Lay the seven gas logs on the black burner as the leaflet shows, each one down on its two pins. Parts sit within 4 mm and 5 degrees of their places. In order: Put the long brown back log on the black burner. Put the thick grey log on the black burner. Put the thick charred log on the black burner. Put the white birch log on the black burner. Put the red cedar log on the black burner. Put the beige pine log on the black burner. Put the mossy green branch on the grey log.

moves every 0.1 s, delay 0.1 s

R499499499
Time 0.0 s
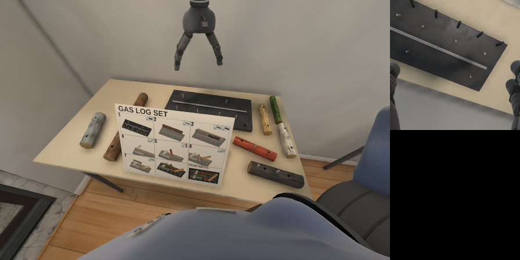C552 R505574390499600499401499487152t500408677i515590678m485590678e601462340

R499497499
R499493499e500496501
R499488498e500490502
R499482498e501485502
R499478498e501482502
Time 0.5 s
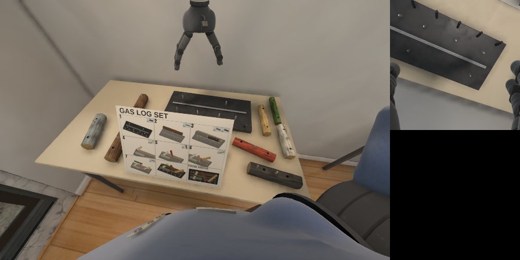C552 R505573390499600499401499487152t500408677i515590678m485590678e601462339

R499474499e500479501
R499471499e500478500
R499474499e500480500
R499479499e500482501
R499480499e500483502
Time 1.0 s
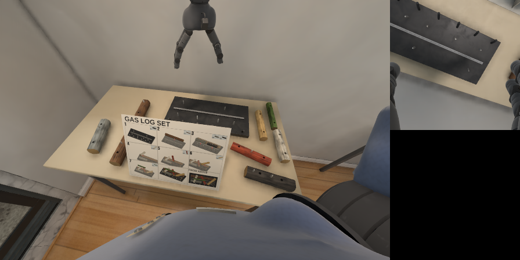C552 R505572390499600499401499487152t500408677i515590678m485590678e601462339

R499480498e501482502
R499478498e501481502
R499477498e500481502
R499479499e500482502
R499479499e500482502
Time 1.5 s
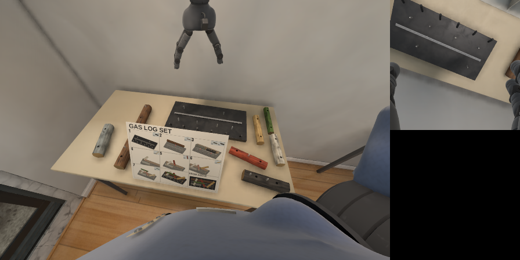C552 R505572390499600499401499487152t500408677i515590678m485590678e601462339

R499478499e500481502
R499478498e501481502
R499478498e501481502
R499478499e500481502
R499477499e500480501
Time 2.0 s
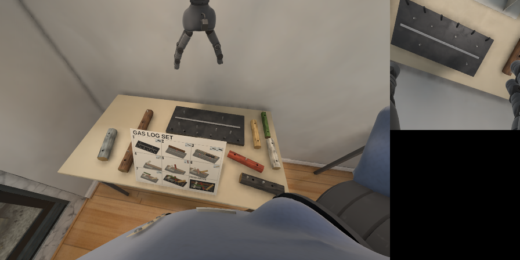C552 R505572390499600499401499487152t500408677i515590678m485590678e601462339

R499477498e500481501
R498478498e501482502
R499482499e501483503
R499487499e500486504
Re501493503
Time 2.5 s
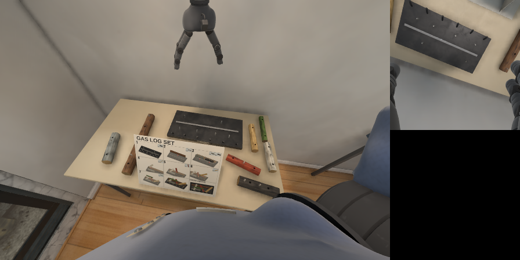C552 R505573390499600499401499487152t500408677i515590678m485590678e601462339

hold
R499498498
hold
hold
hold
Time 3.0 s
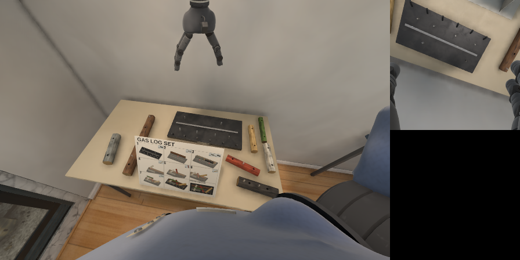C552 R505574390499600499401499487152t500408677i515590678m485590678e601461339

B499503499
B498510495
B496519489
B493529484
B491538480
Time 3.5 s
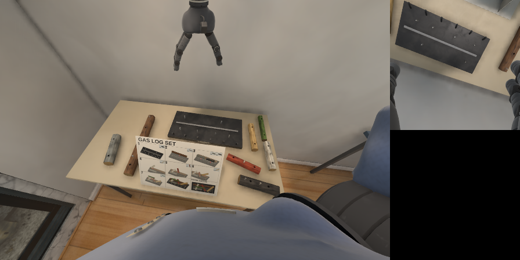C553 R504574389499600499401499487152t500408677i515590678m485590678e600461340

B490546476
B489553472
B487559469
B486564466
B486566465
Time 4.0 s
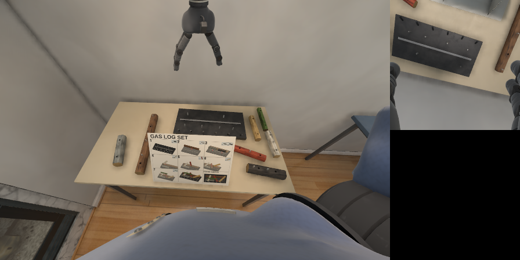C552 R505574389499600499401499487152t500408677i515590678m485590678e602461342

B486568464
B486568465
B487565466
B487561467
B488557470
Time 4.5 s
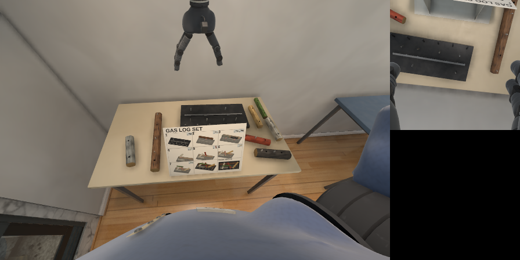C552 R505574390499600499401499487152t500408677i515590678m485590678e603462342

B489551473
B490543477
B492535482
R500499499 B494526487
B497516491
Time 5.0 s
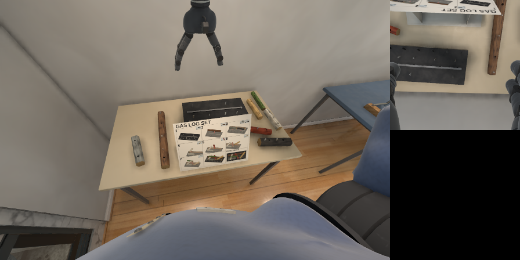C552 R506574390499600499401499487152t500408677i515590678m485590678e603462341

hold
hold
hold
hold
hold
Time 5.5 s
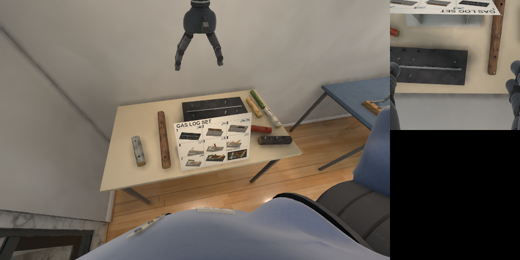C552 R506574390499600499401499487152t500408677i515590678m485590678e601462339

hold
hold
hold
R500500499t500501500i500499500m500499500
R499504498t500509500i500491500m500491500
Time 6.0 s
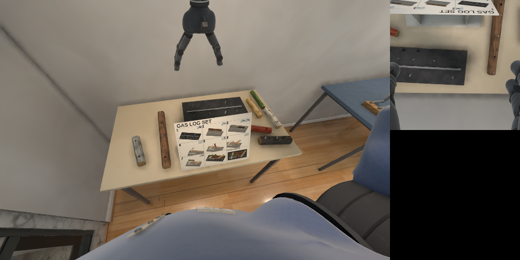C552 R505574390499600499401499487152t500408677i515590678m485590678e601461339

R497511498t500512500i500488500m500488500
R493523498t500511499i500489499m500489499
R489534497t500508499i500490499m500490499e493517518
R482544495500499500500t500506500i500489500m500489500e486521522
R476549494t500506500i500488500m500488500e481524526
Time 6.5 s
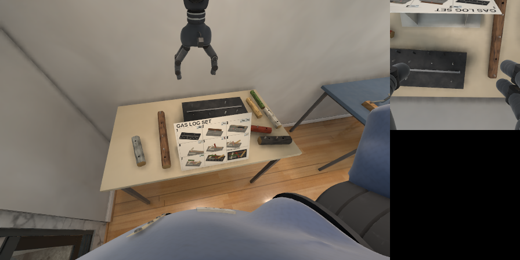C552 R502586389499600499401499486127t500424676i515573678m485573678e599466344

R470551493501499500500t500506500i500488500m500488500e475527528
R467550493501498500500t500507500i500488500m500488500e471528529
R465551492t500508500i500488500m500488500e469531528
R465550492501499501500t500509500i500489500m500489500e468532526
R466551492501499501500t500509500i500495500m500495500e466533525
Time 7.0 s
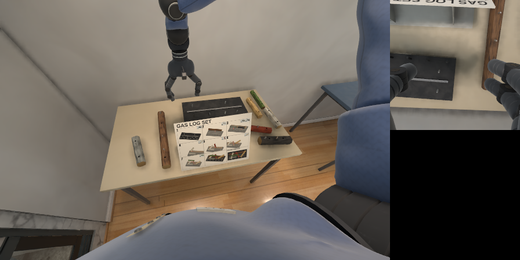C552 R486614386500600499401500484098t500434677i515555678m485555678e583479359

R466550493501498501500t500509500i500497500m500497500e465534523
R465551492t500510500e463535521
R465551492501499501500t500499500i500497500m500497500e462537519
R465550493501499501500t500507500i500491500m500491500e463539518
R465551493501498501500t500502500i500499500m500499500e463542516
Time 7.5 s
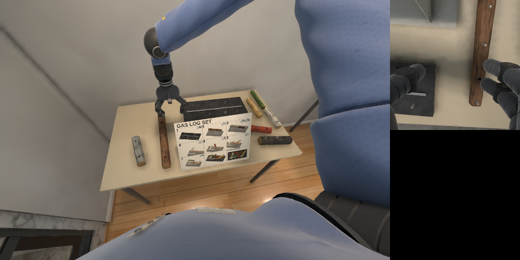C552 R468643382500600499402500482083t500444677i515549678m485549678e562497370

R466551493t500511499i500494499m500494499e462542513
R467551493501499501500t500501500i500504500m500504500e462541510
R470545494501499501500e466538507
R476539495e473534505
R484527496501499501500e482525503
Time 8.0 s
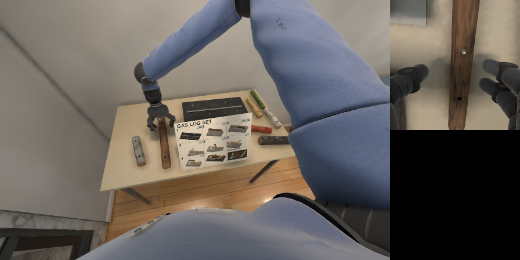C552 R451669379500600499402500480076t500450677i515548678m485548678e541517376

R490516497e490516502
R495506498
R498501499
hold
hold
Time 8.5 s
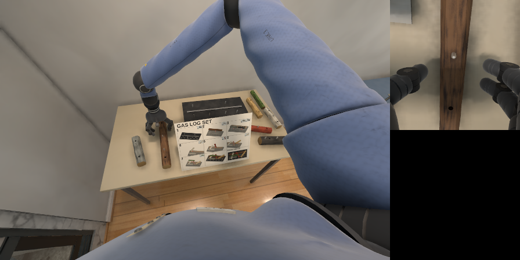C552 R447676379499600499402499479078t500449677i515549678m485549678e536525377

hold
hold
R499498498
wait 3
R499505500t500505500i500495500m500495500
R500513500
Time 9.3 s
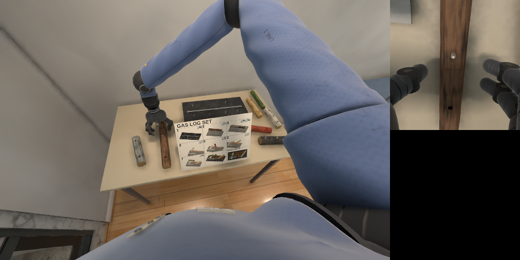C552 R447676378499600499402499479078t500449677i515549678m485549678e536524377

R501521500500500499500t500505500i500495500m500495500
R501526500t500505500i500495500m500495500
R501527500t500505500i500495500m500495500e493521502
R500524499t500505500i500495500m500495500e493516501
R499515499t500505500i500495500m500495500e496513501
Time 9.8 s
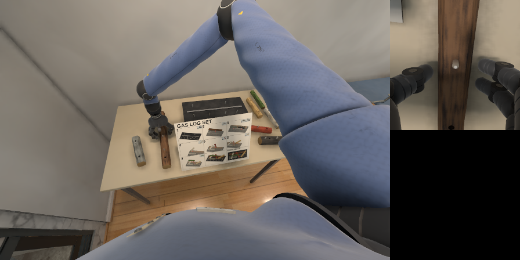C552 R448689379500600499402500479061t500458677i515541678m485541678e533533378

R499507499t500505500i500495500m500495500
R500502499t500506500i500495500m500495500
Rt500501500i500495500m500495500
Ri500499500m500499500
Rt500509498i500493499m500493499
Rt500519495i500487497m500487497
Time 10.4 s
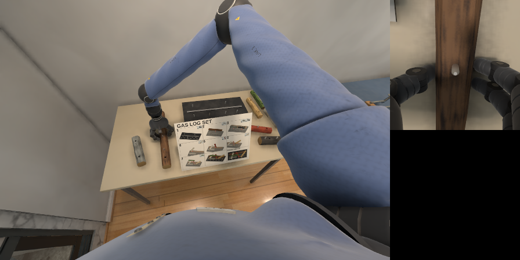C552 R448692379500600499402500479051t500462677i515535678m485535678e532536379

Rt500526492i500482495m500482495
Ri500482495m500482495
R499494499t500525492i500481495m500481495
R500487500500501500500
R504474508500505500500
R511463517500509500500e519478500
R519456530501515500500e529478501
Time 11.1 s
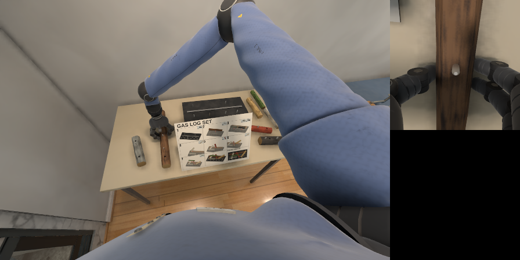C553 R449688380500600499402500482048t500464676i515534678m485535678e535534378

R527459540500520500500e536484502
R536471550500524500500e538491502
R541483553500526500500e537499502
R544491552500527500500e536508503
R546493551501527500500e536509502
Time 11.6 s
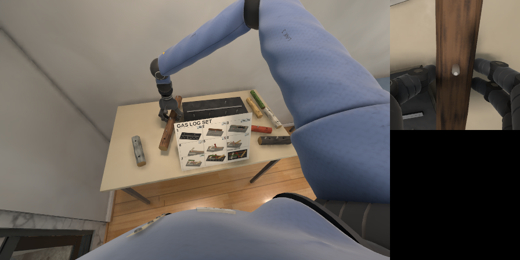C552 R465673403500600499402500520048t500464676i515534678m485535678e554526379

R548496548501526500500e534510501
R550495545501526500500e532510500
R552494543501526500500e533510499
R554495541501526500500e530512499
R556496539501526500500e530512498
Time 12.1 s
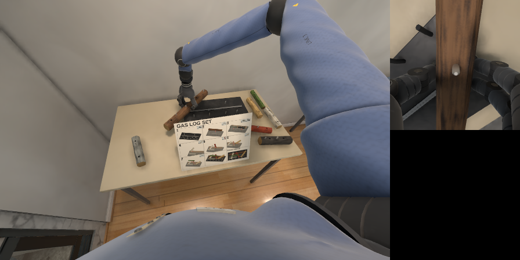C553 R492672429499600499424500564048t500464676i515534678m485535678e574530379

R557495537501526500500e527513498
R558495534501526499500e527514497
R558495531501526499500e526512496
R552497525501524500500e523512496
R544499519501520500500e517511497
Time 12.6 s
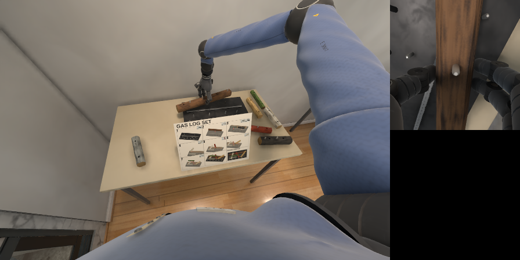C553 R523673448499600499463500593048t500464676i515534678m485535678e590536376

R530502512501514499500e509513499
R517503506501508499500e501511501
R506501502500504500500e496508502
Re497504501
hold
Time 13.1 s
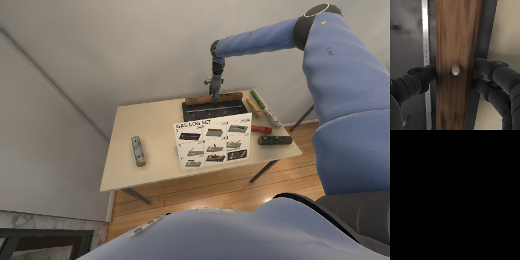C553 R538676455499600499487501599048t500464676i515534678m485535678e597540375

R499495498501499499500
R500494498
R499495498
hold
hold
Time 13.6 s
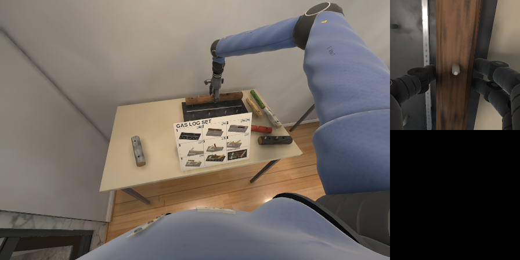C553 R539675455500600500486500599048t500464676i515535678m485535678e597540375

hold
R498494498
hold
hold
hold
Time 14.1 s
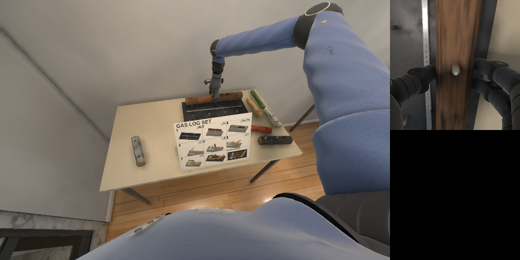C553 R538675455500600500486500599048t500464676i515534678m485535678e597539375

R500499499499500501500
R500502499499501501500
R500503499
R499503499
R500502498
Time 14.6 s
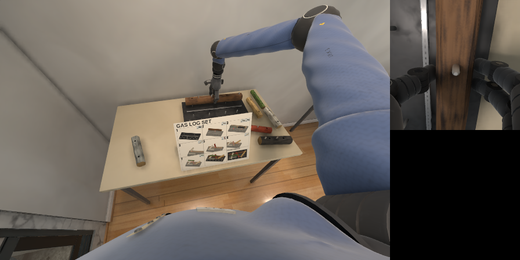C553 R538677455499600499487501599048t500464676i515534678m485535678e597541375

R500502498
R499505498
R499508499
R499508499
R499504499e494507502
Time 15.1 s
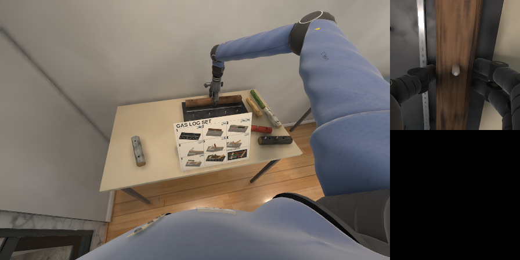C553 R538683455499600499487501599048t500464676i515534678m485535678e596545376

R499500498e496503502
Re496504501
hold
hold
R499499499t500518495i500485496m500485496
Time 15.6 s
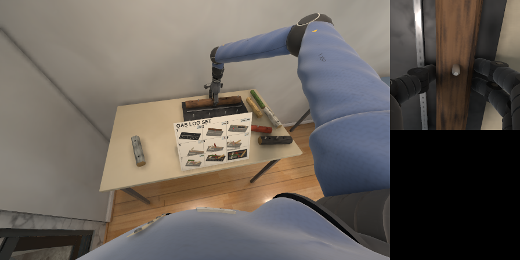C553 R538684455499600499487501599048t500464676i515534678m485535678e595546376

R499497499t500506499i500495499m500495499
R499492499t500499500i500501500m500501500
R498485499t500498500i500502500m500502500
R498474497t500497500i500503500m500503500e501485499
R496467495500498500500t500497500i500505500m500505500
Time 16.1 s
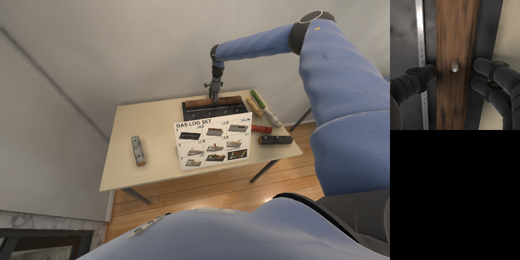C553 R538680455499600499487501599052t500462677i515536678m485536678e596544376

R488464490500494500500t500489500i500512500m500512500
R479468482500491500500t500489500i500512500m500512500
R468476473500486499500e491481500
R458486465499482499500t500496500e485485502
R451493460499479500500i500501500m500501500e480490504
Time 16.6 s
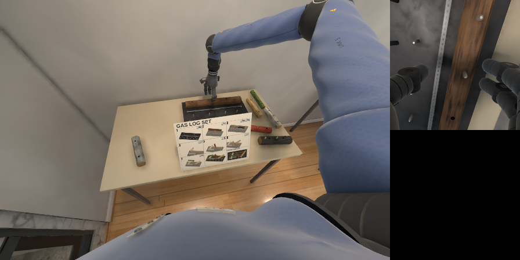C552 R527666446499600500470500595076t500450677i515549678m485549678e597533374

R448497458499479500500
R448498456499479500500
R448499456499479500500e473496505
R448499456500479500500e468494505
R447499456500478500500e466496505
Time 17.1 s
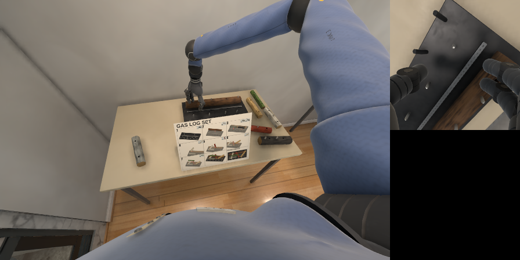C552 R500665424500600499435500576078t500449677i515549678m485549678e586527376

R446498456499478500500e463498505
R447498456499479500500e461498504
R448499456500479500500e460496502
R448499456500479501500e458497501
R448498457499479501500e456499500
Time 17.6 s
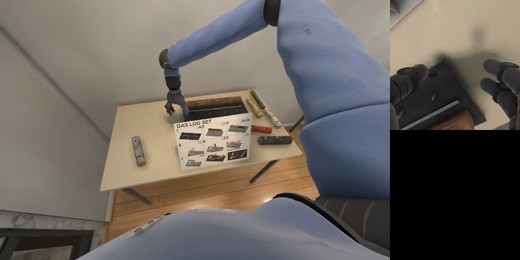C552 R472665401500600500410500544078t500449677i515549678m485549678e565524379

R447498456499479500500e453500499
R447499456500479500500e451501497
R447499456500479500500e449498494
R448499456500479500500e449499492
R448500457500479501500e449501490
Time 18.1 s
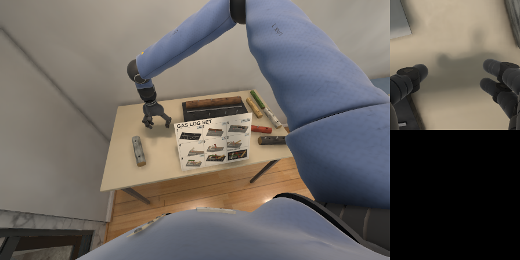C552 R444665378500600499400500506078t500449677i515549678m485549678e539522377

R448505457500479501500e447505488
R450511458500479500500e447509487
R455518463500481500500e451515487
R463522470500484501500e458518488
R475519479500489501500
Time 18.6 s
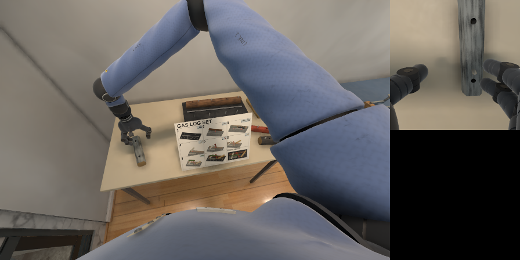C552 R418671357500600499405500469078t500449677i515549678m485549678e511524371

R486511487500493501500
R495505494
hold
R501499499500500500500
hold
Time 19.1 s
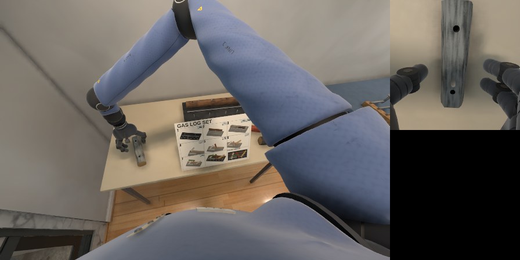C552 R412676353499600499408499460078t500449677i515549678m485549678e502529368

R500500499t500504500i500496500m500496500
R499505501t500505500i500495500m500495500
R499512502t500505500i500495500m500495500
R499520503t500505500i500495500m500495500e503530506
R500525502t500505500i500495500m500495500e505536507
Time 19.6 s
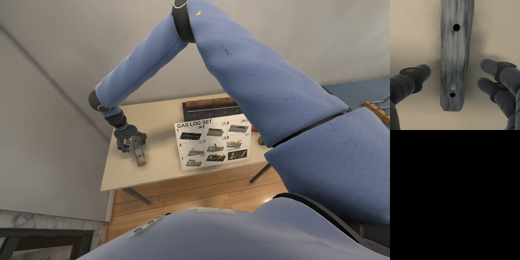C552 R412680354500600499408500460068t500454677i515545678m485545678e501531368

R500526501t500505500i500495500m500495500e501531504
R500522500t500505500i500495500m500495500e496521500
R500515499t500505500i500495500m500495500
R500508498t500505500i500495500m500495500
Rt500506500i500495500m500495500
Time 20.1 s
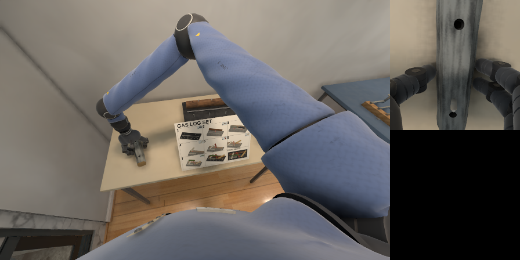C552 R412692354500600499408499460053t500462677i515537678m485537678e501544370

R500500499t500501500i500494500m500495500
Rt500509498i500494499m500494499
Rt500518495i500487497m500487497
Rt500525492i500482495m500482495
hold
R500498499t500525492i500481495m500481495
R500494499
R501487501500499500500
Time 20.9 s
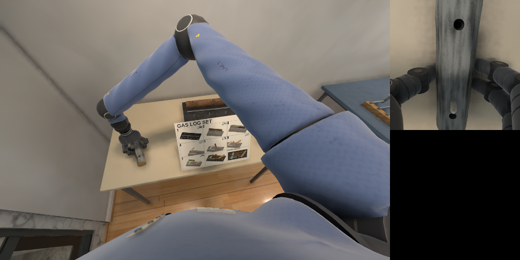C552 R412692354500600499408499460048t500465676i515535678m485535678e501545370

R506474507500497500500
R512465514500494500500e516471504
R521459525500489500500e523464505
R530460534500486500500e533463507
R537468542500484500500e538468508
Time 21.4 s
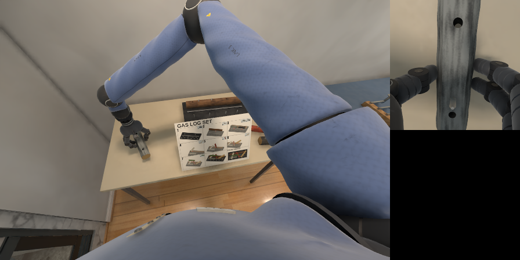C552 R419677362499600500414499449047t500465676i515534678m485535678e508533371

R543479546499482500500e538475507
R545488546499481500500e536481506
R547494544500481499500e536487506
R548497541501482499500e536491506
R549497539500482500500e544503509
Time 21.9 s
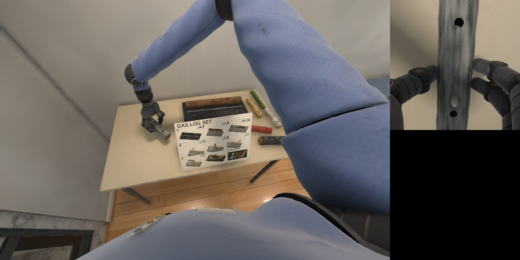C552 R440670384499600499434499425046t500466676i515534678m485535678e529519375

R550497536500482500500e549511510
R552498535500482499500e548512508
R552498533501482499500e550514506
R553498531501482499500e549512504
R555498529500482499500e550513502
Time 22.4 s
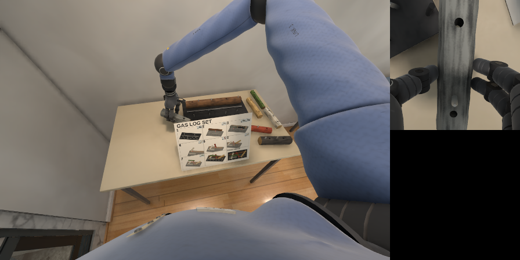C552 R470670406499600499466499406046t500466676i515534678m485535678e555522378

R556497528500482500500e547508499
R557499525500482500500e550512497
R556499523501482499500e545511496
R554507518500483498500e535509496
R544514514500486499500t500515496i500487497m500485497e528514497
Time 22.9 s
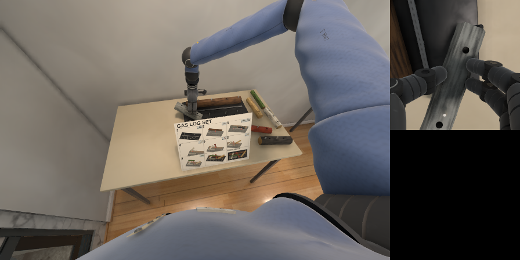C552 R498670419499600499496499400026t500477673i515525676m485527676e582527377

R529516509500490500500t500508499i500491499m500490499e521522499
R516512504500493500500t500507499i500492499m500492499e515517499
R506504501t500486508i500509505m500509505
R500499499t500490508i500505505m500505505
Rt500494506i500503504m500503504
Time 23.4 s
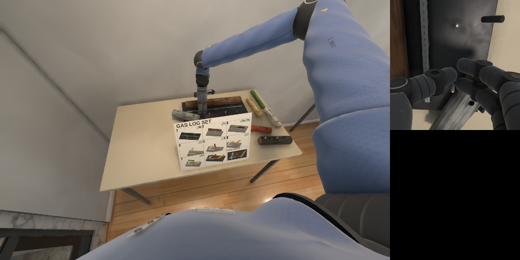C553 R512676424499600499514499401006t500486673i515515676m485515676e592533376

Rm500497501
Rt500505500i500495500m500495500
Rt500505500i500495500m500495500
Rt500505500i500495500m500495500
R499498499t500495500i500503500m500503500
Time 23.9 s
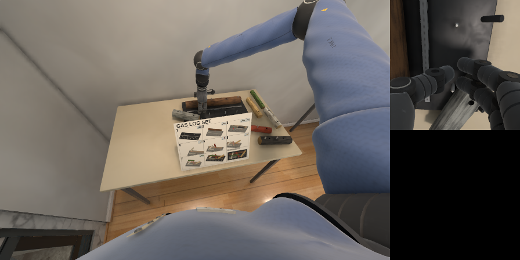C552 R512676424499600499513499401001t500488677i515512678m485512678e592532376

R499494499t500486500i500513500m500513500
R499488498t500478500i500521500m500520500
R496482498500502500500t500475500i500522500m500522500
R492480498500504500500t500474500i500525500m500525500
R486485497500506500500t500481500i500520500m500521500
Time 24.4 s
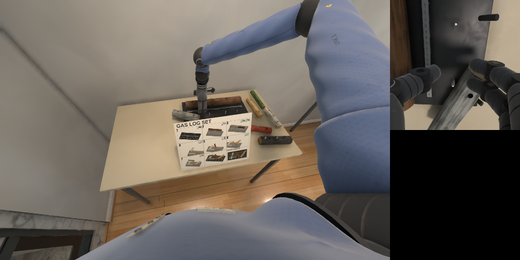C552 R511671424499600499511499401047t500463677i515533678m485532678e593530375

R482492495500509500500
R478497494500511500500
R476499494500511500500
R475499494500511500500e481506505
R474498494500511500500
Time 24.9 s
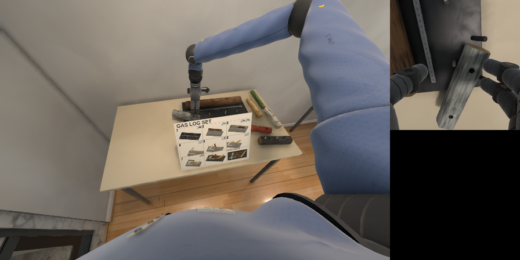C552 R501669422499600499493499400078t500449677i515549678m485549678e588531377

R474498494500512500500
R475499494500512500500
R479499495500510500500
R482498496501509500500
R487498496501507500500
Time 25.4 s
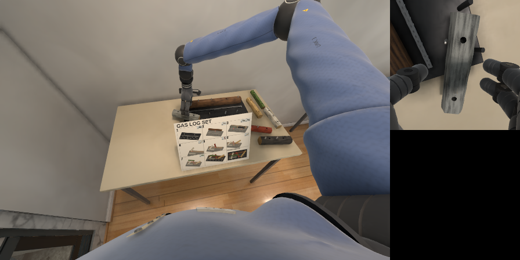C552 R490669420499600499474499403078t500449677i515549678m485549678e579534379

R492499497500504500500
R496499498
hold
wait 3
R500499499
hold
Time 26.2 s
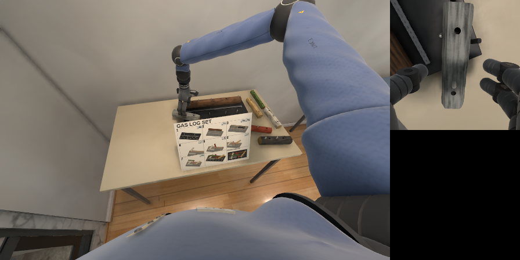C552 R486669419499600499468499405078t500449677i515549678m485549678e576535379

hold
hold
R497505499t500505500i500495500m500495500
R495512500
R494520500t500505500i500495500m500495500
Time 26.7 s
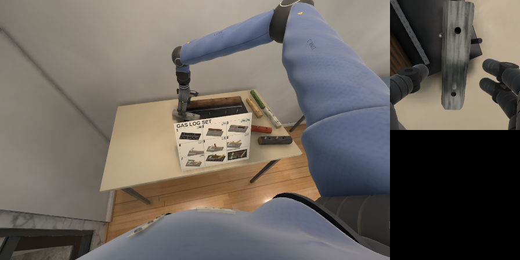C552 R486670419499600499468499405076t500450677i515549678m485549678e576536380

R494524501t500505500i500495500m500495500e487516503
R496525500t500505500i500495500m500495500
R499522499t500505500i500495500m500495500
R500515498t500505500i500495500m500495500
R499507498t500506500i500495500m500495500
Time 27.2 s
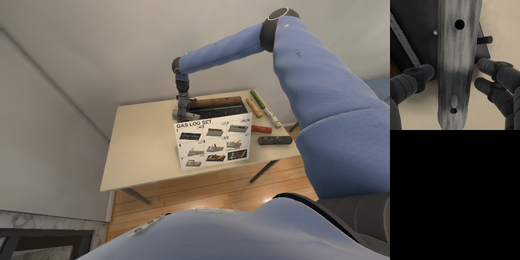C552 R484683419499600499468499405060t500458677i515541678m485541678e572544381

R499502499t500506500i500495500m500495500
Rt500506500i500494500m500495500
Rt500502500i500499500m500499500
Rt500510497i500492498m500492498
Rt500519494i500486496m500486496
Rt500524492i500481495m500481495
R499497499
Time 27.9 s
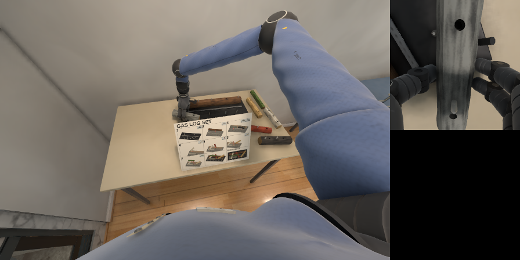C552 R484685419499600499468499405049t500465677i515536678m485536678e572545381

R499493499t500524492i500480495m500480495
R499486499
R501474499
R504464499500498500500
R512461501500494500500
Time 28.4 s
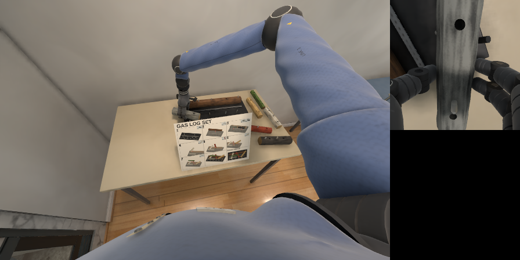C553 R485678419499600499468499405048t500465676i515535678m485535678e573542380

R522466503500489499500e516475495
R536480505500484499500e522480494
R545496506499480499500e529488493
R545512507499479500500e527501495
R539520506500481500500e520508497
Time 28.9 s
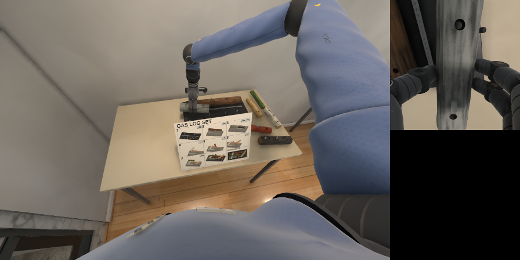C552 R502669422499600499495499400048t500465676i515535678m485535678e585530377

R527517504500487500500e514508498
R516510501500492499500e507506499
R506502500e502503500
Re498503501
R499497499
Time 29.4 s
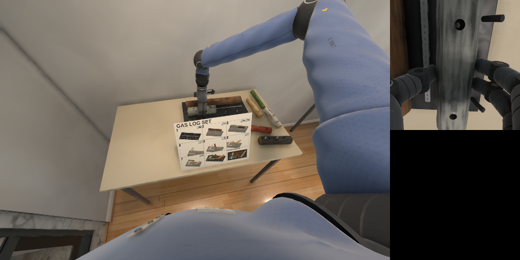C553 R512676424499600499513499401048t500465676i515535678m485535678e592532376

R500498499501500500500
hold
hold
R498499498
R497501498
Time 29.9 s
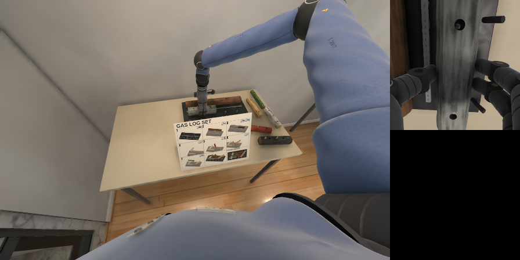C552 R512676424499600500513500401048t500465676i515535678m485535678e593533376

R498503499499500499500
R499503499
R499504499500500500500
R500504499
R500507499
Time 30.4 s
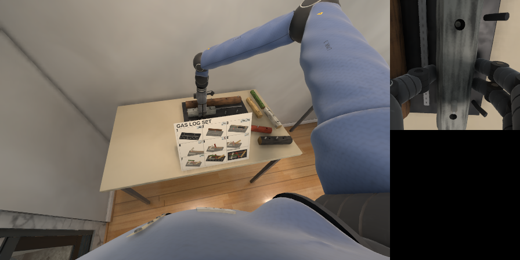C553 R512680424500600499513499401048t500465676i515535678m485535678e591535376

R499510499
R499509498
R499506498e494506502
R499502499
hold
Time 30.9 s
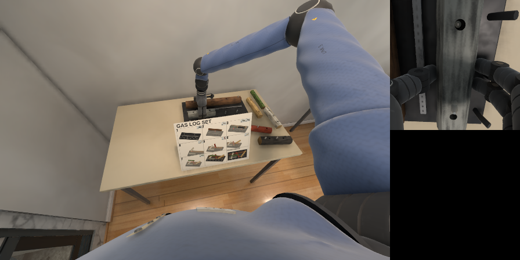C553 R512685424500600499513499401048t500465676i515535678m485535678e590538377

hold
Rt500518495i500485497m500485497
R499497498t500506499i500495499m500495499
R499492498t500499500i500501500m500501500
R501486498t500498500i500502500m500502500
R508475498t500498500i500503500m500503500
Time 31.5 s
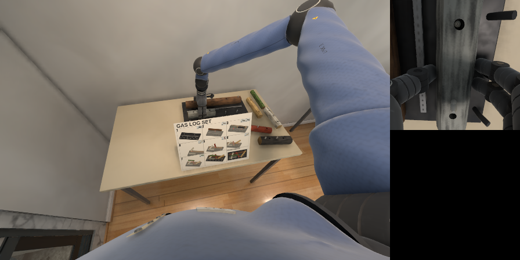C553 R512683424500600499513499401051t500463677i515537678m485537678e590537377

R518469496500501500500t500496500i500504500m500504500
R532470494t500488500i500511500m500511500
R544477491500501500500t500488500i500511500m500511500e538484485
R553486489500501500500t500491500e544489482
R559494487499502500500e547495480
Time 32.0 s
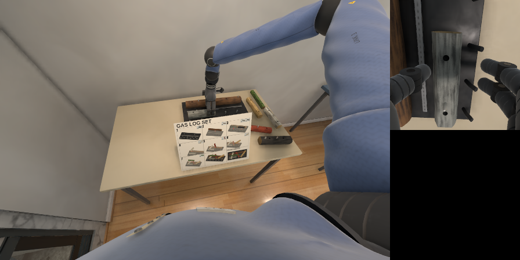C552 R528670421499600500512500401073t500452677i515547678m485547678e605528371

R561498484
R560498483500502499500t500499500
R559499480
R558499478499501500500e545500471
R557498478499502500500
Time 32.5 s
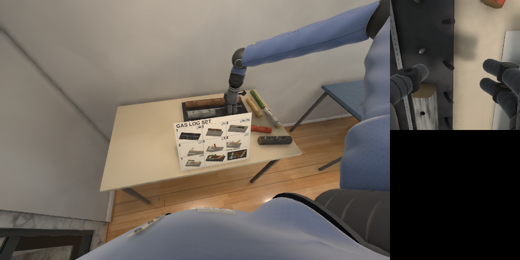C552 R561670412499600500509500400078t500449677i515549678m485549678e632526357

R557498476
R556498474500501499500
R555499472500502499500e543505461
R554499471e542505458
R554499469e541507455
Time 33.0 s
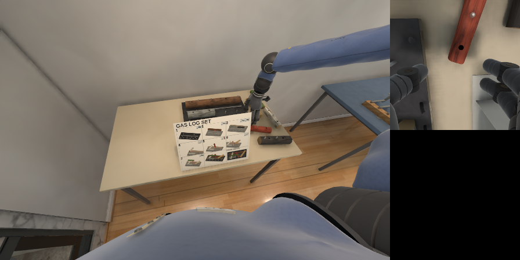C552 R591670399499600500506500400078t500449677i515549678m485549678e657527337

R554498467500502499500e541512451
R552498465e539513448
R551499464499502500500
R548501464499502500500
R541507467e528533451
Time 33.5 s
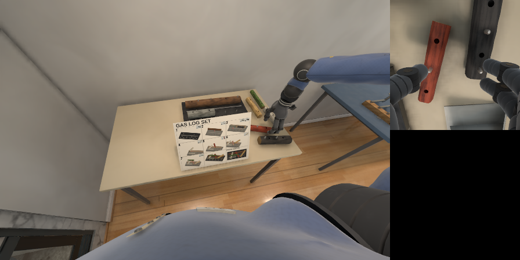C552 R620669381498600500503500400078t500449677i515549678m485549678e679533308

R533513472500501499500e521536459
R523513480e512528473
R513510488e508518482
R505504494e502509494
Re500503499
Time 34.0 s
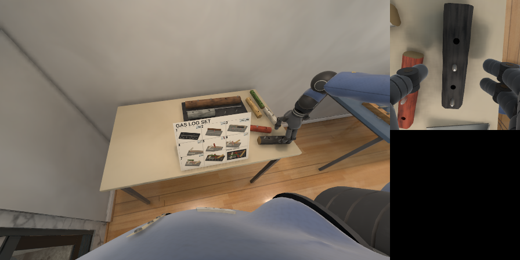C552 R633676371499600500502500400078t500449677i515549678m485549678e689548288

hold
hold
hold
hold
R499505500t500505500i500495500m500495500
R499512501e499506505
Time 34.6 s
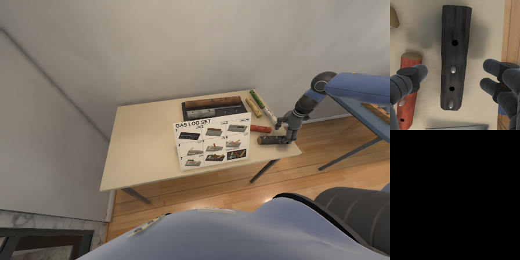C552 R633676370499600500502500400078t500449677i515549678m485549678e689549287

R500519501t500505500i500495500m500495500e497508508
R500524500500501499500t500505500i500495500m500495500e497507510
R499525500t500505500i500495500m500495500e498508510
R499522499t500505500i500495500m500495500e498509507
R499514498t500505500i500495500m500495500
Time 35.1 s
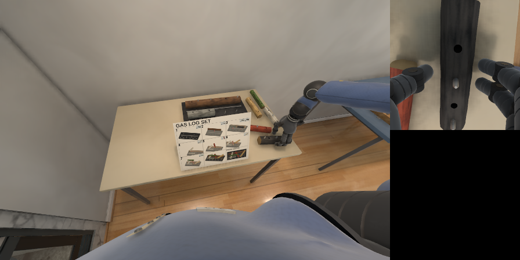C552 R634688371500600500501500400062t500458677i515541678m485541678e687552292

R499506498t500505500i500495500m500495500
R499501499t500505500i500495500m500495500
Rt500505500i500494500m500495500
Rt500501500i500499500m500499500
Rt500509497i500493498m500493498
Rt500518494i500486496m500486496
Rt500524492i500481495m500481495
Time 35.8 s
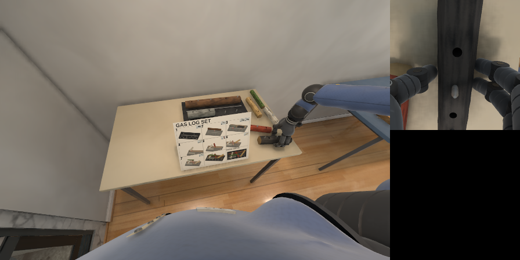C552 R634691371500600500501500400050t500464677i515536678m485536678e687553293

R499497499
R499492499t500523493i500481495m500481495
R497486500
R492474506
R485463513500499500500
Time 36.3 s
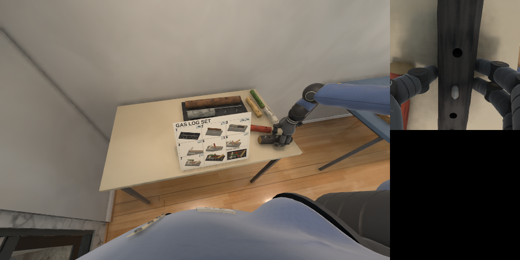C552 R633689371500600500501500400048t500465676i515535678m485535678e687552292

R474459524
R465461533500498500500
R457469541499497500500
R452478546499497500500
R450488548500498500500
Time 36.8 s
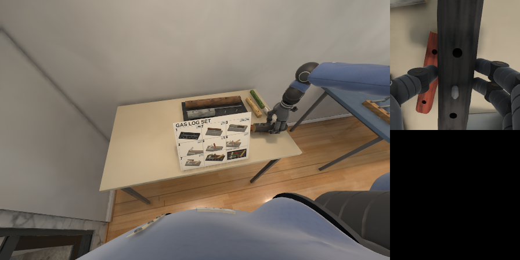C552 R619672386500600500504500400048t500465676i515535678m485535678e681547307

R450494547501498500500
R451496546501497500500
R451496547
R451497546500498500500e455498548
R452499545501497501500e451499546
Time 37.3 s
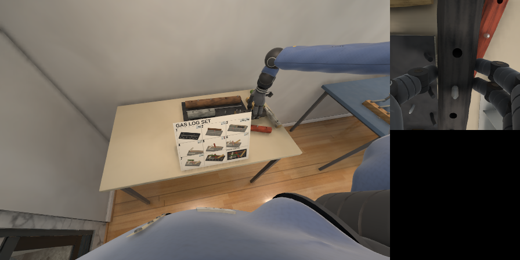C552 R593669412500600499508500400048t500465676i515535678m485535678e659544336

R458505539501497500500
R467510531501498500500
R478511521
R487508512
R494502504
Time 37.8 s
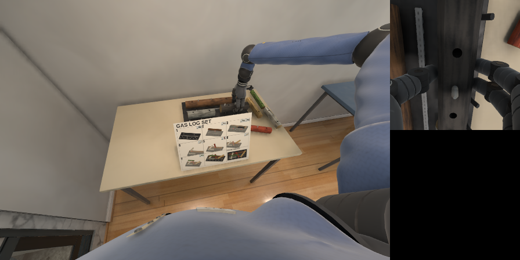C553 R574675431500600499512499401048t500465676i515535678m485535678e638546355

hold
R500497499501499500500
hold
hold
R500499499500500501500
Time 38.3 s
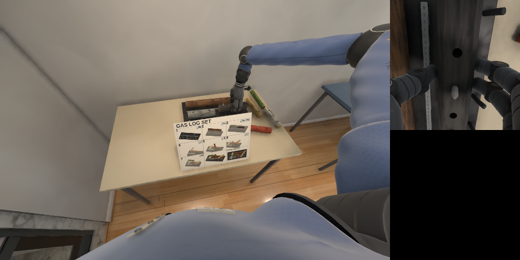C552 R572676433500600500513500401048t500465676i515535678m485535678e637547357

R500501499
R500502499501501501500
R499502499
R500503498500500500500
R499504499
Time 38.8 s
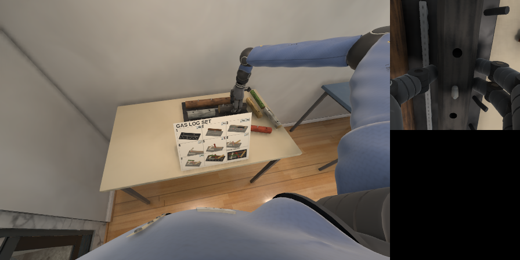C552 R572678433498600500512500401048t500465676i515535678m485535678e637548356

R499507499
R499510499
R499509498
R499506498
R499501499
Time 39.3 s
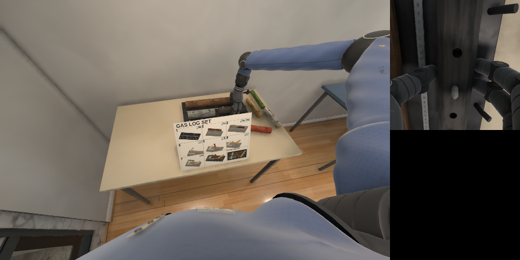C552 R572684433499600500512500401048t500465676i515535678m485535678e636551357

hold
hold
Rt500512497i500490498m500490498
R500496499t500499500i500499500m500499500
R500492499t500498500i500501500m500501500
R500486499t500498500i500503500m500503500e499493500
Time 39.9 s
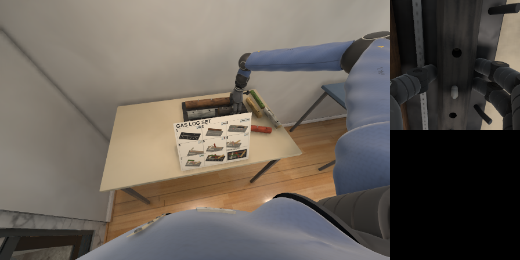C552 R572684433498600500512500401051t500463676i515536678m485536678e636552357

R500475499500501500500t500498500i500504500m500504500
R503467498500503500500t500493500i500507500m500507500
R513467497500509500500m500505500
R526473494500516500500
R540482493499524500500
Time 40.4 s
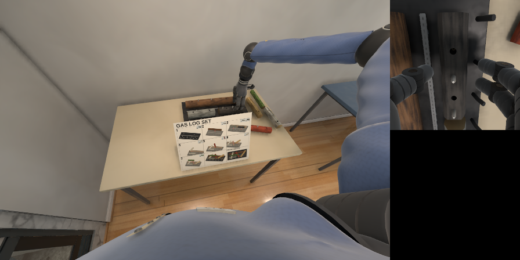C552 R577671432498600501503501400064t500456676i515543678m485542678e641545354

R551490492499530500500m500501500e527501478
R560497490499534499500
R564498489500535499500
R565499489500535499500
R565499490500535500500e525508473
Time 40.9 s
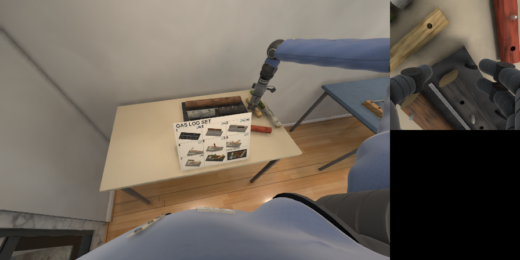C552 R607668428499600501446500416065t500456676i515543678m485543678e657546340

R564504490500535500500e523507474
R562510490500535499500e519509478
R555518491500532499500
R544522492500527499500
R530519494500519499500
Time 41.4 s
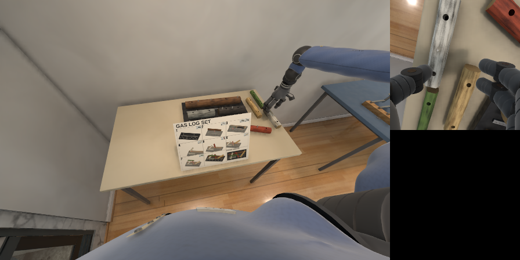C552 R640675423499600500407499464065t500456676i515543678m485543678e669551326

R517510497500511500500
R507503498500505500500
R502500497
hold
hold
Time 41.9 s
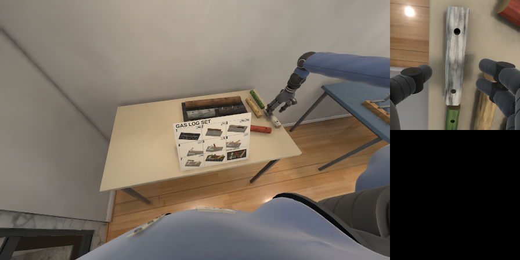C552 R647679422499600500402499478065t500456676i515543678m485543678e671554323

R499504500501500499500t500504500i500496500m500496500
R499510500t500505500i500495500m500495500
R499517499i500495500m500495500
R499522499500499500500t500505500i500495500m500495500
R499523499t500504500i500495500m500495500
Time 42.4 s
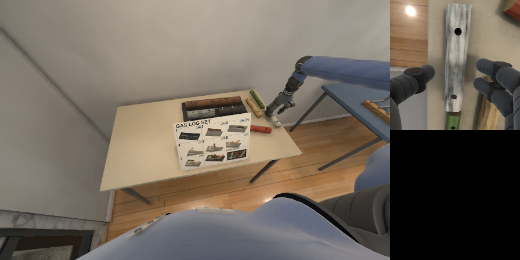C552 R647686422500600500402500478056t500460676i515539678m485539678e670556324

R498519500t500504500i500495500m500495500e493507508
R498512498t500505500i500495500m500495500
R499505499i500495500m500495500
R500501498t500504500i500495500m500495500
Rt500504500i500495500m500495500
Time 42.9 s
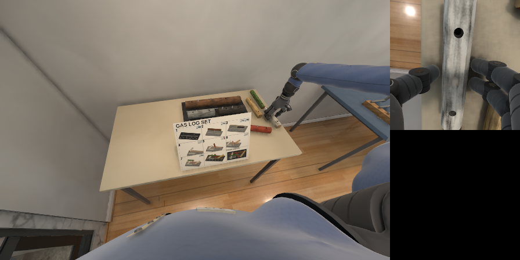C552 R646693422500600500403500478042t500467676i515531678m485531678e668559326

Rt500504500i500495500m500495500
Rt500499500i500499500m500499500
Rt500508498i500494498m500494498
Rt500517495i500487496m500487496
Rt500524491i500482494m500482494
R499493499t500522492
R497485499t500523492i500481494m500481494
R489473500500501500500t500522492
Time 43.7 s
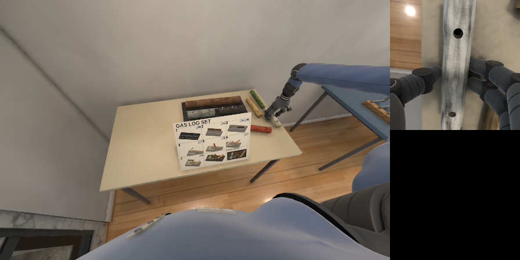C552 R647693422500600500403500478035t500471676i515528678m485528678e668559326

R479463501500502500500
R465457503500503500500
R453456504500503500500
R442458506500504500500
R436463506499505500500
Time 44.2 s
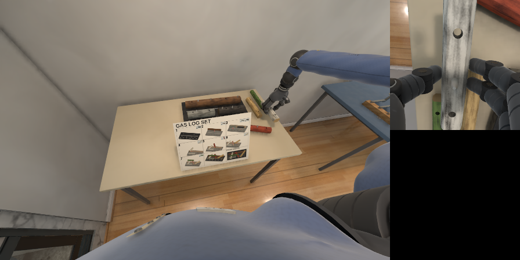C552 R633675424500600501402500481034t500471676i515528678m485527678e668553326

R433473507499505500500e471477532
R432483507499504500500e467471535
R432490507500504500500e463479536
R433496505499505501500e466494532
R435497505500505501500e466500530
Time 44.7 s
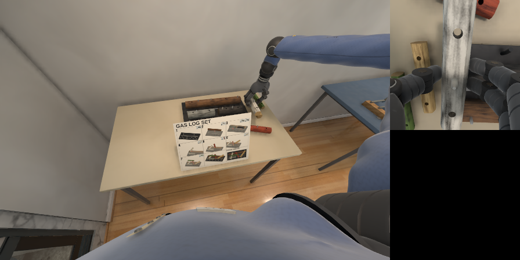C552 R598664428500600501401500490034t500471676i515528678m485528678e654543342

R435498505500504500500e464503530
R434498505500504500500e460505531
R433497506500505501500e458505530
R433498506500505501500e454494529
R434498505500504501500e450489528
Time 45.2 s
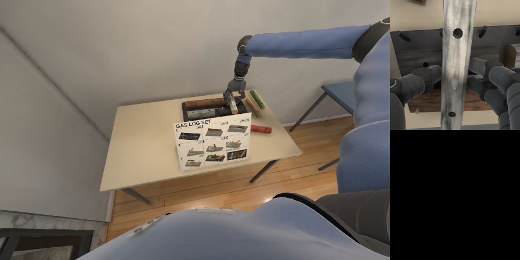C552 R563664431500600500400500499034t500471676i515528678m485527678e634543358

R434496506501504500500e450496526
R435496506501505500500e450504524
R435498505500505501500e449506522
R437499505500504501500
R445500504501504500500
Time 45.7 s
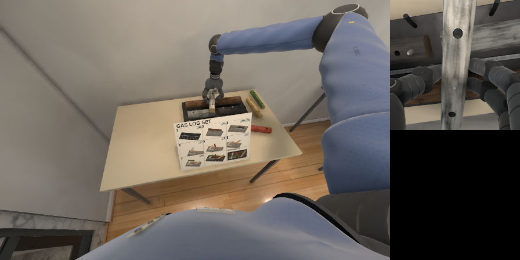C552 R528664435499600499400499508034t500471676i515528678m485527678e608540372

R455501503501503500500
R469503502501502501500
R481505500500501501500
R492504499
R496500499
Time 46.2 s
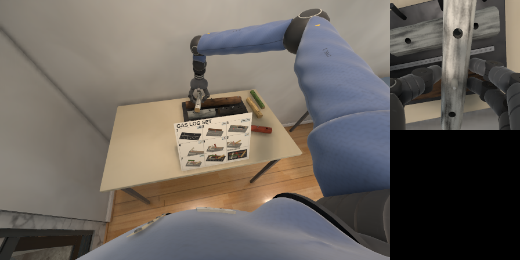C552 R508666437499600499401499513034t500471676i515528678m485527678e591544377

R499497499501500500500
R499497499
hold
R499500498
R499501498500501499500
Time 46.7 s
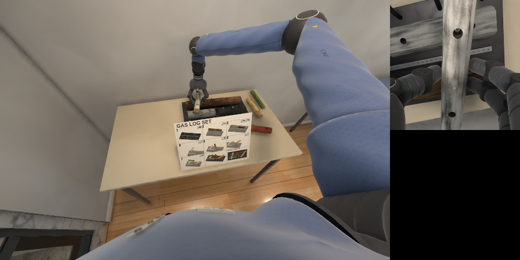C552 R507667438499600500401499513034t500471676i515528678m485527678e590544377

R499503498
R499503499
R500504499
R499504499
R499505498e496504501
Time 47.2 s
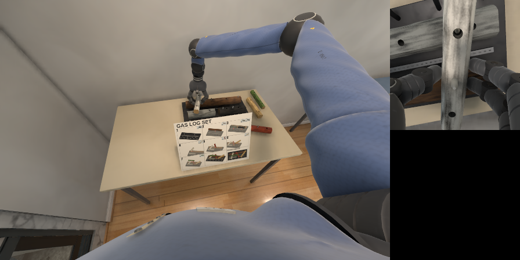C553 R507669437500600500401500514034t500471676i515528678m485527678e590546378

R500506498e496503501
R500505499
R499503499
R499501499
hold
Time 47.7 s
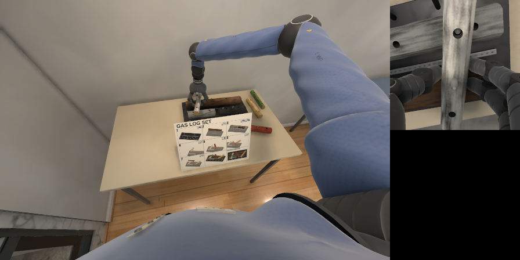C552 R507673437500600500401500514034t500471676i515528678m485527678e589547378

hold
Rt500512497i500491498m500491498
R499496499t500499500i500499500m500499500
R499492499t500499500i500501500m500501500
R500486498t500498500i500503500m500503500
R501475498t500498500i500504500m500504500e501486499
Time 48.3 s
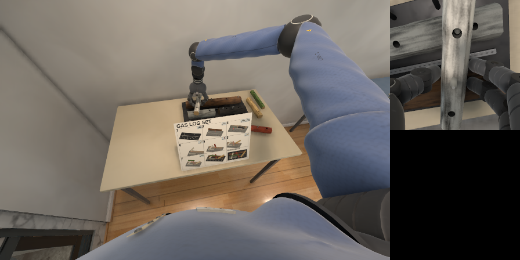C553 R507673437500600500401500514038t500468677i515529678m485528678e589547378

R504467497500498500500t500492500i500508500m500508500e499470498
R512466494500494500500t500488500i500513500m500513500e508467495
R522470490500490500500t500490500
R536481484499484500500t500494500
R547490481499479500500
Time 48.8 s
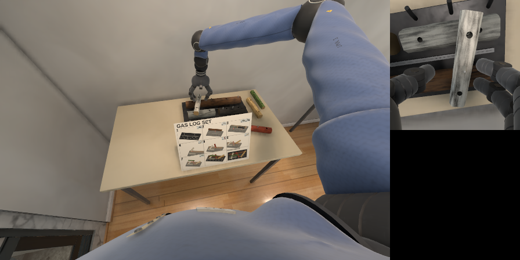C552 R512658435500600500400500505061t500458676i515541678m485541678e596533375

R554496478500477500500e547490481
R556497476500477500500t500499500e548489478
R556498475499477499500e550501477
R556498476499477499500e550504475
R557500476499477500500e548501472
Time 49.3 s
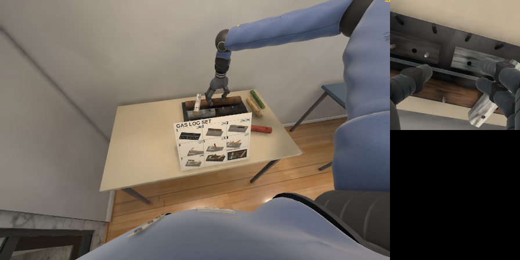C552 R540655424499600501407500464066t500455676i515543678m485543678e622528363

R558499476499477500500e547498469
R558499476500476499500e546500467
R558502476500476499500e542501467
R558510476499477499500e541506466
R558518475499477500500e540511465
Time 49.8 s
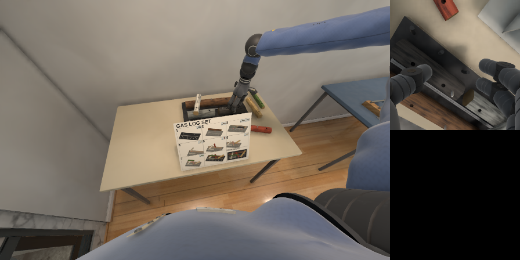C552 R572656411499600501431500427066t500455676i515543678m485543678e648527345

R558528476499476500500e537516466
R556534476500476499500
R549535479500478499500e530530470
R540530482500481499500e528539471
R528522487500487500500e521536477
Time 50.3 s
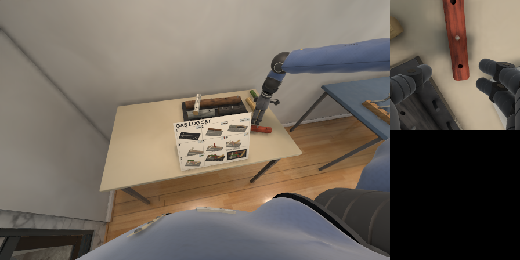C552 R599670400499600500465500406066t500455676i515543678m485543678e667536327

R517513492500492500500
R507505496
R501500499501499499500
hold
hold
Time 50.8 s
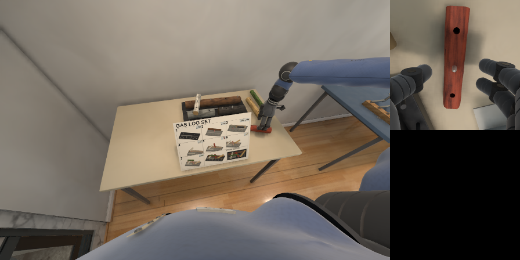C552 R611679396499600500483500402066t500455676i515543678m485543678e673545320

R498504499t500503500i500497500m500497500
R497510499t500505500i500495500m500495500
R497517499t500505500i500495500m500495500
R497522499t500505500i500495500m500495500
R498523500t500505500i500495500m500495500
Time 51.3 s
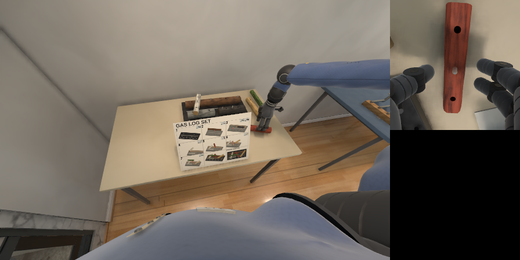C552 R610683396499600500483500402058t500459676i515540678m485539678e672547322

R499520499t500505500i500495500m500495500e499520503
R499513499t500505500i500495500m500495500
R499506498t500505500i500495500m500495500
R499501499t500505500i500495500m500495500
Rt500505500i500495500m500495500
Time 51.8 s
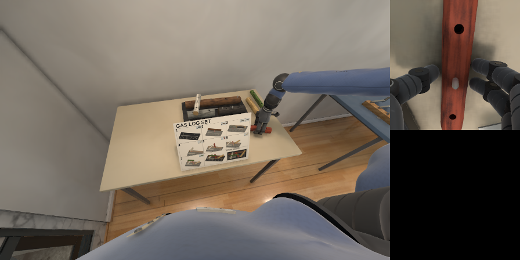C552 R610693396499600500483500402043t500467677i515532678m485532678e670553324

Rt500505500i500495500m500495500
Rt500503499i500497499m500497499
Rt500512496i500491497m500491497
Rt500520493i500484495m500484495
R499497499t500523491i500482494m500482494
R499492499i500482494m500482494
R497485500500501500500t500523491
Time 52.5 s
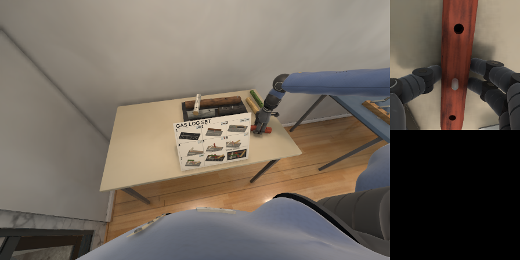C552 R610693396499600500482500402034t500471676i515528678m485528678e670554323

R491474504500503500500t500523492
R484464509500505500500
R472457517500509500500
R462456524500512500500e478484527
R453459531500514499500
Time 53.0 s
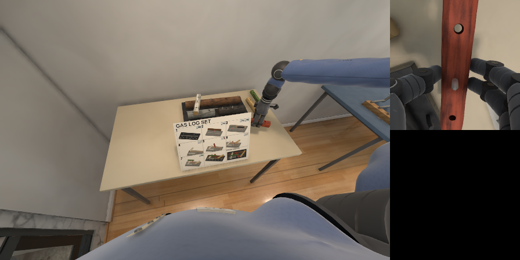C552 R601677402499600501472500404034t500472676i515528678m485528678e669549326

R448463534499516499500
R446473535499516500500
R446483535500516500500e456496541
R447492534500516500500e453498540
R446495535501516500500e448490539
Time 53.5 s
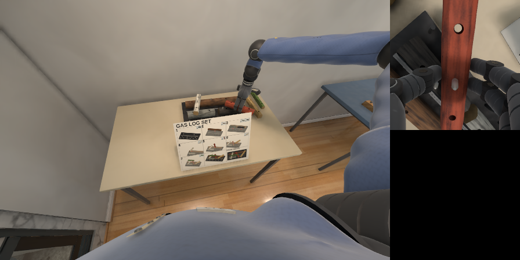C552 R577664418500600500448499415034t500472676i515528678m485528678e649543346

R447497535501516500500e447491536
R449496534501515500500e447500533
R455500528501514500500e456509526
R464502523501512500500e463510520
R476504515501508500500e475509513
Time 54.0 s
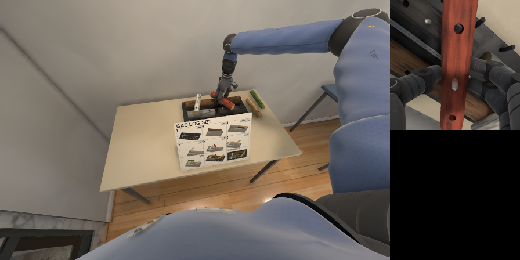C553 R548664438500600499424499435034t500472676i515528678m485528678e623541365

R485505508501505500500e484508508
R493503503
hold
hold
hold
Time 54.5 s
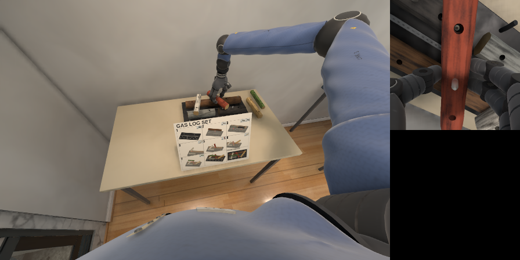C553 R543667442500600500420500440034t500472676i515528678m485528678e614543369

R499499499
R499502499501500500500
R499504499
R499504498
R499504498
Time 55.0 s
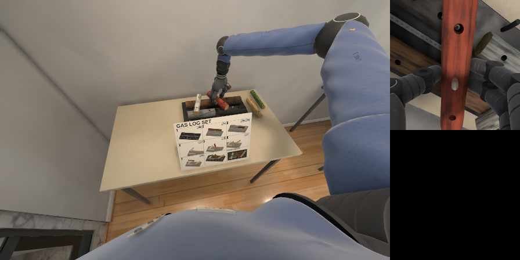C552 R543669442500600501420500440034t500472676i515528678m485528678e614544369

R499504498
R500505499
R499506499
R499505499
R499503499
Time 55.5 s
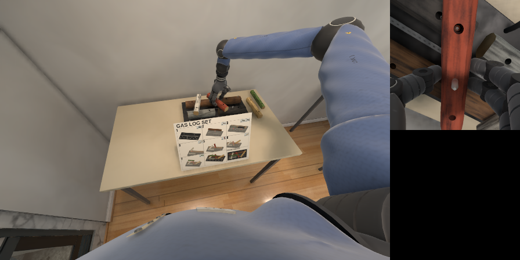C552 R543673442500600500420500440034t500472676i515528678m485528678e614547369

hold
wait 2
Rt500512497i500491498m500491498
R500496499t500499500i500499500m500499500
R500492499t500499500i500501500m500501500
R500486499t500498500i500503500m500503500
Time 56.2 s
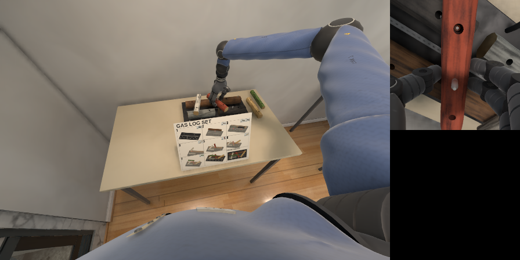C552 R543673442500600501420500440036t500470677i515529678m485529678e614547369

R500475499t500498500i500504500m500504500
R504467499500501500500t500492500i500508500m500508500
R514466499500503500500t500487500i500512500m500512500e507478495
R526470500500505500500e511472492
R541479502500507500500e518481489
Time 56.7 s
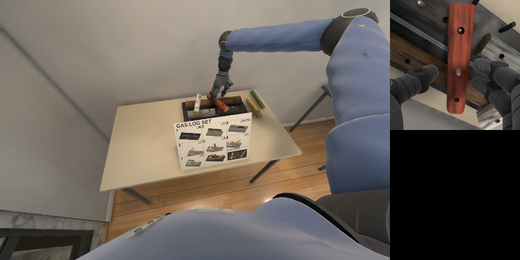C552 R546661442499600501419500442053t500462677i515537678m485537678e618539367

R554490503499509500500t500497500e527495485
R563499503499510500500e530505484
R567505504500510500500i500501500e532508482
R568514503500510500500e528513484
R567522503500510499500e524518486
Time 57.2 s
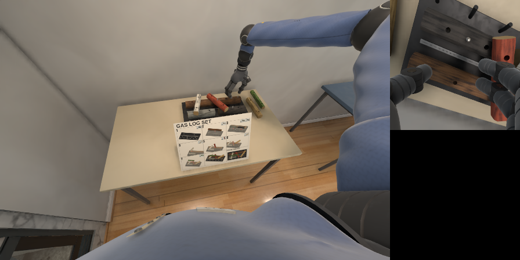C552 R575657445499600501410499456065t500455677i515543678m485543678e633535358

R566530503500510499500e519522489
R565536503500510500500
R558535502500510500500
R547530501501508499500
R531520501501505499500
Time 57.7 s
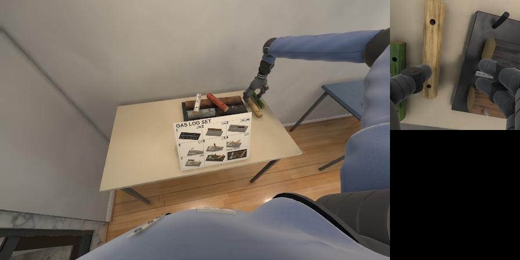C552 R610674446498600499404498473066t500455677i515543678m485543678e644545351

R518511500501503499500
R507504499501502499500
hold
hold
hold
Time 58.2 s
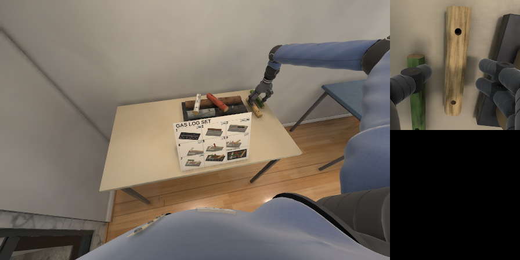C552 R620681447499600500402499479066t500455677i515543678m485543678e646550350

hold
hold
R498497500
hold
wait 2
R499503499t500505500i500495500m500495500
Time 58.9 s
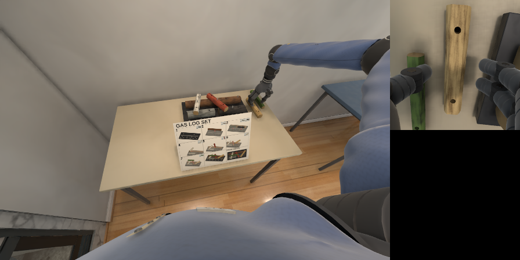C552 R620680447500600500402500479066t500455677i515543678m485543678e646549350

R499509500
R499516500t500505500i500495500m500495500
R499520500t500505500i500495500m500495500
R499520499t500505500i500495500m500495500
R499517499t500505500i500495500m500495500
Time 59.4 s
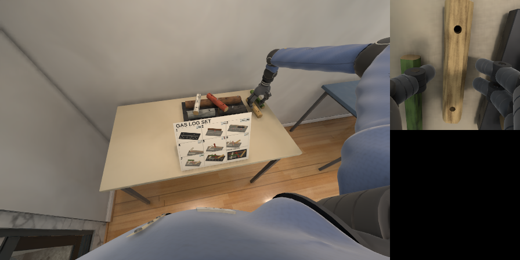C552 R620686448499600500402499479056t500460677i515538678m485538678e644554351

R499511498t500505500i500495500m500495500
R499505499t500505500i500495500m500495500
Rt500505500i500495500m500495500
Rt500505500i500495500m500495500
Rt500502500i500495500m500500499
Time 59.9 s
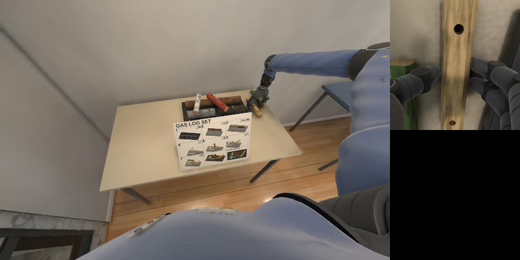C552 R620693448500600500402499479039t500469677i515530678m485530678e642557352

Rt500508497i500494498m500494498
Rt500517494i500488496m500487496
Rt500524491i500483494m500481495
Rt500522492m500482495
Rt500523492i500482495m500482495
R499495498
R498489498
R493479499500503500500
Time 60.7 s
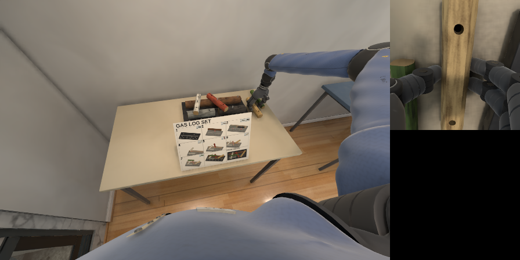C552 R620693448500600500402500479034t500472676i515528678m485528678e643557352

R485468498500507500500
R473459497500513500500
R459455497500520500500e494485506
R447455497500524500500
R438457496500527500500
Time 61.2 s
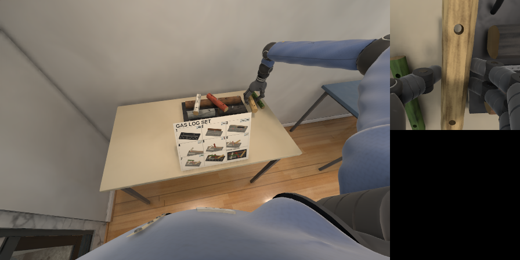C552 R606675447499600501400499503034t500472676i515528678m485528678e644551351

R439468496499527500500e477487516
R447482497499524501500e475487517
R461495497499519501500e479496514
R475503497500513500500
R486505498500507500500
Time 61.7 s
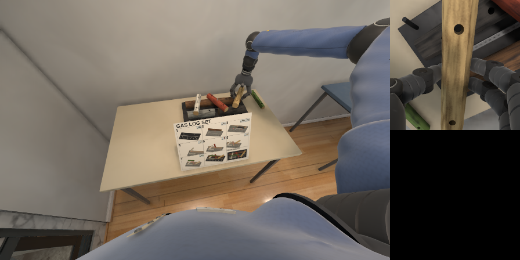C552 R580665446499600500410499544034t500472676i515528678m485528678e635544357

hold
hold
R499497498
hold
hold
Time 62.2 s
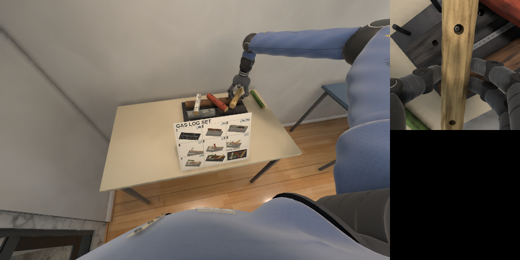C552 R578667446499600500412499548034t500472676i515528678m485528678e633545359

R499500499
R500502499
R500503499
R499503499
R499504498
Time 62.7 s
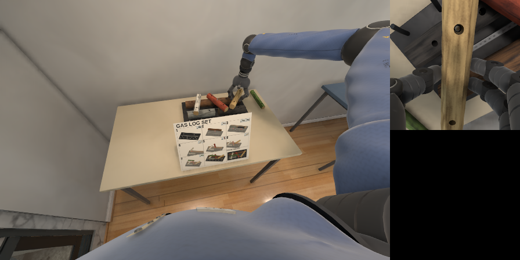C552 R578669446499600500412499547034t500472676i515528678m485528678e633546359

R499504498
R499504499
R499505499
R499505499
R499503499
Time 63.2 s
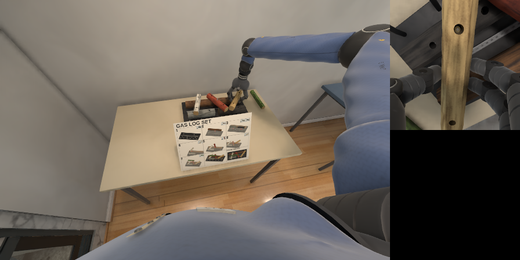C552 R578672446499600500412499547034t500472676i515528678m485528678e633548359

R499500499
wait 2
Rt500511497i500491498m500491498
R500496499t500499500i500499500m500499500
R500492499t500499500i500501500m500501500
R500486499t500498500i500503500m500503500
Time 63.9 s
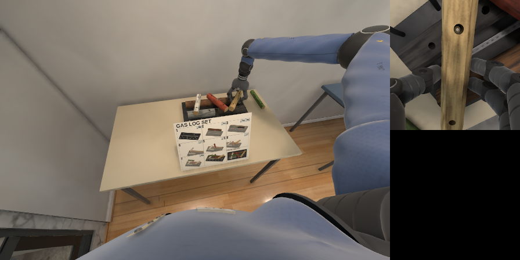C552 R578673446499600500412499547036t500470677i515529678m485529678e633549359

R500478499t500497500i500504500m500504500
R503473500500499500500t500492500i500508500m500508500
R512477505500495500500t500491500i500508500m500508500
R524485510500491500500e499491500
R538493517500487500500i500503500
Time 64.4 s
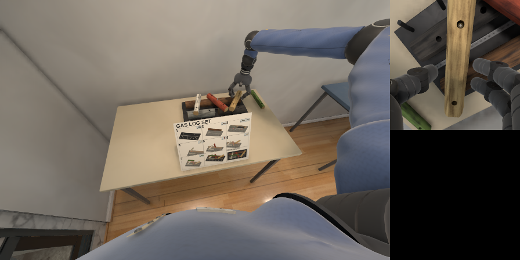C552 R581663447499600500410499544052t500462677i515536678m485536678e635544358

R548498522500483500500
R557506525500481499500
R560512527500480499500e487507509
R561522527500480499500
R560529527501481499500
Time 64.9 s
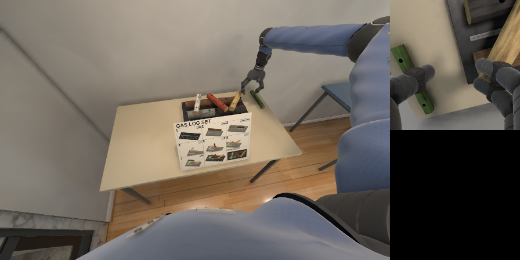C552 R604664458499600500402499518057t500459677i515539678m485539678e633543359

R552532523501482499500
R543529518502485499500
R529520512502489499500
R517511506502493498500
R506503502e483522507
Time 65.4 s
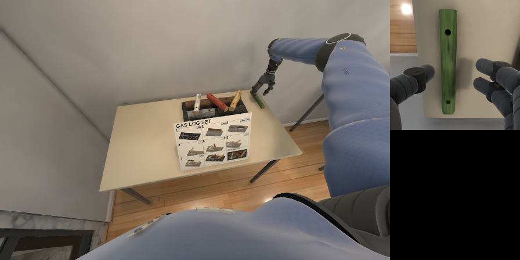C553 R634681471498600499401498485057t500459677i515539678m485539678e620557366

R501500499501500499500e486518506
Re488511505
hold
hold
hold
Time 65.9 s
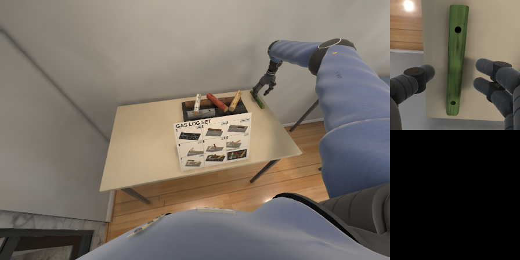C552 R635683472499600500402499482057t500459677i515539678m485539678e618560367

hold
R499498496
R500499495
hold
R499498496
hold
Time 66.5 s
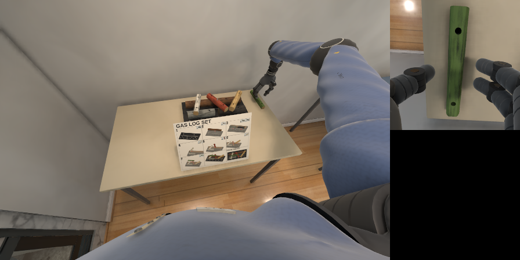C552 R636683472499600500402499482057t500459677i515539678m485539678e619559367

hold
R498503499t500505500i500495500m500495500
R498509500
R497516501t500505500i500495500m500495500
R498519500t500505500i500495500m500495500
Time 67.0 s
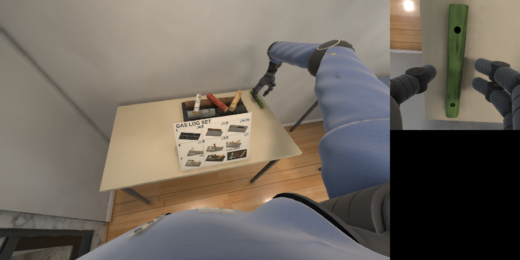C552 R635685472499600500402499482051t500463677i515536678m485536678e617561368

R497519499t500505500i500495500m500495500
R500516498t500505500i500495500m500495500
R499511497500500500500t500505500i500495500m500495500
R499505496t500505500i500495500m500495500
R498500496t500505500i500495500m500495500
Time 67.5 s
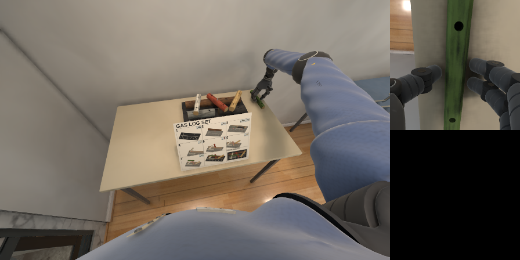C553 R635695473499600499402499482036t500470677i515529678m485529678e609571370

Rt500505500i500494500m500495500
Rt500501500i500499500m500499500
Rt500509497i500493498m500493498
Rt500517493i500486495m500487495
Rt500523490i500482493m500482493
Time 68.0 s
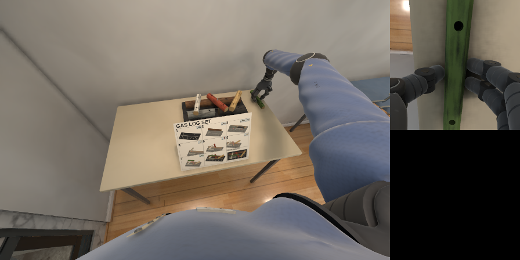C552 R635696473499600500402499482028t500474677i515525678m485525678e609572370

R499498495
Rt500522491i500482494m500482494
hold
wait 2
R498497495
R498492495
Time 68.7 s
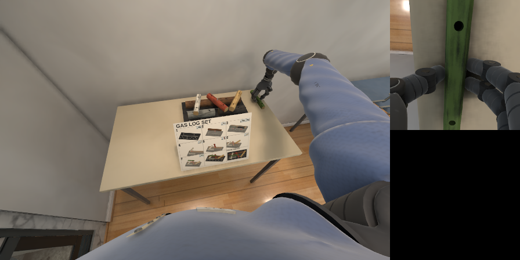C553 R635696473499600500402499482027t500475676i515524678m485524678e609572370

R498485494
R491474493
R481464490
R468456487
R456455483
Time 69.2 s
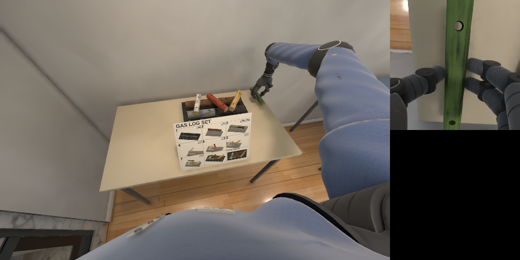C553 R629684471499600500402499482027t500475676i515524678m485524678e618561367

R444455480499498500500
R437455479499495501500e506471496
R435457479499489501500e499472499
R435462479499481501500e492477503
R436474479499473500500e485482507
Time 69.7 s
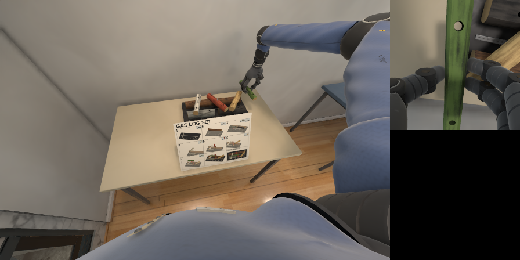C552 R599661462500600501404500471027t500475676i515524678m485524678e630542361

R435484479499468500500e481484509
R435492479499465501500
R436496479499464501500
R436498479499464500500
R435498479499464500500e469493514
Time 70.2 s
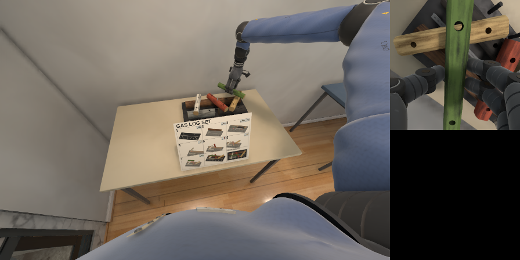C552 R565655451500600500439500421027t500475676i515524678m485524678e623533364

R436498479499464501500e468490513
R438498479500465501500
R446499482500469500500
R457501485500473500500
R471504490499481501500
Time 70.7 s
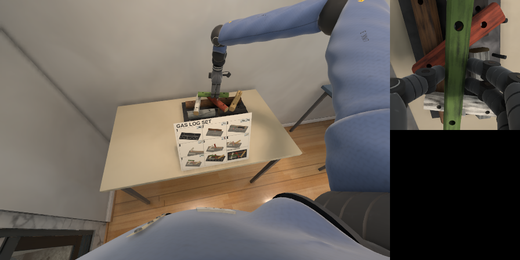C552 R533656441500600500498500400027t500475676i515524678m485524678e607527370

R482506493499489501500
R491504496500495501500
hold
hold
hold
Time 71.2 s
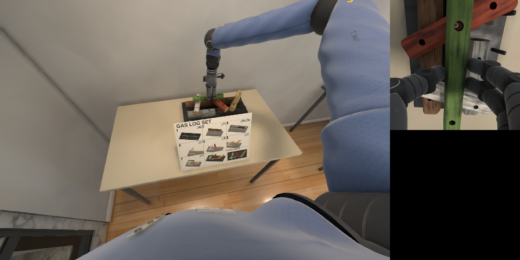C553 R527658439499600500514500401027t500475676i515524678m485524678e602528372

hold
hold
R499498501
R500498502
hold
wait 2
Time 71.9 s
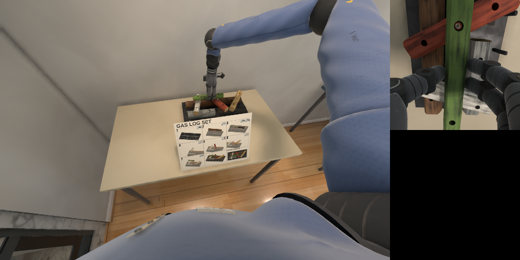C552 R527658440499600500513500401027t500475676i515524678m485524678e602528372

R498499498
R498501498
R499503498
R499504499
R499504499
R499504499
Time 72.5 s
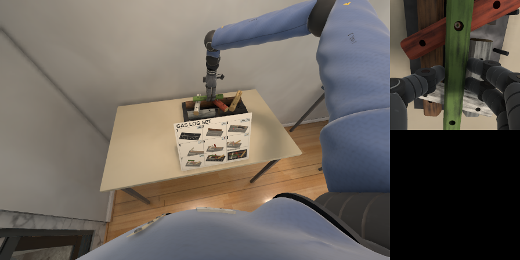C552 R527660440499600499513500401027t500475676i515524678m485524678e601529372

R499506498
R499507498e496505502
R499505499
R499502499
R500501499
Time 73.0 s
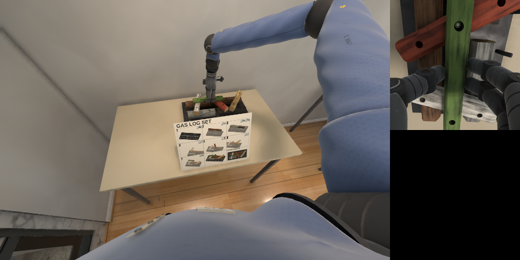C552 R526664440499600499513500401027t500475676i515524678m485524678e600531373

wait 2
R499498498t500511496i500490497m500491497
R499496498t500501500i500499500m500499500
R499491498t500499500i500502500m500501500
R499483498t500498500i500503500m500503500
R499472496t500497500i500504500m500504500
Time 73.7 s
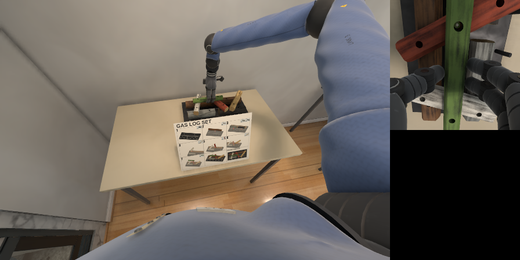C553 R527662439499600500513500401030t500473676i515526678m485526678e601530373

R499465493t500492500i500508500m500508500
R500459489t500484500i500515500m500515500
R501457484t500482500i500517500m500517500e510476491
R502459480
R502464479
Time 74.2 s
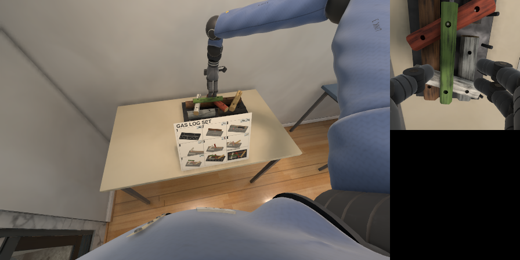C552 R527643434499600500513501401064t500456677i515543678m485542678e606520369

R502474484
R500483490
R499493494
hold
hold
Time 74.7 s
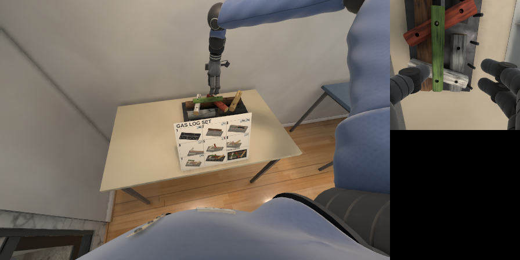C552 R528634429499600500514500401072t500452676i515546678m485546678e610513365

R499498499
hold
hold
hold
hold
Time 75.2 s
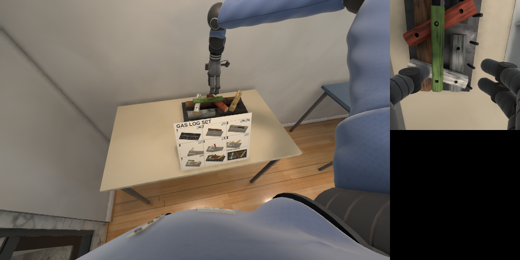C552 R528633429499600500514500401072t500452676i515546678m485546678e610513365

hold
hold
hold
hold
hold
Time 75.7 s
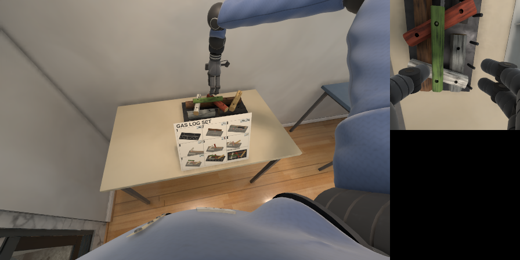C552 R528634429499600500514500401072t500452676i515546678m485546678e610513365

done
